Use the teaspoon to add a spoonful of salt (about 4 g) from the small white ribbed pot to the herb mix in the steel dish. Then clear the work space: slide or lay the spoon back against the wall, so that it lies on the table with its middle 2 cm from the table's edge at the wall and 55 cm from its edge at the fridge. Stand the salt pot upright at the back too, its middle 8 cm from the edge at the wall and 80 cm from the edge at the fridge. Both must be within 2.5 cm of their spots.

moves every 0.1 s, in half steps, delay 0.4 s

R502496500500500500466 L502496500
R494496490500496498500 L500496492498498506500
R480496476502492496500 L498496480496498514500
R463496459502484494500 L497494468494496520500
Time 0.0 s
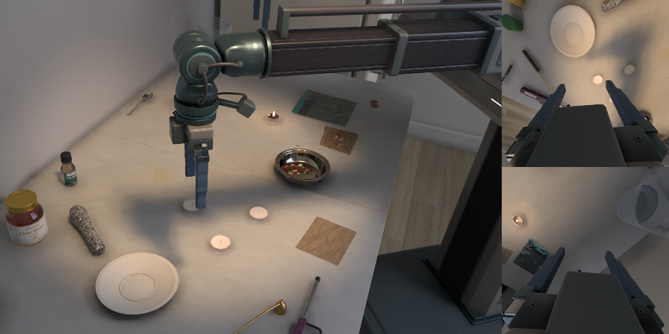C536 R522641639500600500472500596080e542578625 L489641424500600500471500596080e513578432

R449496443502478492500 L497492462494494524500
R439496433504474492500 L497488460491494526500
R435494429506474490500 L497484456491494528500
R435494429506474490500 L497480454489494530500
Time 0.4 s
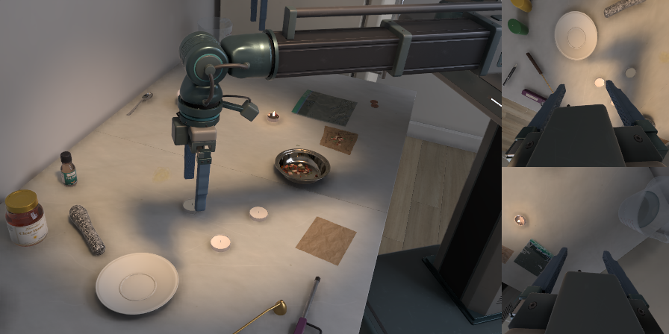C536 R519641636502600501468500595063e539578622 L489641421494600497470501595080e515578431

R433494427504472490500 L499474452487494532500
R433494427504472492500 L501470452487494532500
R433492429506472492500 L503464452487494532500
R433492429508472492500 L507458450487492534500
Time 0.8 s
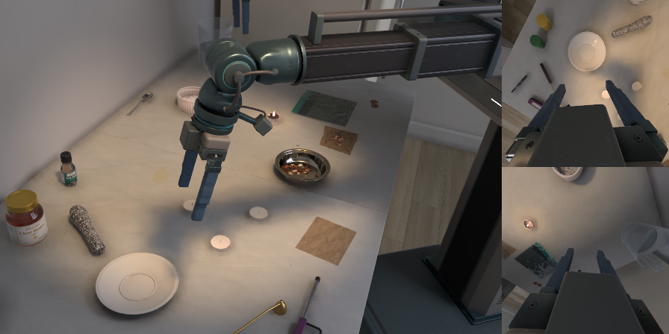C536 R503640620510599507449499586046e520578606 L487638411472596490465500594080e528578427

R433492429508472492500 L511454450485492534500
R435492427508474492500 L513450452485492534500
R433490427508474492500 L515446452485492534500
R433490429508472494500 L519444454485494532500
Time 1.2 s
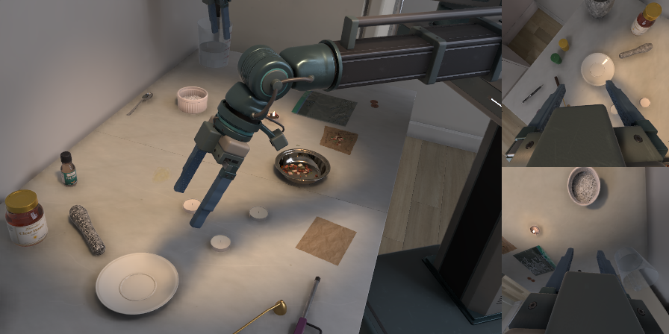C536 R488640605515598514432500573046e504578590 L487631401451585479460500592080e540578424

R435490429508472494500 L523442458483494530500
R435490429508474494500 L527440463483494530500
R437488433510474496500 L527440465485492530500
R447490443508478496500 L529440469487494528500
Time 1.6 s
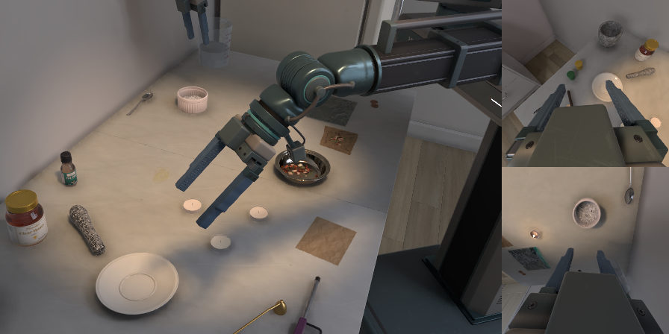C536 R474638590517596523419500558046e488578572 L490621391435568468456500590080e553578422

R459490455506482498500 L531442473487494526500
R475492473504490500500 L530446477488494522500
L528450481488496520500
L520462488492496514500
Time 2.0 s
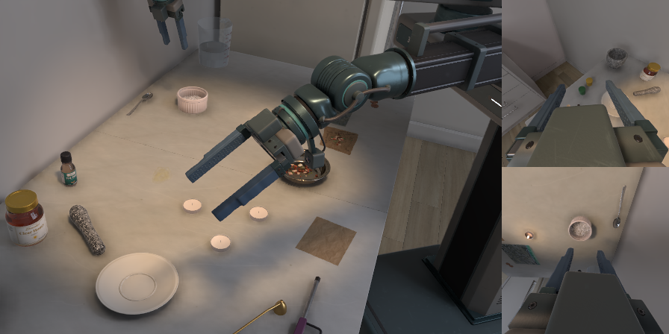C536 R461637577515594532410500543046e478578558 L495611384425552459452500588080e562578422

L510480494496498506500
hold
L502496500
R502496500
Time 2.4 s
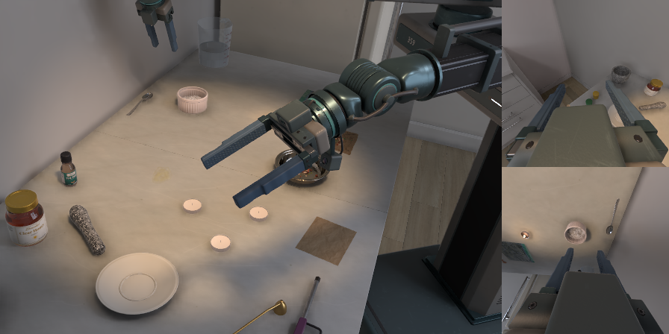C536 R457636572514593535407500538046e473578550 L501601379420536453449500586080e572578422

hold
R502496500500498500500
hold
L504496500
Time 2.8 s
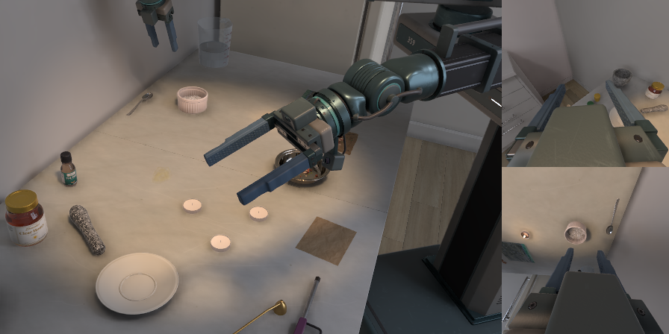C536 R457636572514593535407500538046e473578550 L501600379419534452449500586080e573578422

hold
hold
hold
R502498500 L502498502
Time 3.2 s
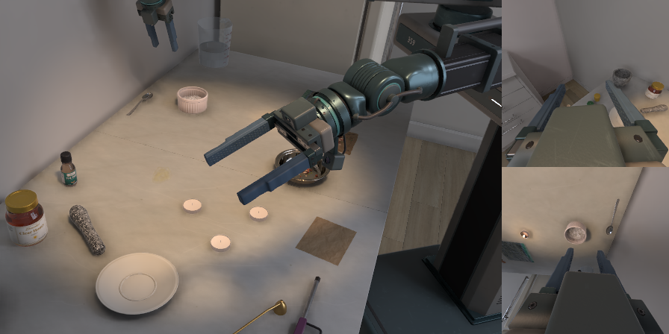C536 R457636572514593535407500537046e473578550 L501600379419534452449500586080e573578422

R502506500e496510500 L502506502e498510500
R502518500e496522500 L502516500e498522500
R502530500e496534500 L502528500e498534500
R502540500e498540504 L502540500e498540500
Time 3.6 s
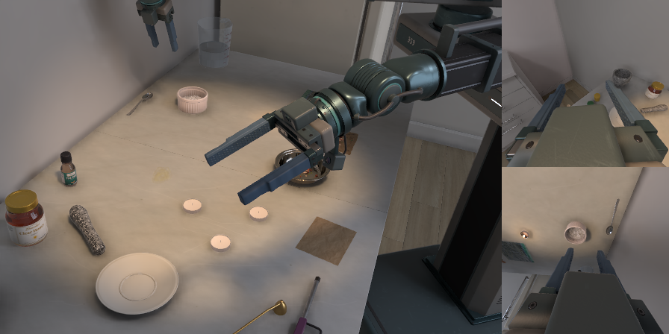C536 R457636572514593535407500537046e473578550 L502600379419534452449500586080e573578422

R502550500e498544506 L502548500500500500500e496544498
R502554502e500546508 L502554500e496546498
R502554502e498546506 L502552500e496546498
R502554500e498544504 L502550500e498544500
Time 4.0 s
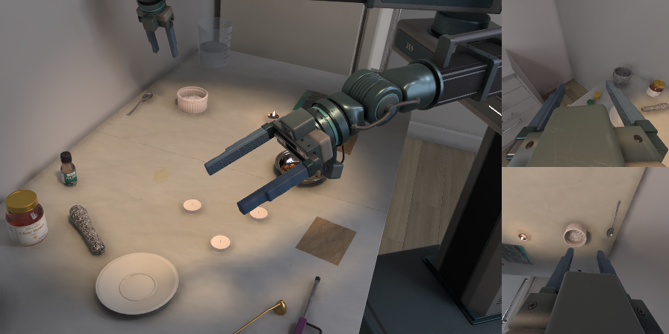C536 R457641572514593535407500537046e474582550 L502605379419534452449500586080e573582422

R500552500e498544502 L502546500e498544500
R500550500e496544500 L502544500e498544500
R502548500e498544500 L502544500e500544500
R502552500e498544502 L502548500e498544500
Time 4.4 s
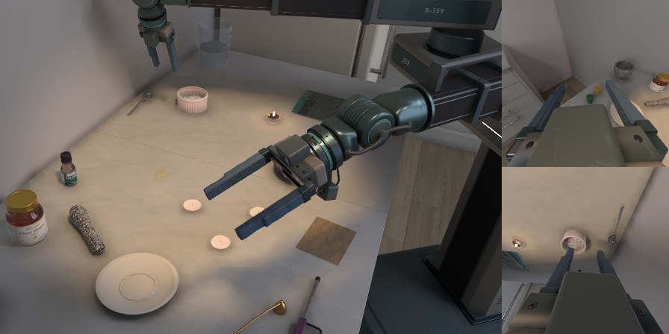C536 R457652572513593533407500537046e474592551 L501616379420536452449500586080e573592422

R502550500e498544502 L502546500e498544500
R502552500e498544502 L502548502e498544500
R502550500e498544500 L502544502e500544500
R502552500e498544502 L502546500e498544500
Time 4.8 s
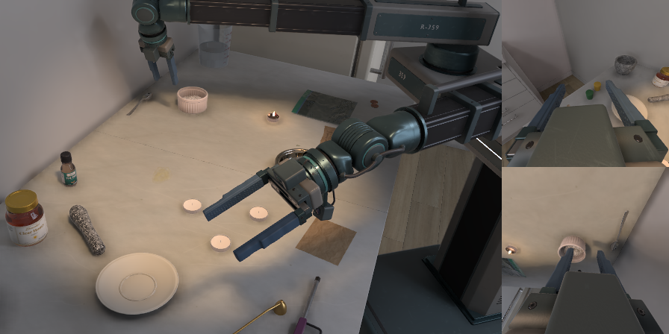C536 R457663572513593534407500537046e474604551 L501627379420536452449500586080e573604422

R502550500e498544502 L502546500e498544500
R502552500e498544502 L502546500e498544500
R502550500e498544502 L502546500e500544500
R502546500e496544500 L502542500e500544500
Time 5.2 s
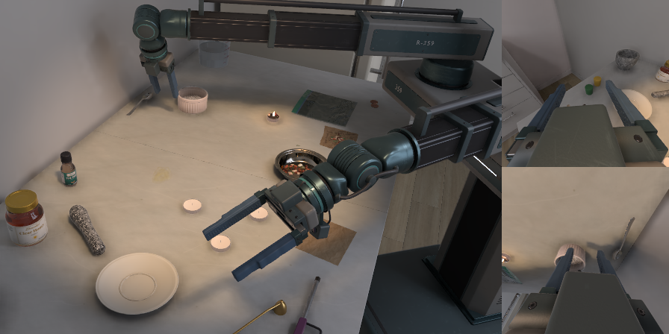C536 R457672572513593534407500537046e474612551 L501636379420535452449500586080e573612422

R500536500e494544494 L502532500e502544502
R500522500e494528496 L502518500e502528502
R502506500e496512500 L502504500e500510500
hold
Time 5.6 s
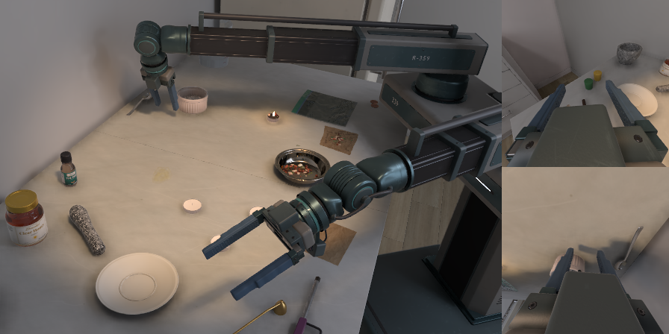C536 R457683572513593534407500537046e474624550 L501647379420535452449500586080e573624422

L502496500
hold
hold
R492492506508500500472
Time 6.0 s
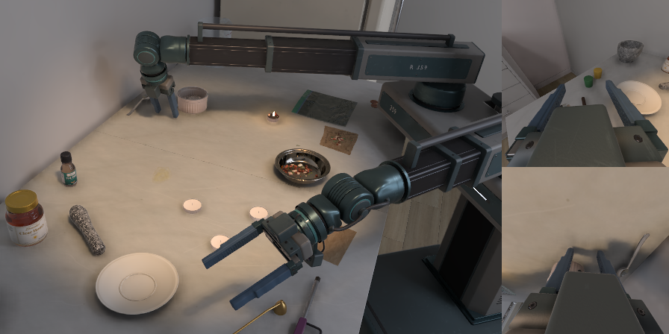C536 R457686572514593535407500537046e473628550 L502650379419534452449500586080e573628422

R478486514516500502500
R462478523524500506500
R447474531528498511500
R435478539522498518500
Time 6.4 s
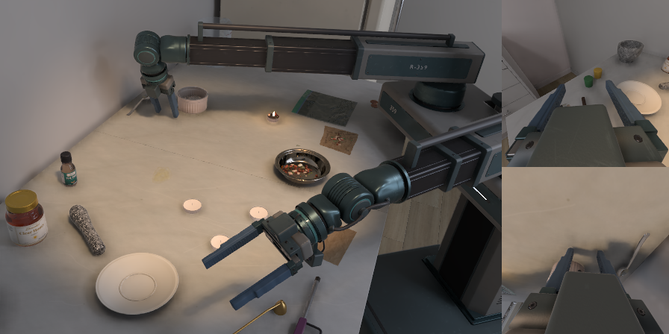C536 R457686572514592536407499537046e473628550 L502650379419534452449500586080e573628422

R429486543514498524500
R443498537500496522500
R462508523490494520500
R476510516486494516500
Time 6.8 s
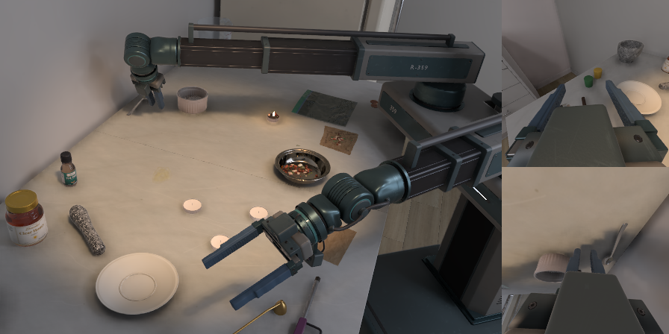C536 R447682577508586550407488536018e468628546 L501650379419534452449500586080e573628422

R486508510488494512500
R494504504492496508500
hold
hold
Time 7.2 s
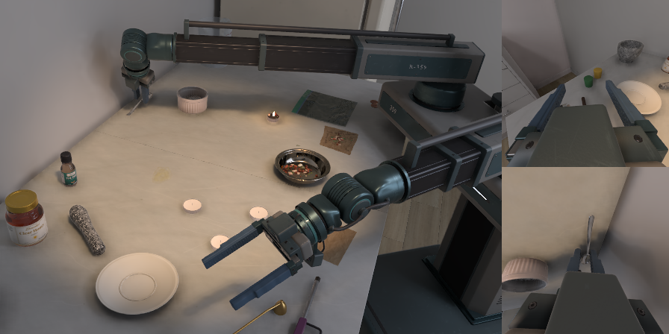C536 R436683584494587549409475534018e465628552 L501650379419534452449500586080e573628422

hold
R502500500 L502500500
R502508500e498512498 L502508500e500512500
R500514500e498520498 L502514500e500520500
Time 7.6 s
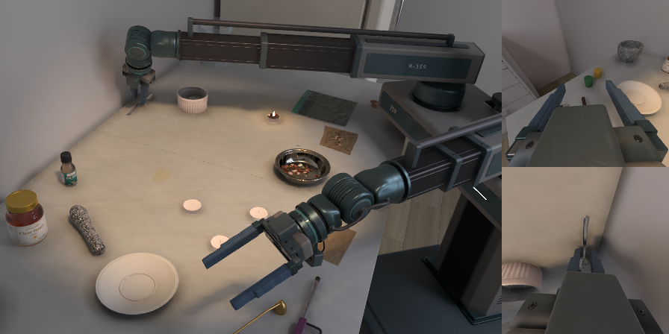C536 R434684585489589544410472533018e467628556 L501650379419534452449500586080e573628422

R500512500e498516500 L502512500e500516500
hold
hold
hold
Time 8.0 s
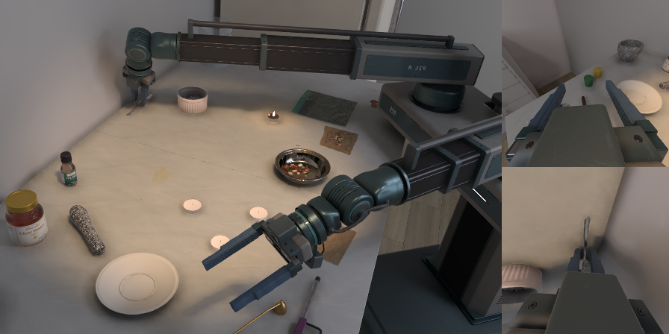C536 R434686585489589544410472533018e467629556 L501651379419534452449500586080e573629422

R502500500500504500500
R502498500500506500483
hold
hold
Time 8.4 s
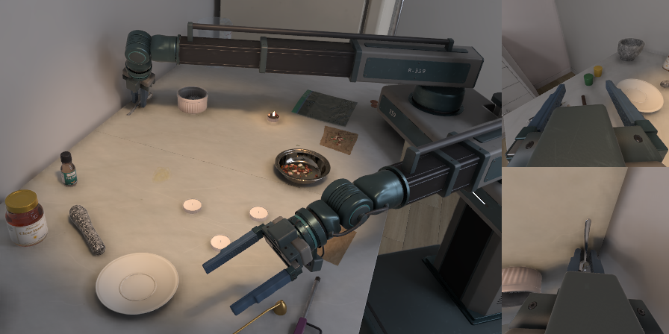C536 R434687585489589544410472533017e466631556 L502653379419534452449500586080e573631422

hold
hold
hold
hold
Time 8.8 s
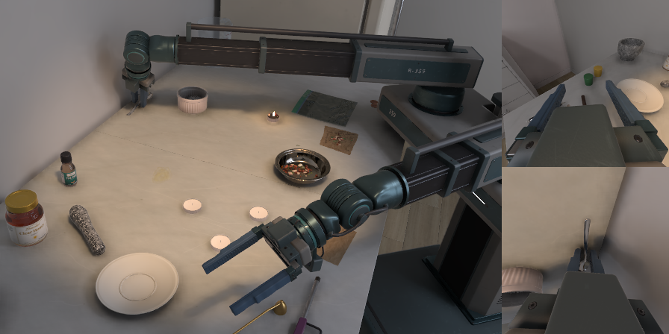C536 R435687585490589545410473535014e466631556 L502653379419534452449500586080e573631422

hold
hold
hold
hold
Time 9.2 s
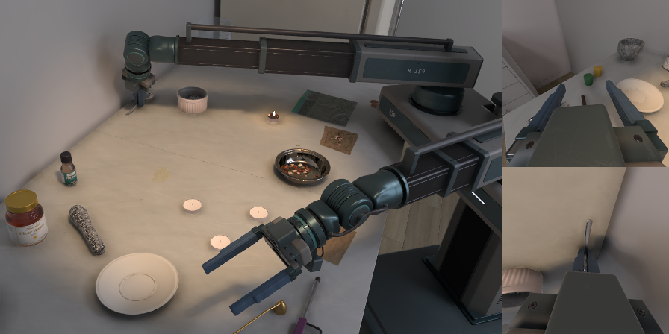C536 R434687585490589545411472535005e466631556 L502653379419534452449500586080e573631422

R502496500
R502488500e500492500 L502488500e498492500
R502474500e500478500 L502474500e498478500
R502458500e500464500 L502458500e500464500
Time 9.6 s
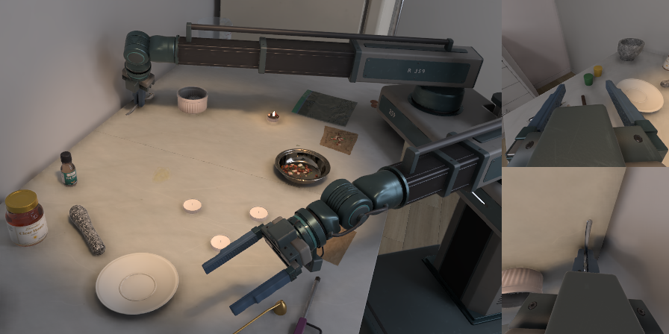C536 R434687585490589545411472535005e466631556 L502653379419534452449500586080e573631422

R502444500e502456496 L502444500e500456502
R502436500e502454492 L502436500e502454502
R502438500e502454494 L502440502e502454502
R502442500e500456498 L502446502e500456500
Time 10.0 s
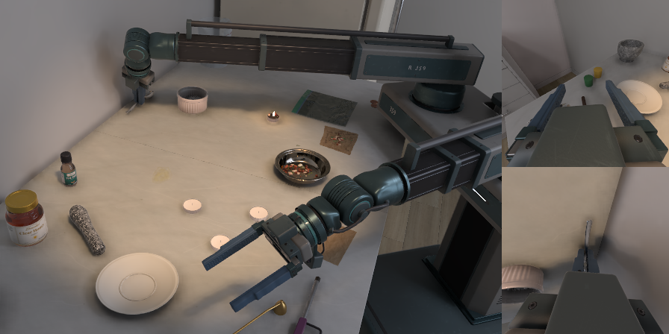C536 R434684585490589545411472535005e466629556 L502650379419534452449500586080e573629422

R500442500e500456498 L502446500e498456500
R500442500e500456498 L502446500e498456500
R502446500e500456500 L502450500e498456500
R502454500e500456506 L502458500e496456498
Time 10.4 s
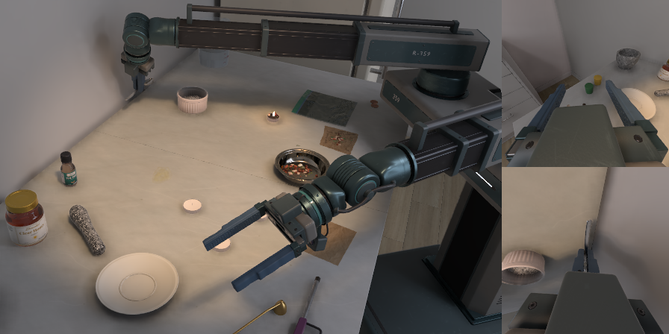C536 R435672585490588546411471535005e466617555 L502637379419532451449500586080e573617423

R502470502e498470506 L502472500e496470498
hold
R502498500
hold
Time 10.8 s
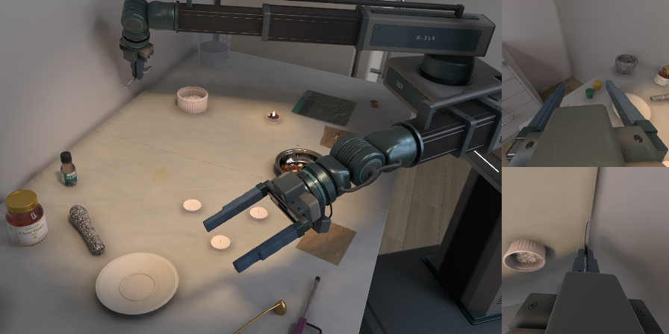C536 R434664585490588546411472535005e466609555 L502629379419533452449500586080e573609423

L502496500
hold
R502498500496500502500
R504504498490498502500
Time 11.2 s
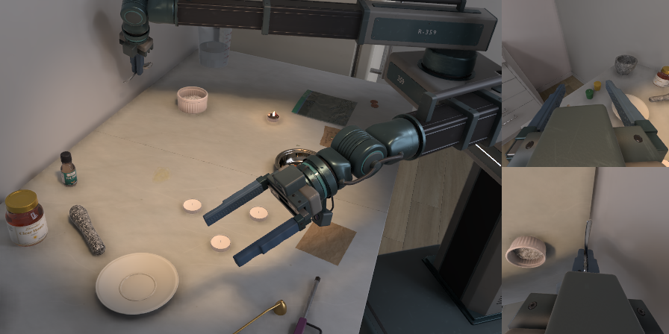C536 R434661585490589545411472535005e466605556 L502627379419534452449500586080e573605422

R508510498482498502500
R512514496476496504500
R518514494470494505500
R524512492468494505500
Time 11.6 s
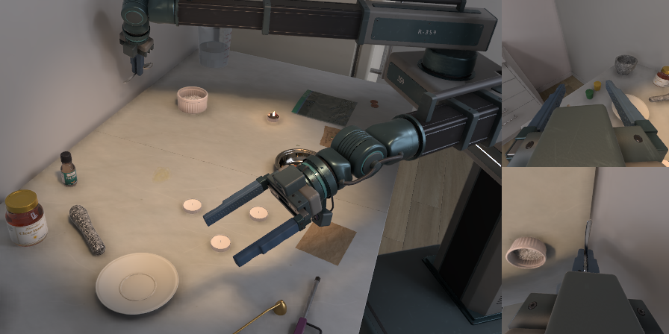C536 R435662585489590543411472536005e466605556 L501627379419534452449500586080e573605422

R528508491466496507500
R532504489466496507500
R538500489466494507500
R542494489468494507500
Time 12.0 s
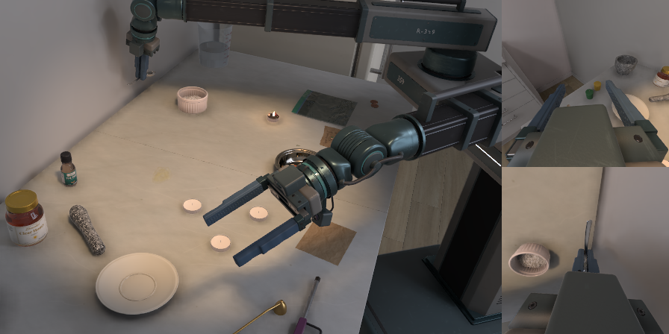C536 R438666583485596522410477538005e473605567 L502627379419534452449500586080e573605422

R544490489468496509500
R546484489468496509500
R550480489468496511500
R552474489468496511500
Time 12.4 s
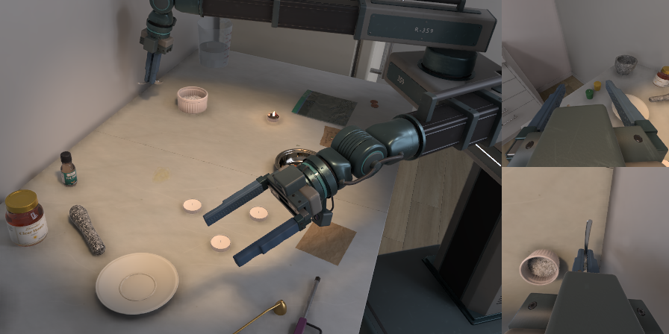C536 R444667581480598500410481539005e480605575 L502627379419534452449500586080e573605422

R556470487468496511500
R560468485470494509500
R558470485474494509500
R550474487480496508500
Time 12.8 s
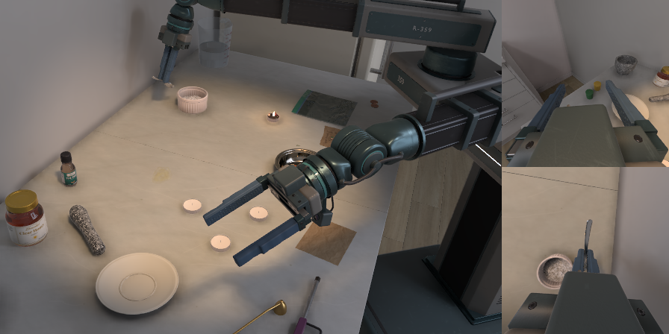C536 R454664579473593477410484541005e494605586 L501627379419534452449500586080e573605422

R534482491488498504500
R516490496
R504496498498500500500
hold
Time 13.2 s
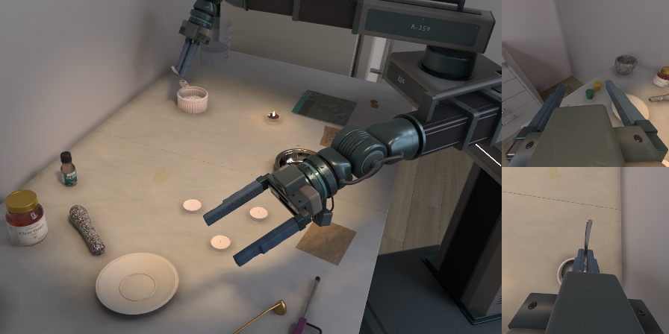C536 R467658575467584456410486540005e512605595 L502627379419534452449500586080e573605422

hold
R502502500e500506502 L502502500e500506500
R502516500e500520502 L502516500e500520500
R502532502e500534500 L502530500e500534500
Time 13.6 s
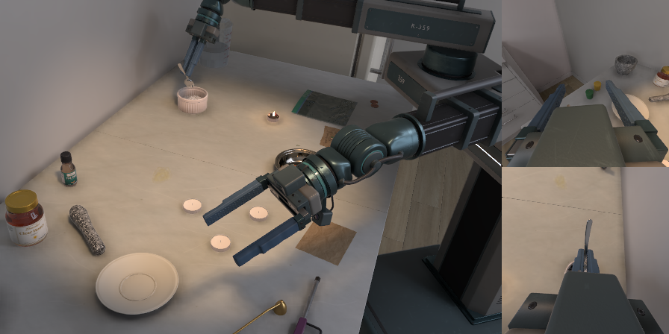C536 R469657575467583454410486541005e514605595 L501627379419534452449500586080e573605422

R500538500e500542500 L502538500e500542500
R502534500e500538500 L502534500e500538500
R502522500e500524500 L502520500e500524500
hold
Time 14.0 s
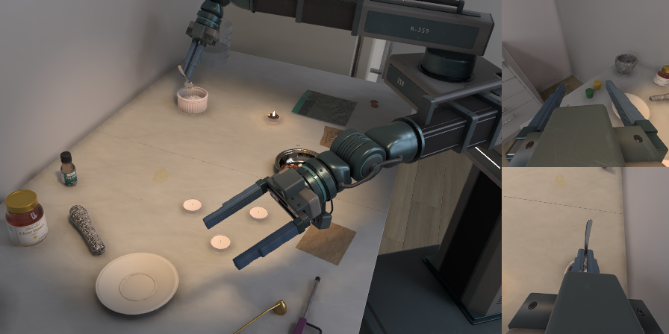C536 R469661575467582454410486541005e514609595 L501631379419534452449500586080e573609422

hold
hold
hold
R502504496506500498500
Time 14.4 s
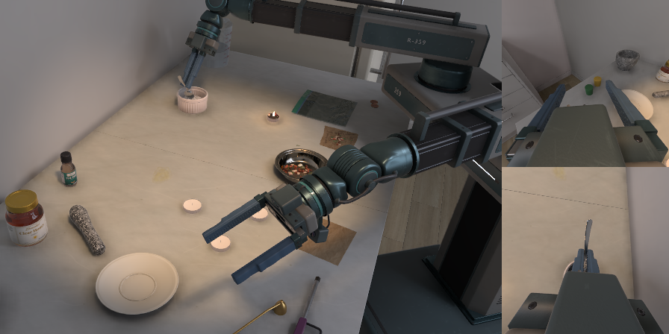C536 R469666575467582454410486541005e514614596 L501636379419534452449500586080e573614422

R500512494514500496500
R500516494516500494500
R500516496518500494500
R500514498518500494500
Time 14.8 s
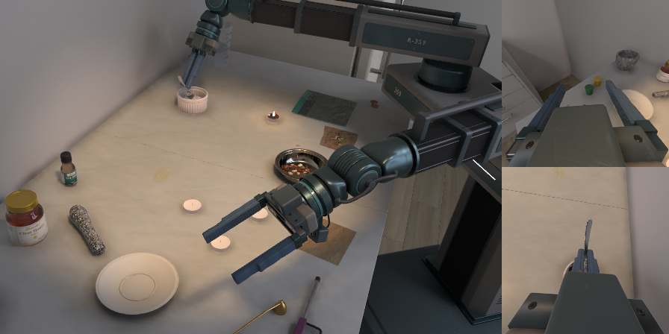C536 R469666575467583455410486541005e514614596 L501636379419534452449500586080e573614422

R504514504518500494500
R510512524516500494500
R515508542514500494500
R515508542514500494500
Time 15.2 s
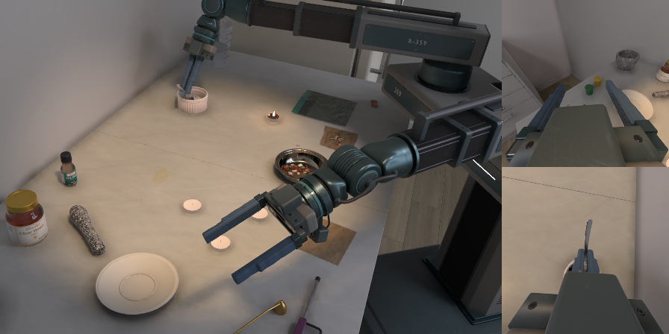C536 R469670574471589465409485539005e512614590 L501636379419534452449500586080e573614422

R513506528514500494500
R508506512514500496500
R502504502514500496500
R500504498512500496500
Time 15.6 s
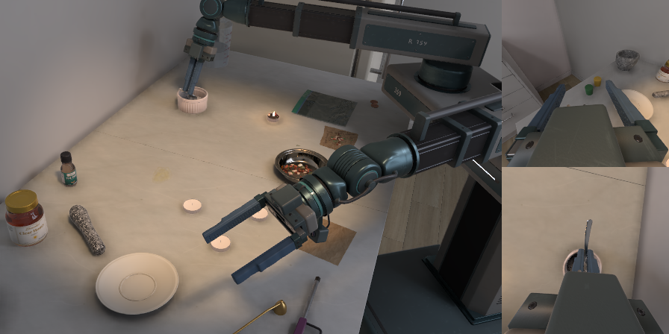C536 R471673580474594476408485537005e511614588 L501636379419534452449500586080e573614422

R500502498512500496500
R500502496512500496500
R500502496512500496500
R500500498512500496500
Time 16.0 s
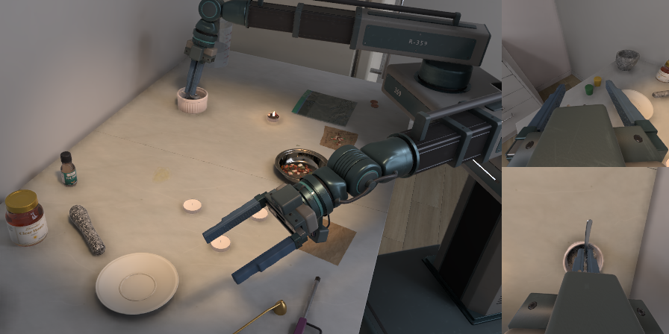C536 R472675582478596485408484535005e510614586 L501636379419534452449500586080e573614422

R502500496514500496500
R502500496514500494500
R500498498514500494500
R500498498514500494500
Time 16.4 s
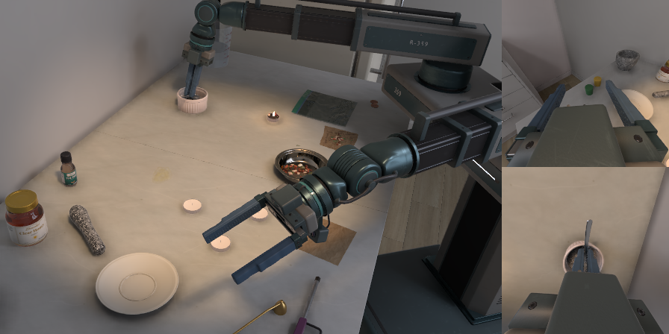C536 R471676581481598495407484534005e508614579 L501636379419534452449500586080e573614422

R500496496514500496500
R500496494516500496500
R498494492518500494500
R498492492520500492500
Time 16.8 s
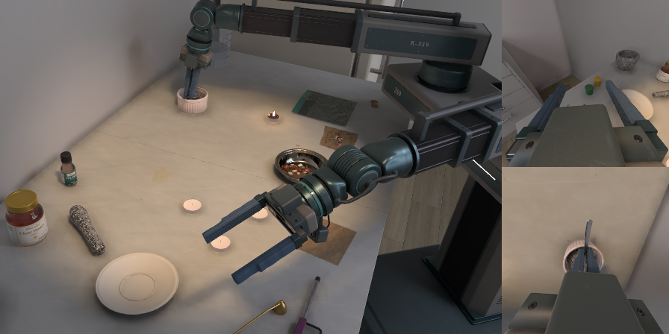C536 R471676581485599504407484532005e506614575 L501636379419534452449500586080e573614422

R500490492520500492500
R500488492520500492500
R500486492522500492500
R498482494524500492500
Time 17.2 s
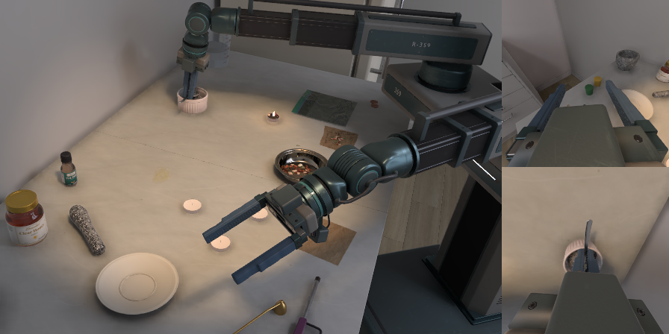C536 R471676579489598516406484530005e503614568 L501636379419534452449500586080e573614422

R500480496524500492500
R500480498520500492500
R500482498518500494500
R502486500
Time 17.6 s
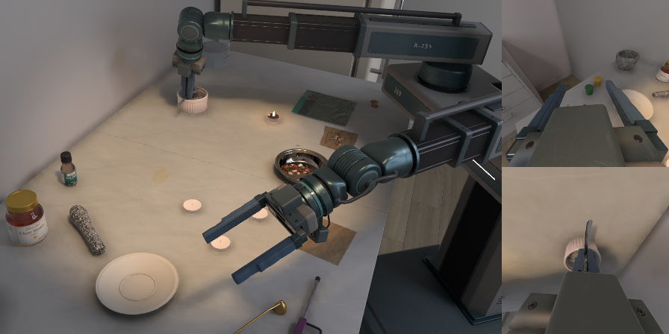C536 R470674578494595532405485528005e499614558 L501636379419534452449500586080e573614422

hold
R502496500500500500500
hold
hold
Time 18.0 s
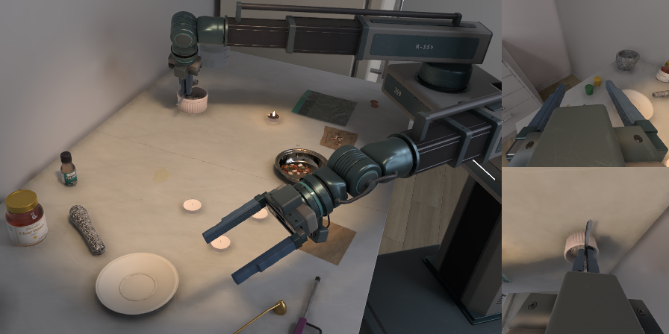C536 R470671577499589545404486526005e496614550 L501636379419534452449500586080e573614422

hold
hold
R504496502
hold
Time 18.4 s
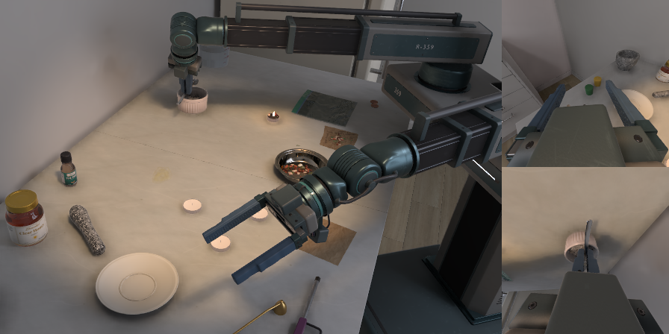C536 R470670577499589546404486526005e496614549 L501636379419534452449500586080e573614422

hold
hold
R502500500 L502498500
R502504500 L502504500
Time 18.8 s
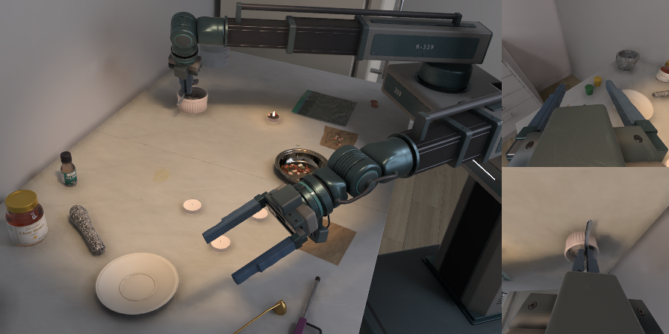C536 R470670577499589546404486526005e496614549 L501636379419534452449500586080e573614422

R502506500 L502506500
hold
hold
hold
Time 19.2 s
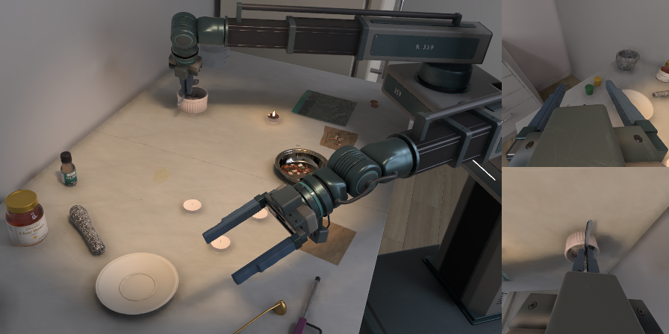C536 R470671577499589546404486526005e496614549 L501636379419534452449500586080e573614422

R500500500496500506500
R500504500490500512500
R502508500486500518500
R502508498482498522500
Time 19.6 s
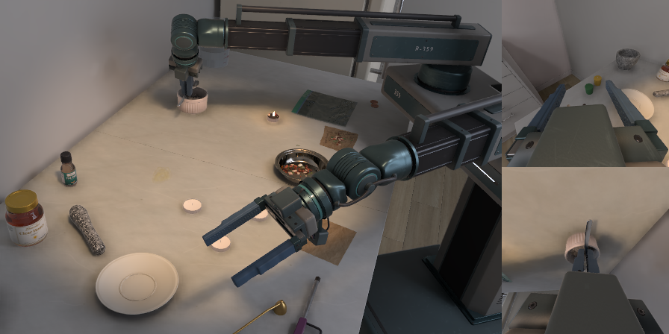C536 R470672577499589546404486526005e496616549 L501637379419534452449500586080e573616422

R502506498480498524500
R502504498478496524500
R502502498474496521500
R502500498474496519500
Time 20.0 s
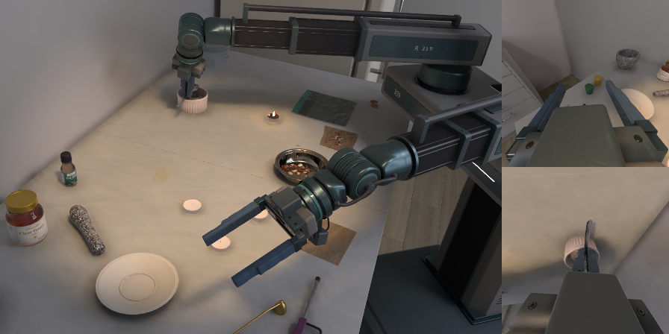C536 R470674577488592537406477527005e503616554 L501637379419534452449500586080e573616422

R502498496474494517500
R504494496472494517500
R506490496472494515500
R504488494470492515500
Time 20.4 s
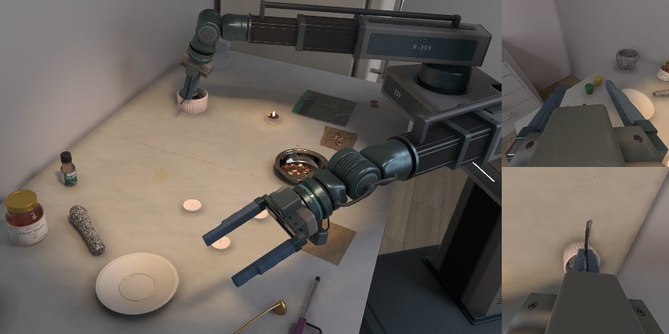C536 R470675576474594521410469529005e511616560 L501637379419534452449500586080e573616422

R504484494470492511500
R504484496470494509500
R500482496470494505500
R498482496468494501500
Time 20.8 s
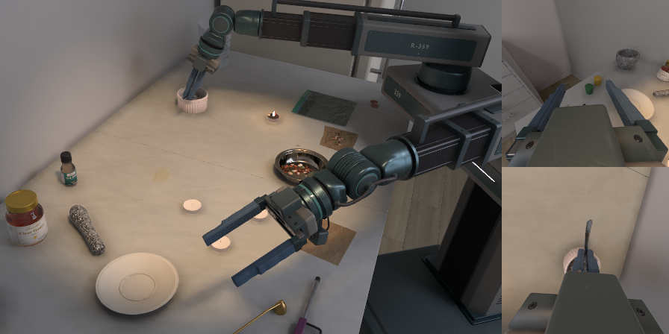C536 R471674575463593501412465532005e518616570 L501637379419534452449500586080e573616422

R496484498470496497500
R496484500470496493500
R496486502474498489500
R494490504476498486500
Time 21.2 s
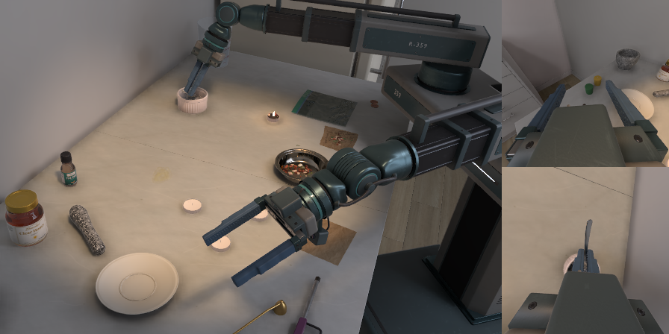C536 R471671574458588478413467536005e522616581 L501637379419534452449500586080e573616422

R492492502482500484500
R494494504486500486500
R498496502492500492500
hold
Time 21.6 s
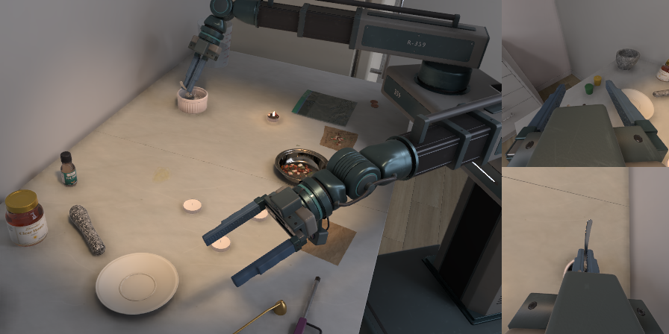C536 R470668574464584460410480540005e517616591 L501637379419534452449500586080e573616422

hold
hold
hold
R500506500504500496500
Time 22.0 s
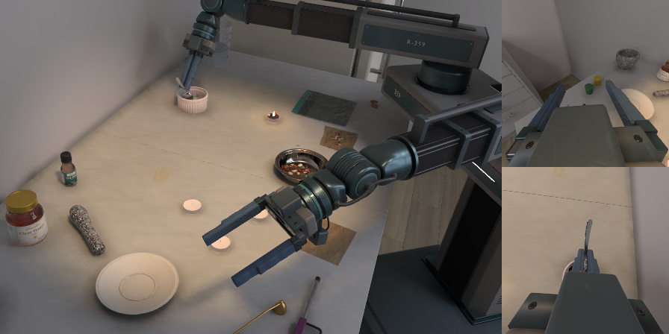C536 R468668575471583452409491541005e510616597 L501637379419534452449500586080e573616422

R500512500510500492500
R500516498514498490500
R500516500516498490500
R502516500518498492500
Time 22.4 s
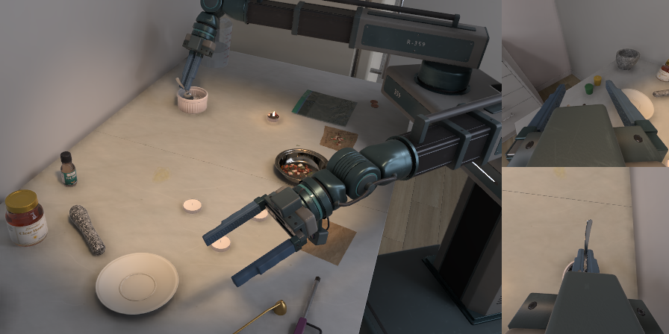C536 R468668575471583453409491541005e510616596 L501637379419534452449500586080e573616422

R502514502518498494500
R504512506518500494500
R506512510518500494500
R510510516518498494500
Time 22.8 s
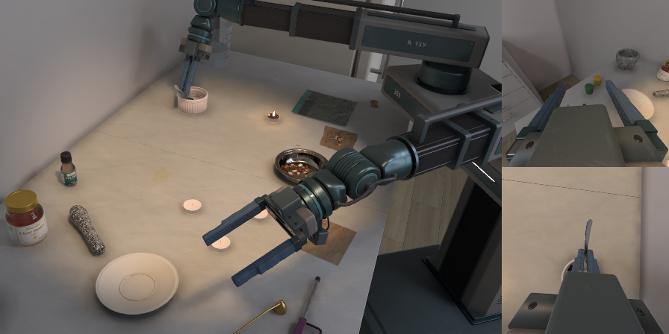C536 R468673575478591463408494538005e506616591 L501637379419534452449500586080e573616422

R512508522516498494500
R512508524516498494500
R510506522516498496500
R508504516514500498500
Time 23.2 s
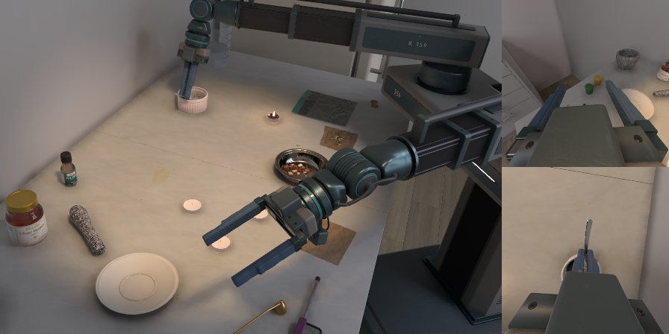C536 R469676577483595476407493537005e504616586 L501637379419534452449500586080e573616422

R506500508512500502500
R506498502512500504500
R506498498512500506500
R504498498512500508500
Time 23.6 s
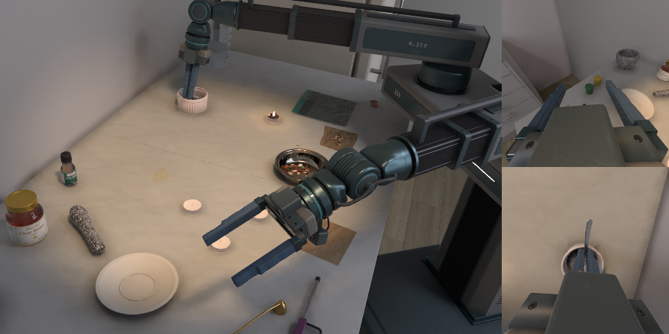C536 R470677581486598485407492535005e504616585 L501637379419534452449500586080e573616422

R504496498512498510500
R504496496512500510500
R506494496514500510500
R504492496516500510500
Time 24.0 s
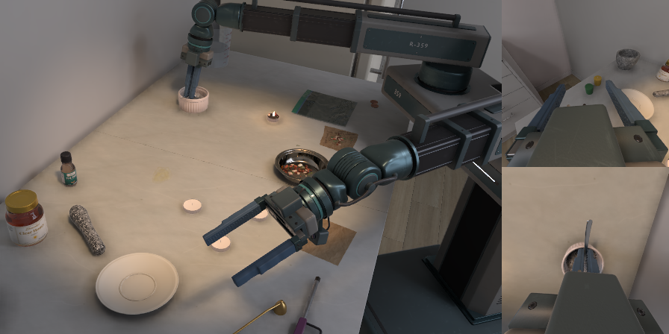C536 R471677581483598494407486534005e506616581 L502637379419534452449500586080e573616422

R502490496516502508500
R500492496516502502500
R500494496516502496500
R498496494518502494500
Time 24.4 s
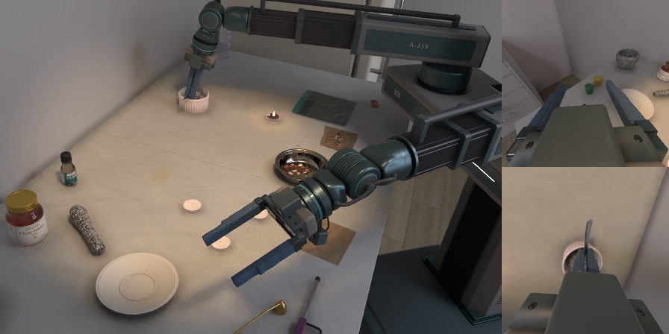C536 R472677581476597503408476532005e511616576 L501637379419534452449500586080e573616422

R496494494520504492500
R496492492520504490500
R498492494520502488500
R498490496518502486500
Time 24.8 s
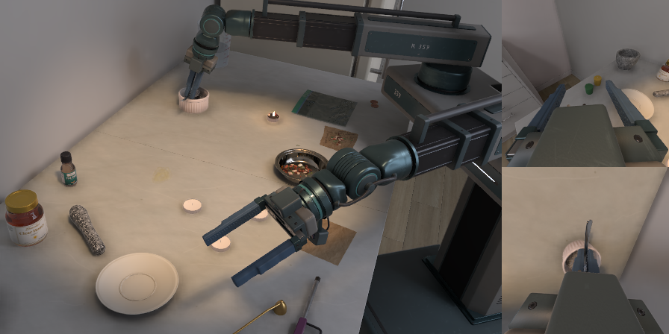C536 R471676580476595517409471530005e512616566 L501637379419534452449500586080e573616422

R498490496518502486500
R498488494518502484500
R500486496518502482500
R500486496514502482500
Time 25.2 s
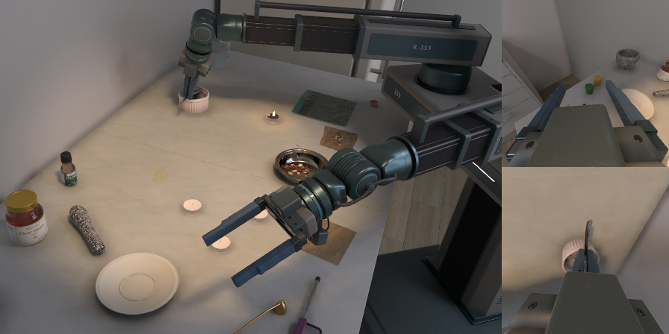C536 R471675579483594530407474528005e507616560 L501637379419534452449500586080e573616422

R502488498512500486500
R502492498506500492500
hold
hold
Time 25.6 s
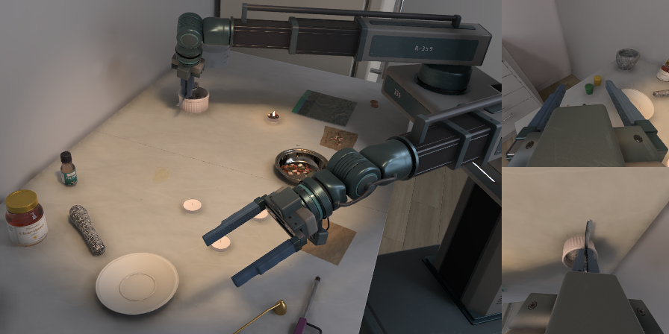C536 R470672577496590543405483526005e497616551 L501637379419534452449500586080e573616422

hold
hold
R504496498
R514496488
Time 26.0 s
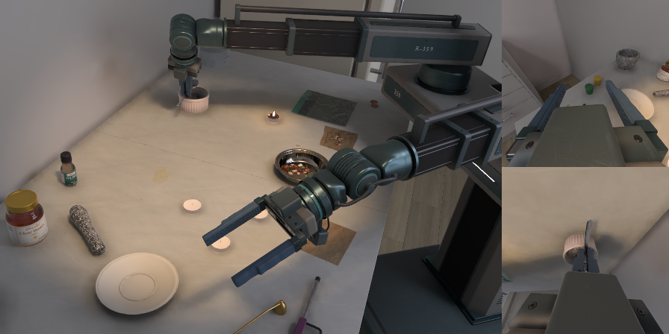C536 R470672577500589546404486526005e495616549 L501637379419534452449500586080e573616422

R525496474500498498500
R539496459
R549496445500498498500
R559496433500498498500
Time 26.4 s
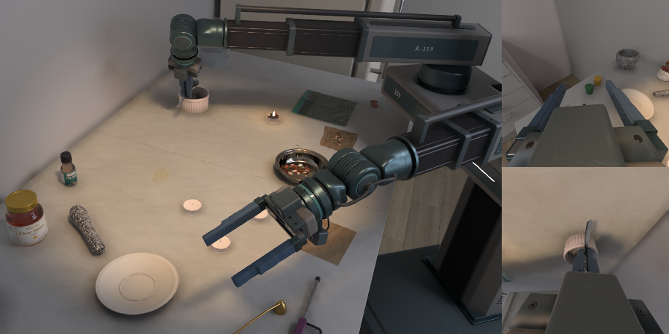C536 R470672577500589546404486526005e496616549 L501637379419534452449500586080e573616422

R565496427500498496500
R568496423500498496500
R568498423500496498500
R570498423500496498500
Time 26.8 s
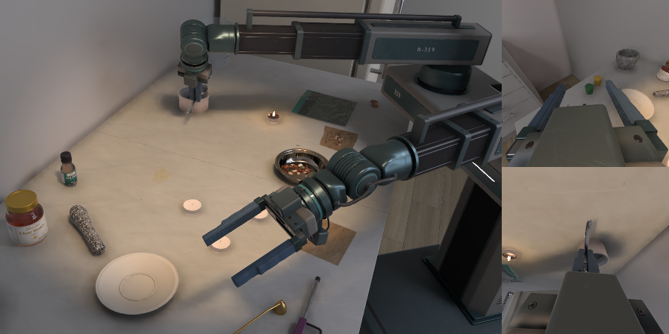C536 R479672567500589546404487524005e503616542 L501637379419534452449500586080e573616422

R570498423500498496500
R568498423500498496500
R568498421498498496500
R570498423498498498500
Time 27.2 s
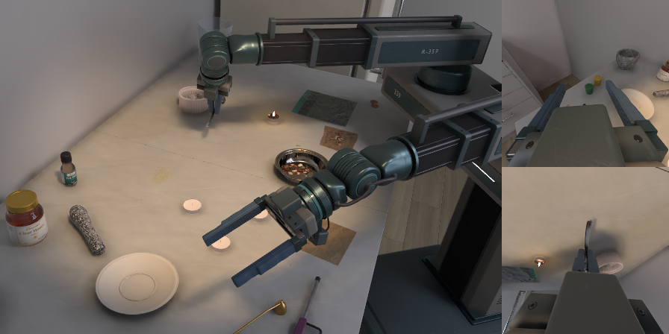C536 R495671548500589546403489522005e519616525 L501637379419534452449500586080e573616422

R570498423498496498500
R570498423498496496500
R568498423
R568500423498498496500
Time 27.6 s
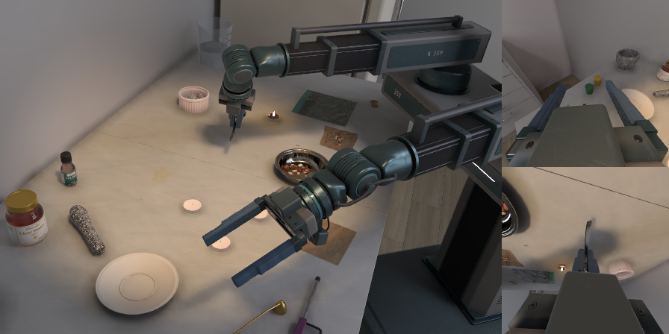C536 R507671533502589546402491520005e528616515 L501637379419534452449500586080e573616422

R570500423
R568502423496498498500
R568504425494498498500
R561506431492498498500
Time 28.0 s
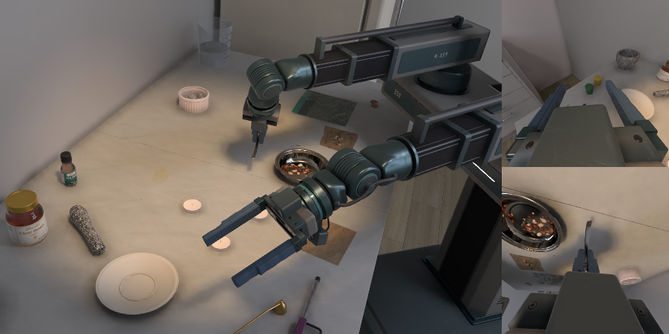C536 R523672514503589546402494518005e544616498 L501637379419534452449500586080e573616422

R553506441492498500500
R543504455492498500500
R533504467
R516500482496500500500
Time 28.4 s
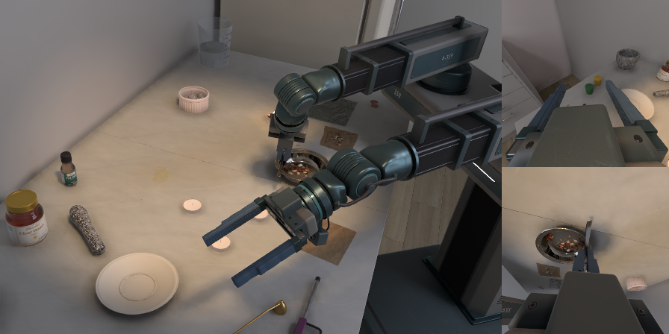C536 R537673498503591542401495516005e556616487 L501637379419534452449500586080e573616422

R506500494
hold
hold
hold
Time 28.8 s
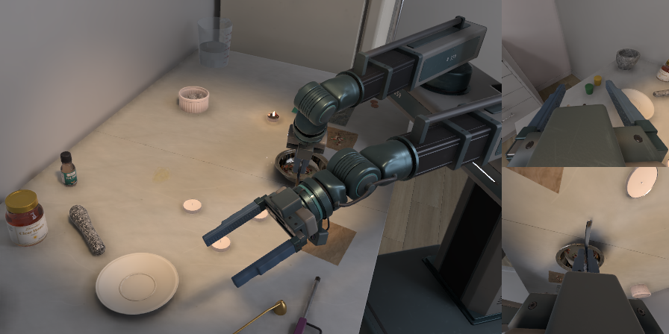C536 R544673491502592539401496515005e561616483 L501637379419534452449500586080e573616422

hold
R502500502496500494500
R502504502490502490500
R498506502486502484500
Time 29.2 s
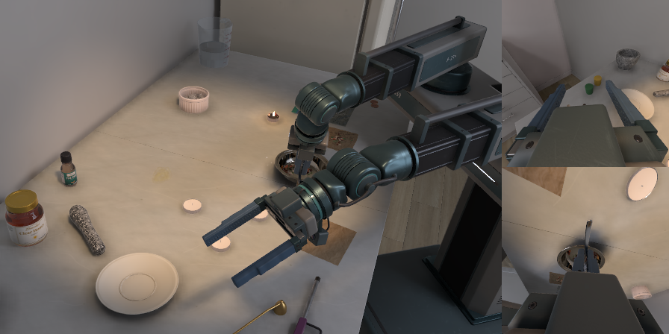C536 R544674490502592538401496515005e562616483 L501637379419534452449500586080e573616422

R498506504482502482500
R498504504480504480500
R498502504478506480500
R494498504478506480500
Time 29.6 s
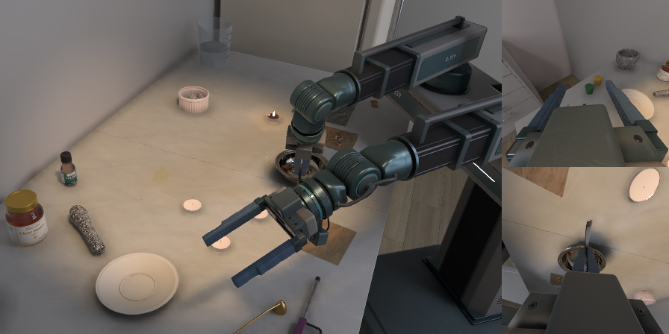C536 R544675490509594532401504516005e558616486 L501637379419534452449500586080e573616422

R494496506476506482500
R494494508476508484500
R494492508474512485500
R492492510472514491500
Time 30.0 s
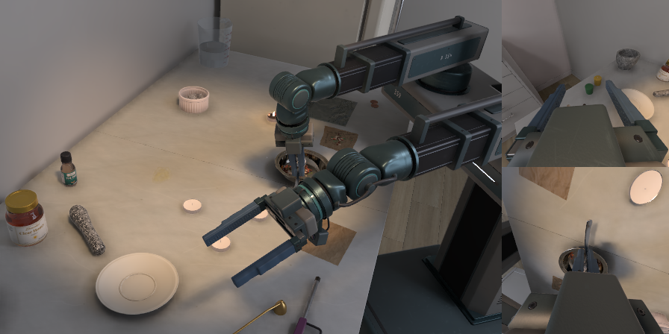C536 R543676491523596519403519518005e551616492 L501637379419534452449500586080e573616422

R494492512472514497500
R494492512472516501500
R494492512472516505500
R496490514474516507500
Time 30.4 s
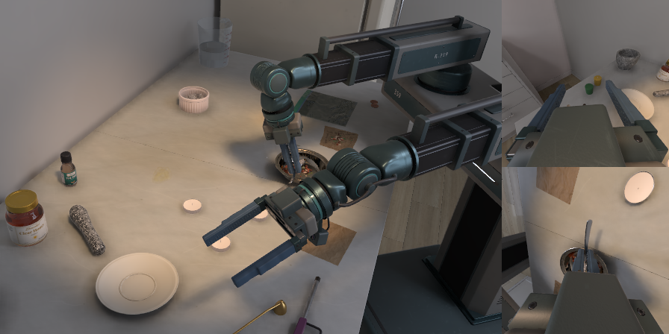C536 R541675493534594496408534520005e542616506 L501637379419534452449500586080e573616422

R498486516472516505500
R498480516472516505500
R496478516472516505500
R498476516472516505500
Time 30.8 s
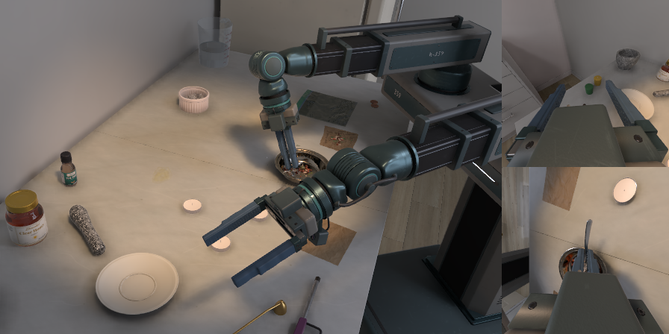C536 R539673495530592473410536523005e545616520 L501637379419534452449500586080e573616422

R498472516474516505500
R500468518472516505500
R500466518472516507500
R502464518474516507500
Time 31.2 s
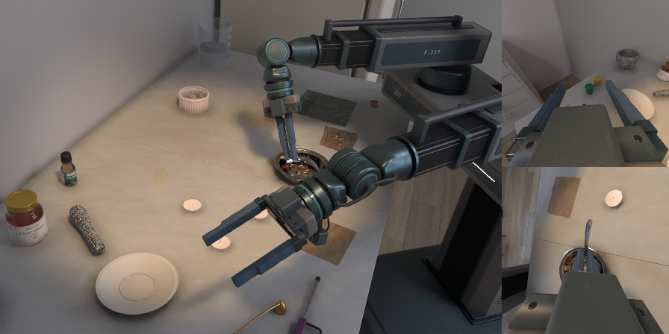C536 R539670498523586454411537526005e548616531 L501637379419534452449500586080e573616422

R502462518474516505500
R502466516478512504500
R502474512484508504500
R502484506
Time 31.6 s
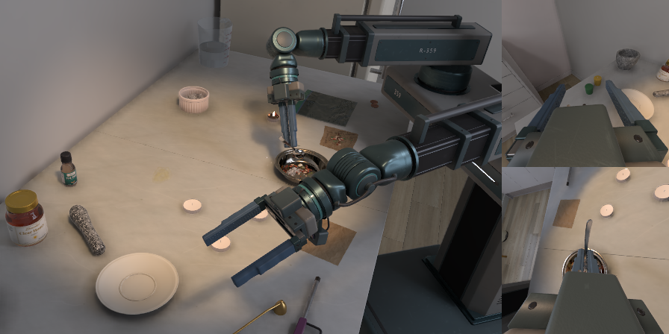C536 R538663501512576436412538529005e555616543 L501637379419534452449500586080e573616422

R502494502496502500500
hold
R502498500
hold
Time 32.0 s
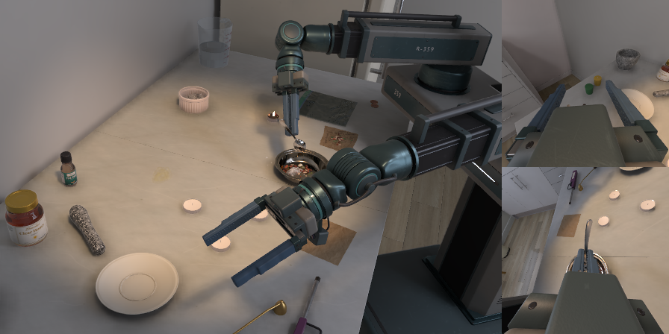C536 R538657504504566425413540530005e560616552 L501637379419534452449500586080e573616422

hold
hold
hold
hold
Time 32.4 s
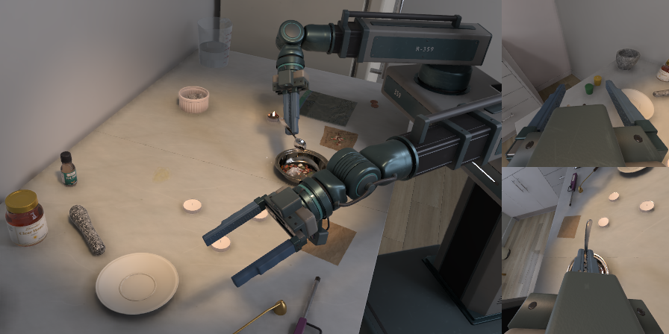C536 R538657504504566425414540531005e561616553 L501637379419534452449500586080e573616422

hold
hold
hold
hold
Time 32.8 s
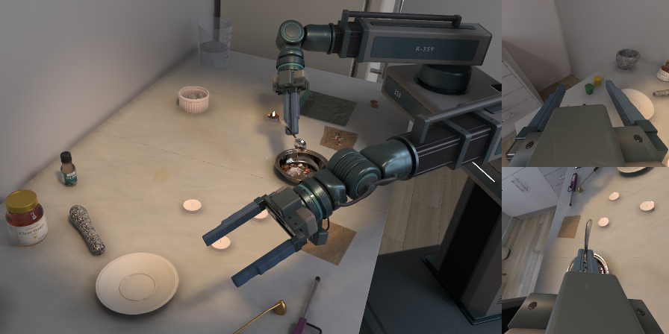C536 R538657504504566425414540530005e561616553 L501637379419534452449500586080e573616422

hold
hold
hold
hold
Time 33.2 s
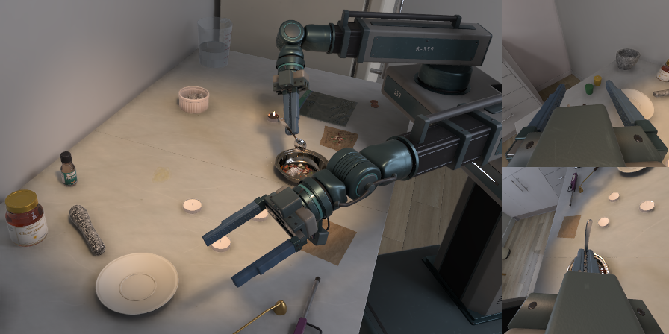C536 R538657504504566425414540530005e561616553 L501637379419534452449500586080e573616422

hold
hold
hold
hold
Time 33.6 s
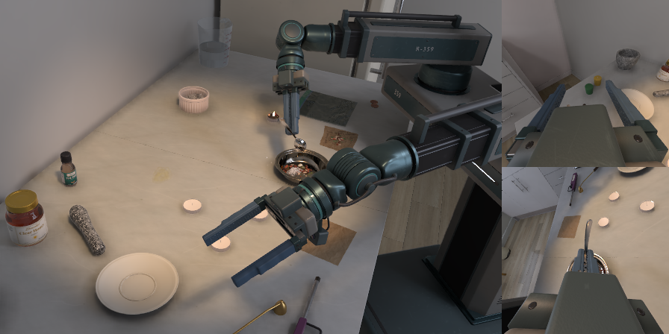C536 R538657504504566425414540530005e561616553 L501637379419534452449500586080e573616422

hold
hold
hold
hold
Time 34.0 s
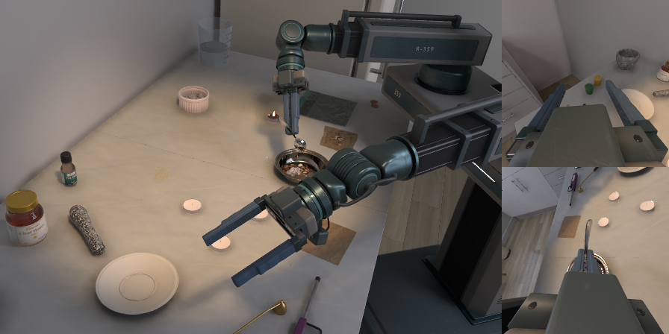C536 R538657504504566425414540530005e561616553 L501637379419534452449500586080e573616422

hold
hold
hold
hold
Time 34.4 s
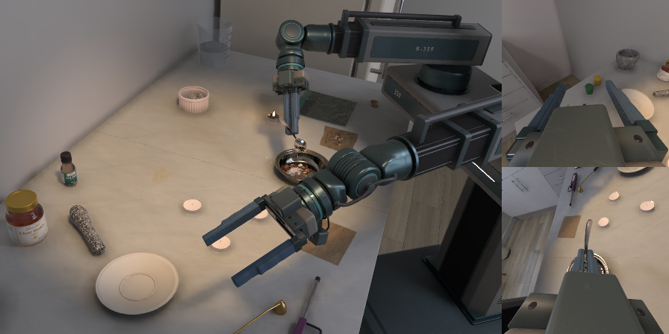C536 R538657504504566425414540530005e561616553 L501637379419534452449500586080e573616422

hold
hold
hold
hold
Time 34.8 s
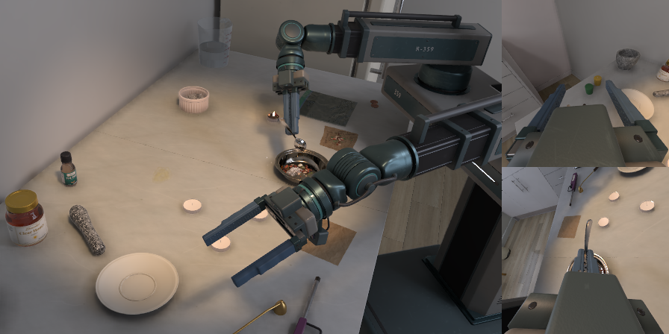C536 R538657504504566425414540530005e561616553 L501637379419534452449500586080e573616422

hold
hold
hold
hold
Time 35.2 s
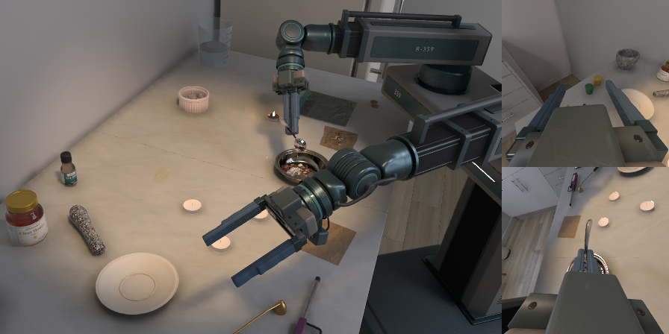C536 R538657504504566425414540530005e561616553 L501637379419534452449500586080e573616422

hold
hold
hold
hold
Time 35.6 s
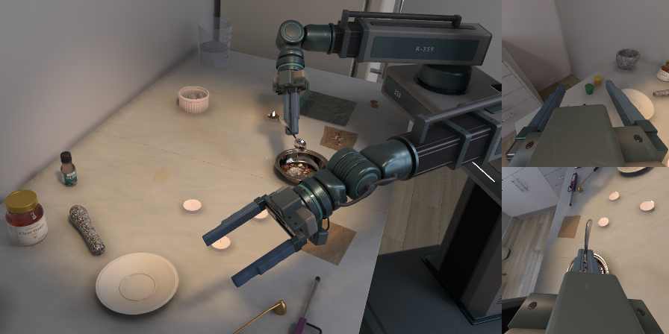C536 R538657504504566425414540530005e561616553 L501637379419534452449500586080e573616422

hold
hold
R500498502500500502500
R492502508502500508500
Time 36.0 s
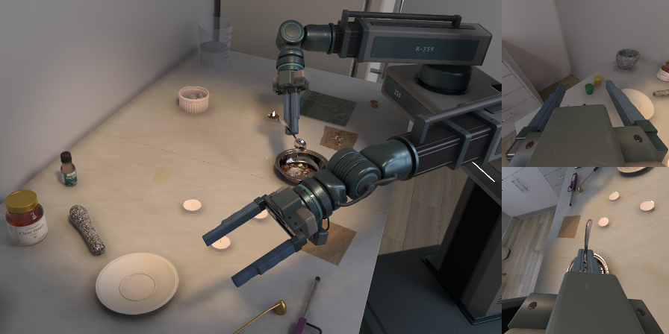C536 R538657504504566425414540530005e561616553 L501637379419534452449500586080e573616422

R480508516506500514500
R468512523510500522500
R455514531511500530500
R447516535513500534500
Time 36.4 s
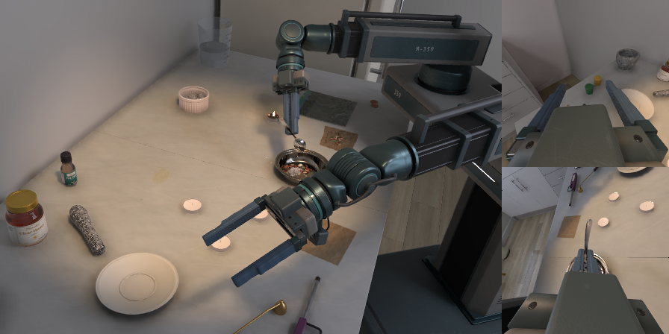C536 R538657505504566425413539531005e561616553 L501637379419534452449500586080e573616422

R443516539517500534500
R439516543519500532500
R435516547521500530500
R429516549525500529500
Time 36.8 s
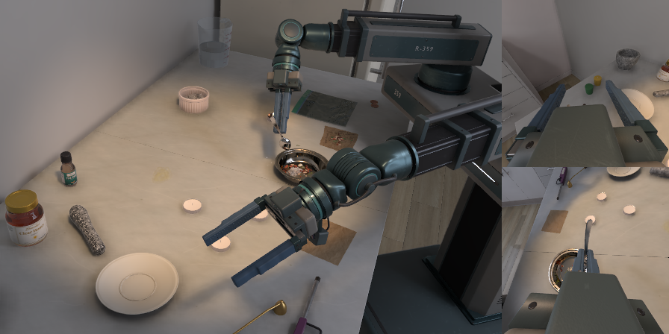C536 R530660510492571430408521532005e560616554 L501637379419534452449500586080e573616422

R425514550527502527500
R419514556528504525500
R413512560530506523500
R409512562532506519500
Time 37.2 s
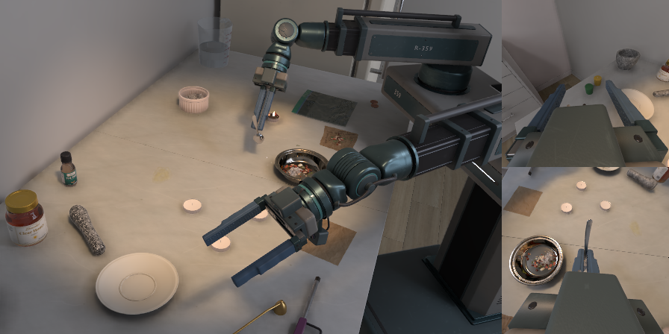C536 R514664521473578443406491533005e556616556 L501637379419534452449500586080e573616422

R411512560534508515500
R413512560534510511500
R417510556536510507500
R419508554536512505500
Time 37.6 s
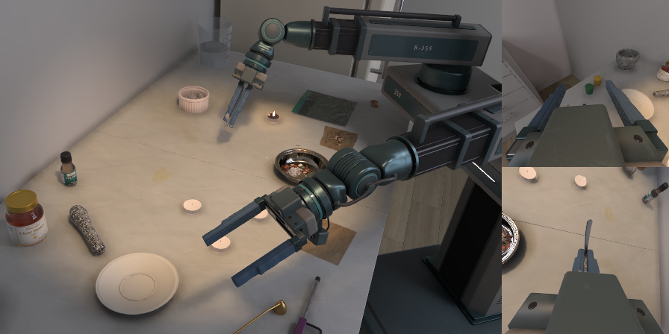C536 R498667532460582459409471531005e550616557 L501637379419534452449500586080e573616422

R421504554534514503500
R417502558534514501500
R413500560534514497500
R413500560534514493500
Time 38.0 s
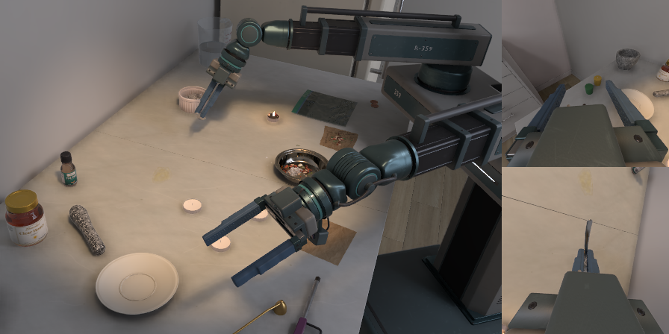C536 R477670546453587487414457528005e532616554 L501637379419534452449500586080e573616422

R413498560532512489500
R413498560530512487500
R411496560528512485500
R415494556526512483500
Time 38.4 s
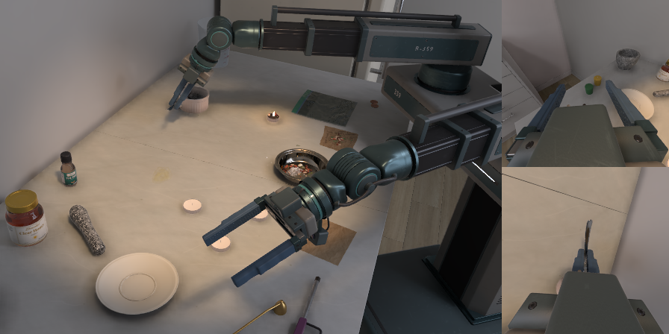C536 R458671559455588514415453525005e512616550 L501637379419534452449500586080e573616422

R421492554524510480500
R435492545518508482500
R453492533512506486500
R478492520508502492500
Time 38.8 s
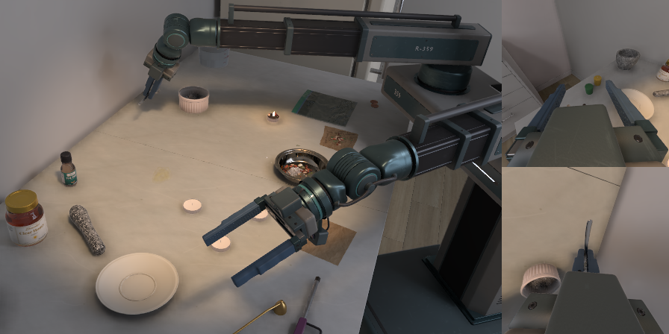C536 R439671571468588536412459523005e485616549 L501637379419534452449500586080e573616422

hold
hold
hold
hold
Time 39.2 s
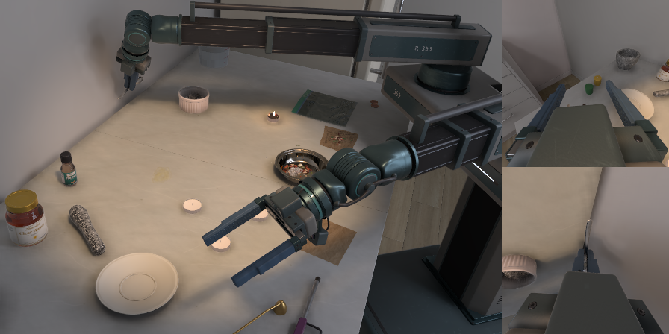C536 R429670578479587545409466523005e469616550 L501637379419534452449500586080e573616422

R500502500e498506500 L502502500e500506500
R500516500e498520500 L502516500e500520500
R500534500e498536502 L502534500e498536500
R502546500e498544504 L502546500e498544500
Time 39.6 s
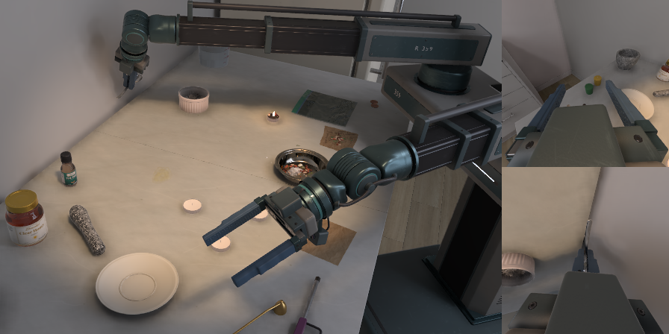C536 R429670579479586546409466523005e467616550 L501637379419534452449500586080e573616422

R502552500e498546504 L502550500e498546500
R502550500e498544504 L502548500e498544500
R502542500e500544500 L502540500e500544500
R502528500e502536496 L502526500e500536502
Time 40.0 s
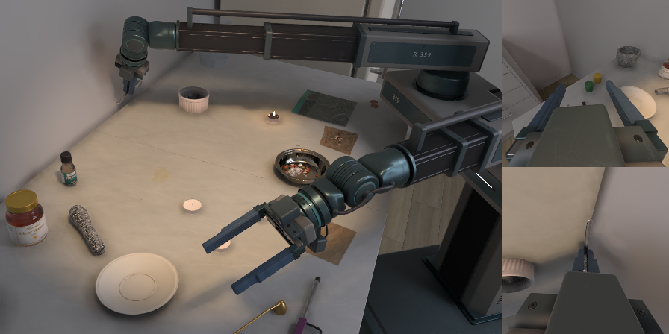C536 R428677579479587546409466523005e467622550 L501644379419534452449500586080e573622422

L502508500
hold
hold
hold
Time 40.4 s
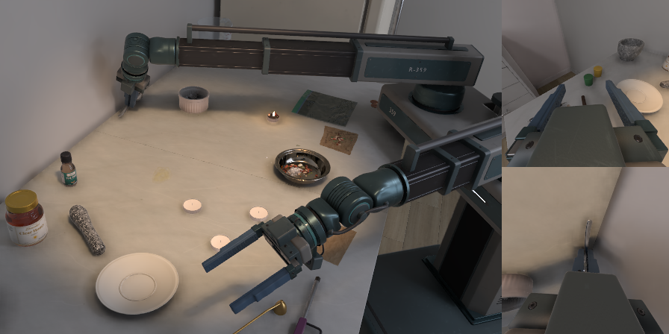C536 R429686579479586546409466523005e467632550 L501653379419534452449500586080e573632422

R502496500500500500511
hold
hold
hold
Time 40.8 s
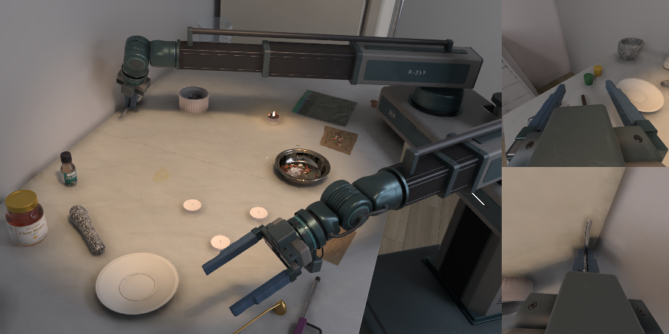C536 R429686579479586546409466523005e467632550 L502653379419534452449500586080e573632422

hold
hold
hold
hold
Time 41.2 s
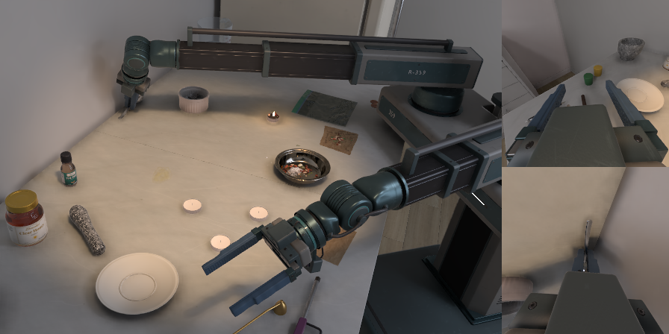C536 R429686579479586546409466523013e467632550 L502653379419534452449500586080e573632422

R502488500506502504500
R506480500512504508500
R514470498520506506500
R520464498526504503514
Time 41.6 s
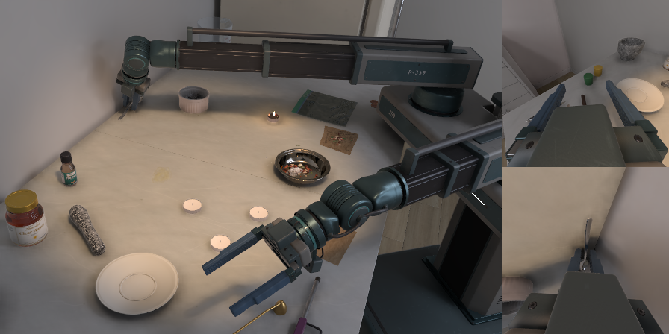C536 R429686579479586546409466523016e467632550 L502653379419534452449500586080e573632422

R530462501528498495500
R542464505528490489500
R548466507526484487500
R548468509524478486500
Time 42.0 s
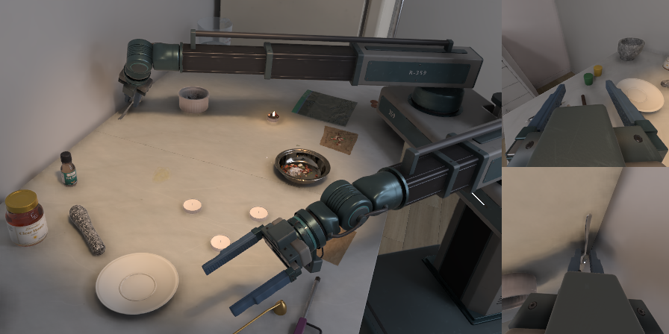C536 R431681578478579558411460521016e470632543 L502653379419534452449500586080e573632422

R548472509520474486500
R550476509518474486500
R552480509516472486500
R554486509512472484500
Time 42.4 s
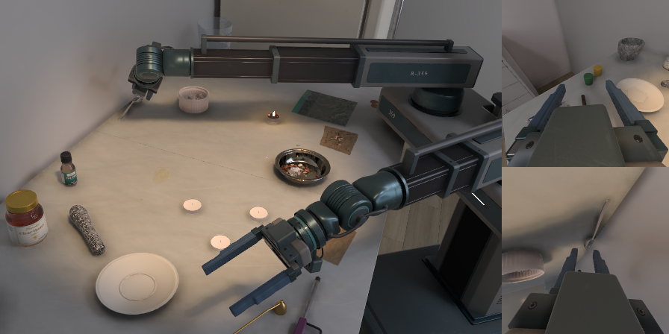C536 R439675580478569568407464506030e476632539 L502653379419534452449500586080e573632422

R554492509510472482500
R552494509510474480500
R550494507510474480500
R546496507510478480500
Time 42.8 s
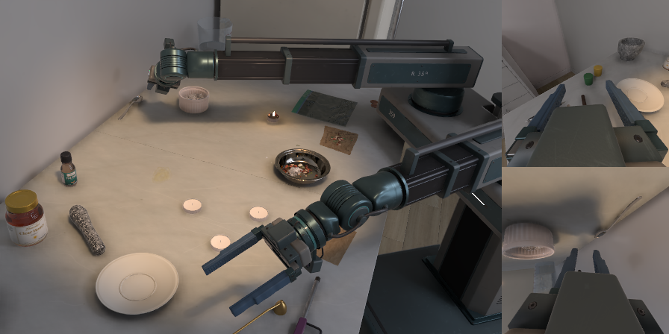C536 R449672581470563572405475483030e491632538 L502653379419534452449500586080e573632422

R538496505508482484500
R528498505506488488500
R516498502504494494500
R506498502502498498500
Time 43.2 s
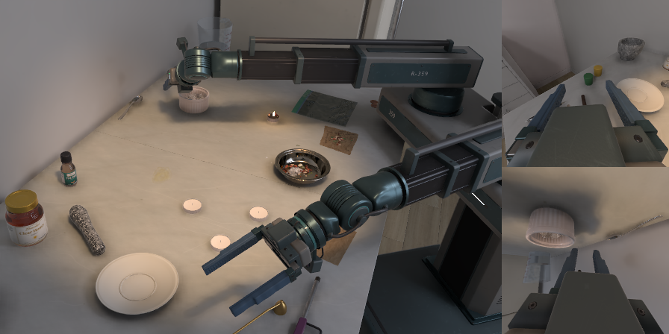C536 R460671583466562570408491463030e505632541 L502653379419534452449500586080e573632422

hold
R502498500500500500500
hold
hold
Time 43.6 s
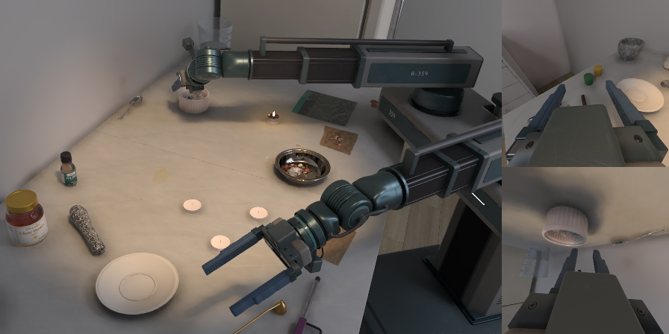C536 R465671583465562570410500456030e512632542 L502653379419534452449500586080e573632422

R498508506494500498500
R496520510488500494500
R496530508482500492500
R498534504480500490500
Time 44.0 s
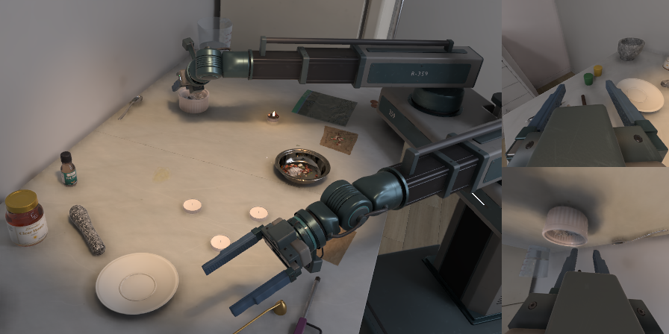C536 R465671583465562570411500455030e512632542 L502653379419534452449500586080e573632422

R500530502480500492500
R502522500484500494500
R502510500492500496500
R502502500
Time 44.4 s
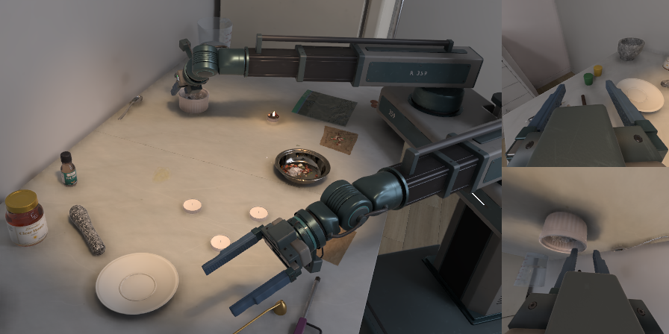C536 R464677585469572562410500455030e508632547 L502653379419534452449500586080e573632422

hold
R502498500500500500470
hold
hold
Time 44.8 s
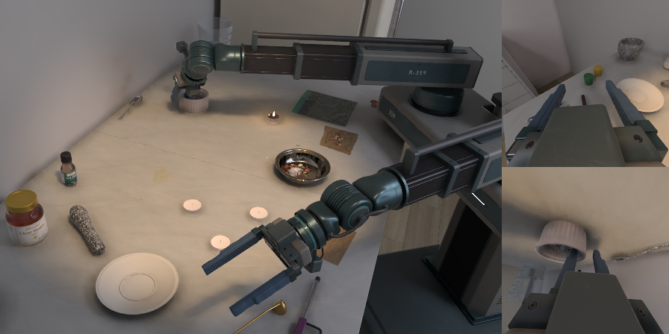C536 R464680585472577557411500455030e507632550 L502653379419534452449500586080e573632422

hold
hold
hold
hold
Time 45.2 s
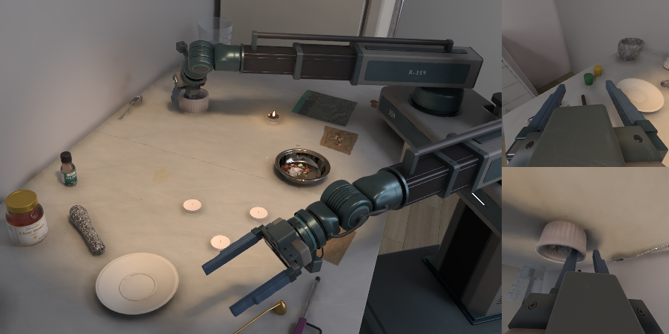C536 R464681585472578556411500455015e507632550 L502653379419534452449500586080e573632422

hold
hold
hold
hold
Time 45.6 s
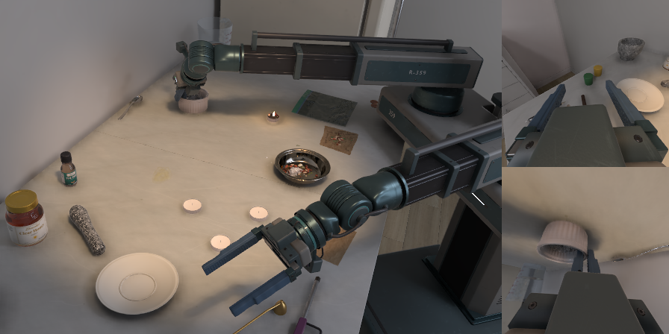C536 R464681585472578556411500455007e507632550 L502653379419534452449500586080e573632422

hold
R498488494506500504500
R496480488510500506500
R489478474512500506500
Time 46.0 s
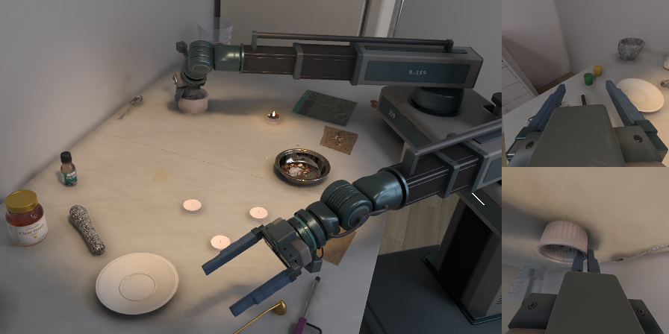C536 R464681585472578556411500455007e507632550 L502653379419534452449500586080e573632422

R479478464510498504500
R471484451508494502500
R467488445506492502500
R461492439504488502500
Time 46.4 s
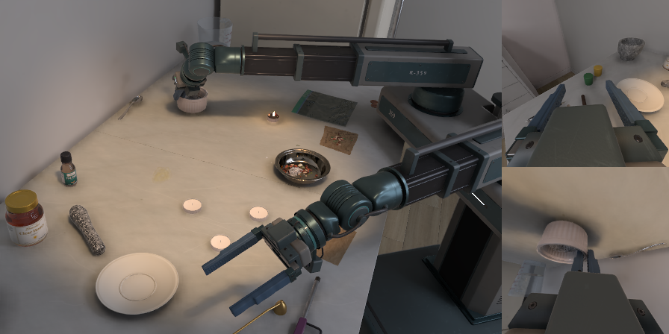C536 R463678583470574560411500455007e507632547 L502653379419534452449500586080e573632422

R461494439502486502500
R461496435502486502500
R459496433502486502500
R457496429502484500500
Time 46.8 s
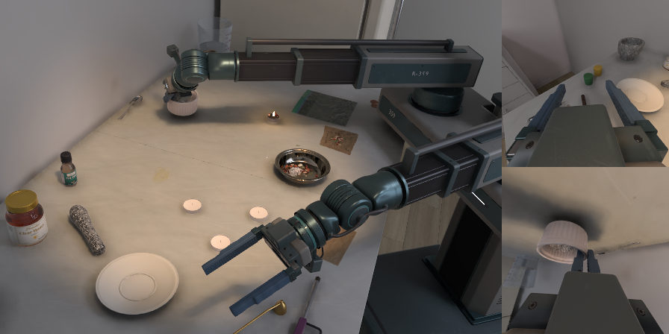C536 R455676570465570562413501450007e502631535 L501653379419534452449500586080e573631422

R455496429502482500500
R455496427500482502500
R454496425500484502500
R455496425500484500500
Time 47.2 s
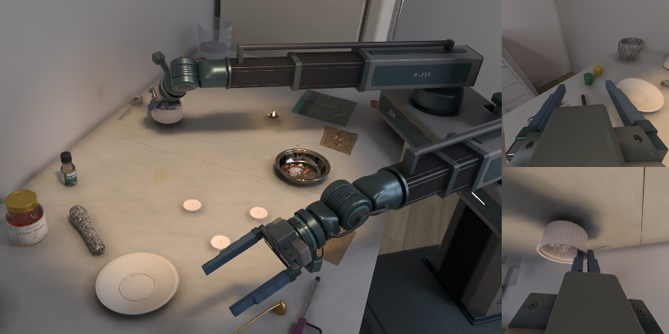C536 R446675556458570558419501441007e497631524 L502653379419534452449500586080e573631422

R455498427500484500500
R457498431500484500500
R457498435500484500500 L502496502
R459498435500484500500
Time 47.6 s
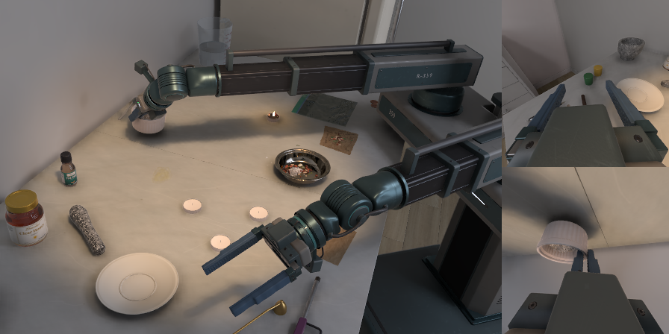C536 R437675542452570553426500433007e493631516 L502653379419534452449500586080e573631422

R461498437500486500500
R463500441500488498500
R465502445498488498500
R467502447498488498500
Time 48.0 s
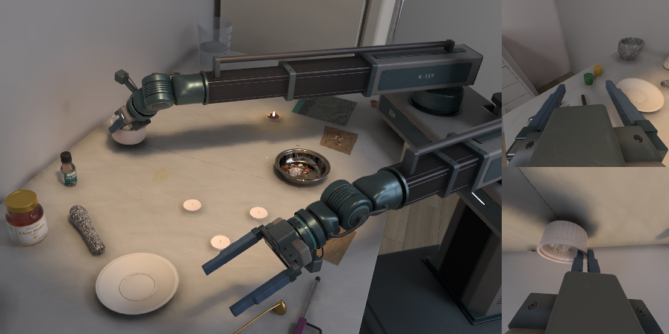C536 R427676527446570547435500424007e486631506 L502653379419534452449500586080e573631422

R467502451498492498500
R471506459496494496500
R477510468496496494500
R484510482496498492500
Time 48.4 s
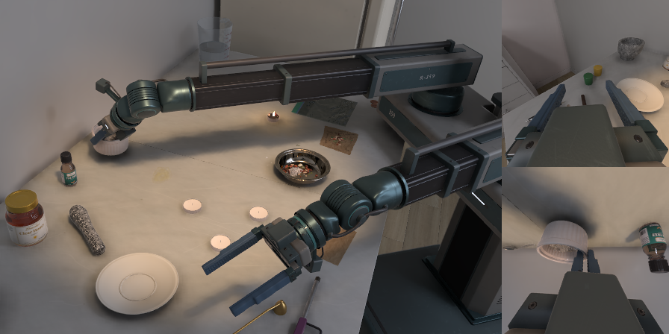C536 R419677515443572541442500419007e479631498 L502653379419534452449500586080e573631422

R492510490496500492500
hold
hold
R502496502
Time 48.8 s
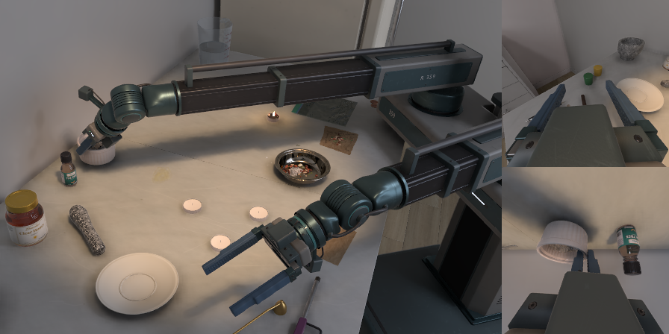C536 R413679507445575537445500416007e472631492 L502653379419534452449500586080e573631422

hold
hold
hold
R500498502500500500517
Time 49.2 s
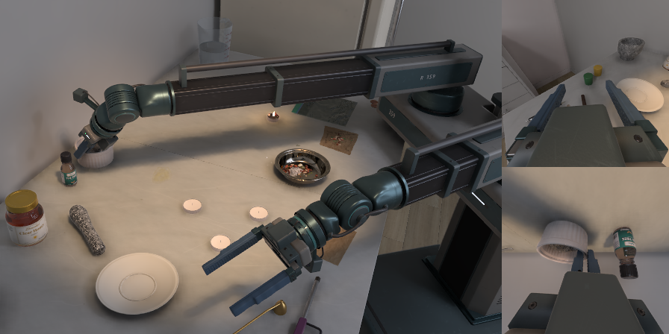C536 R412680506447577535445501416007e469631491 L502653379419534452449500586080e573631422

hold
hold
R502496500500500502500
hold
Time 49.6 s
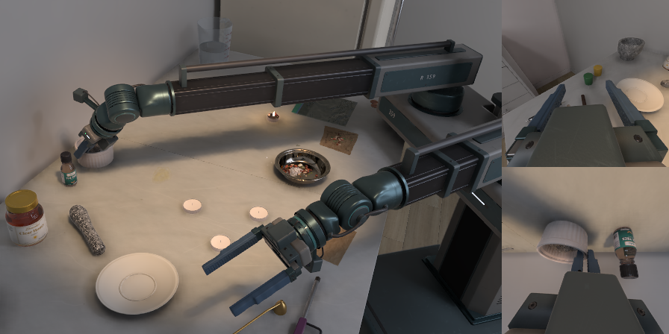C536 R412680506447577535445501416007e469631492 L502653379419534452449500586080e573631422

hold
hold
R502488500504500506500
R504478496508500512500
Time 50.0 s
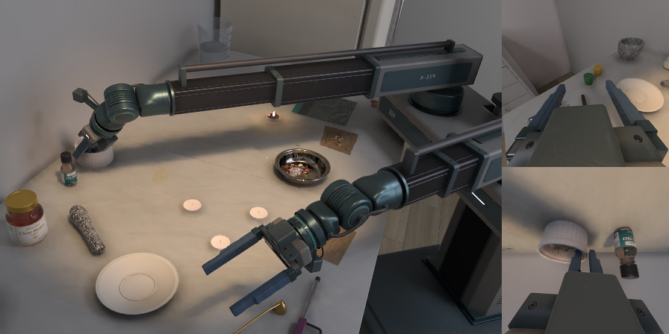C536 R412680506447578535445500416021e469631492 L502653379419534452449500586080e573631422

R506468496510500518500
R508460498514500522540
R528452507516500524540
R552450515516500524540
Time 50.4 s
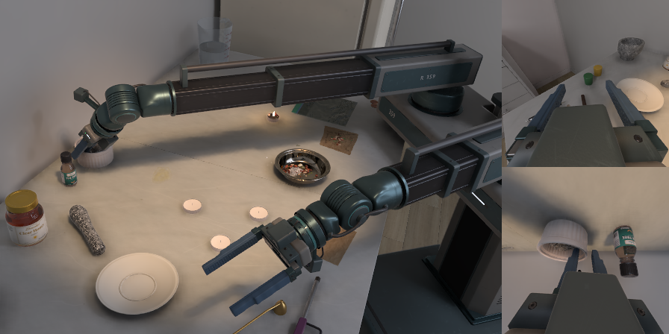C536 R412678506444574537445500416024e471631490 L502653379419534452449500586080e573631422

R570456521514500520540
R578466526510500516538
R570474523506500512500
R556482517506500508500
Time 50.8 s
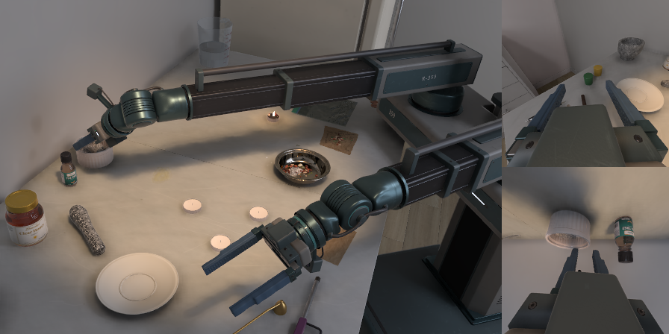C536 R416671506435563543445500416036e478631488 L502653379419534452449500586080e573631422

R532490509
hold
hold
hold
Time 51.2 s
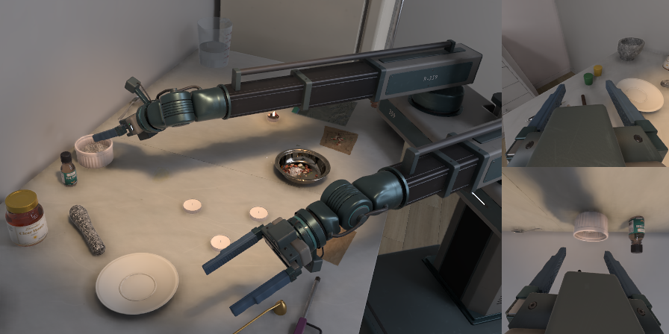C536 R432665511429552546445500416080e500631491 L502653379419534452449500586080e573631422

hold
hold
hold
hold
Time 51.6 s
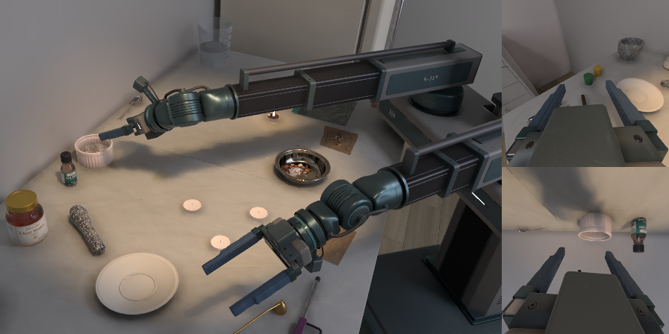C536 R433664511429552547445500416080e501631492 L502653379419534452449500586080e573631422

hold
hold
hold
hold
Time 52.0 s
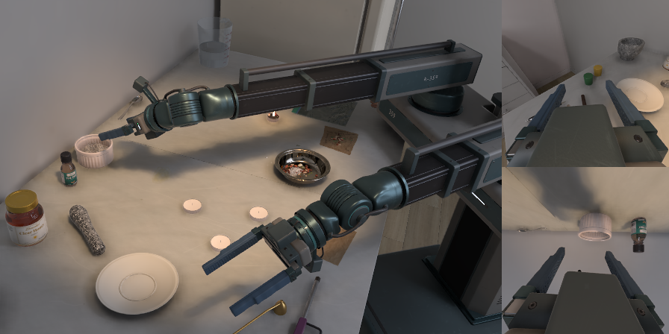C536 R433664511429552547445500416080e501631492 L502653379419534452449500586080e573631422

hold
hold
hold
hold
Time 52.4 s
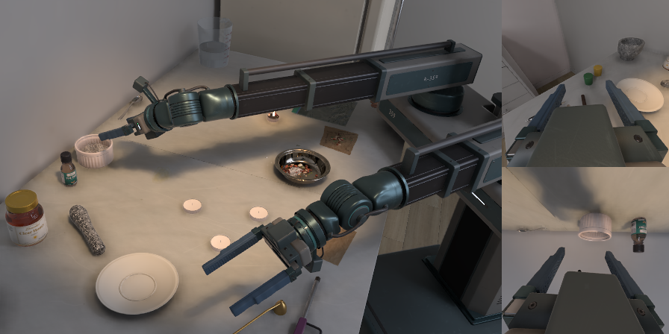C536 R433664511429552547445500416080e501631492 L502653379419534452449500586080e573631422

hold
hold
hold
hold
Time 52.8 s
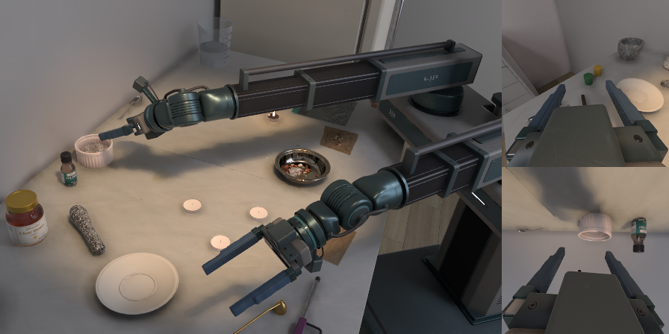C536 R433664511429552547445500416080e501631492 L502653379419534452449500586080e573631422

hold
hold
hold
hold
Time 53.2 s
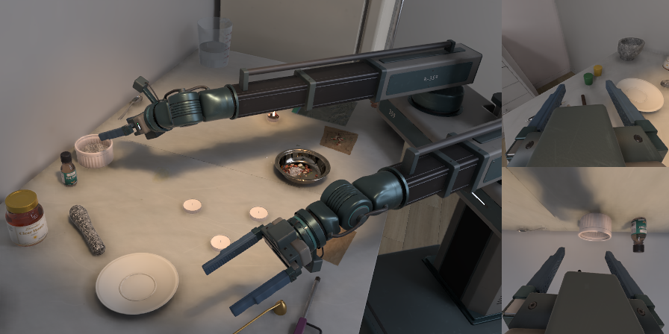C536 R433664511429552547445500416080e501631492 L502653379419534452449500586080e573631422

hold
hold
hold
hold
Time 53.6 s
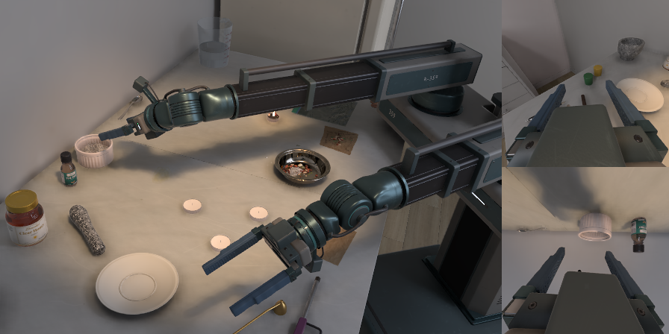C536 R433664511429552547445500416080e501631492 L502653379419534452449500586080e573631422

done
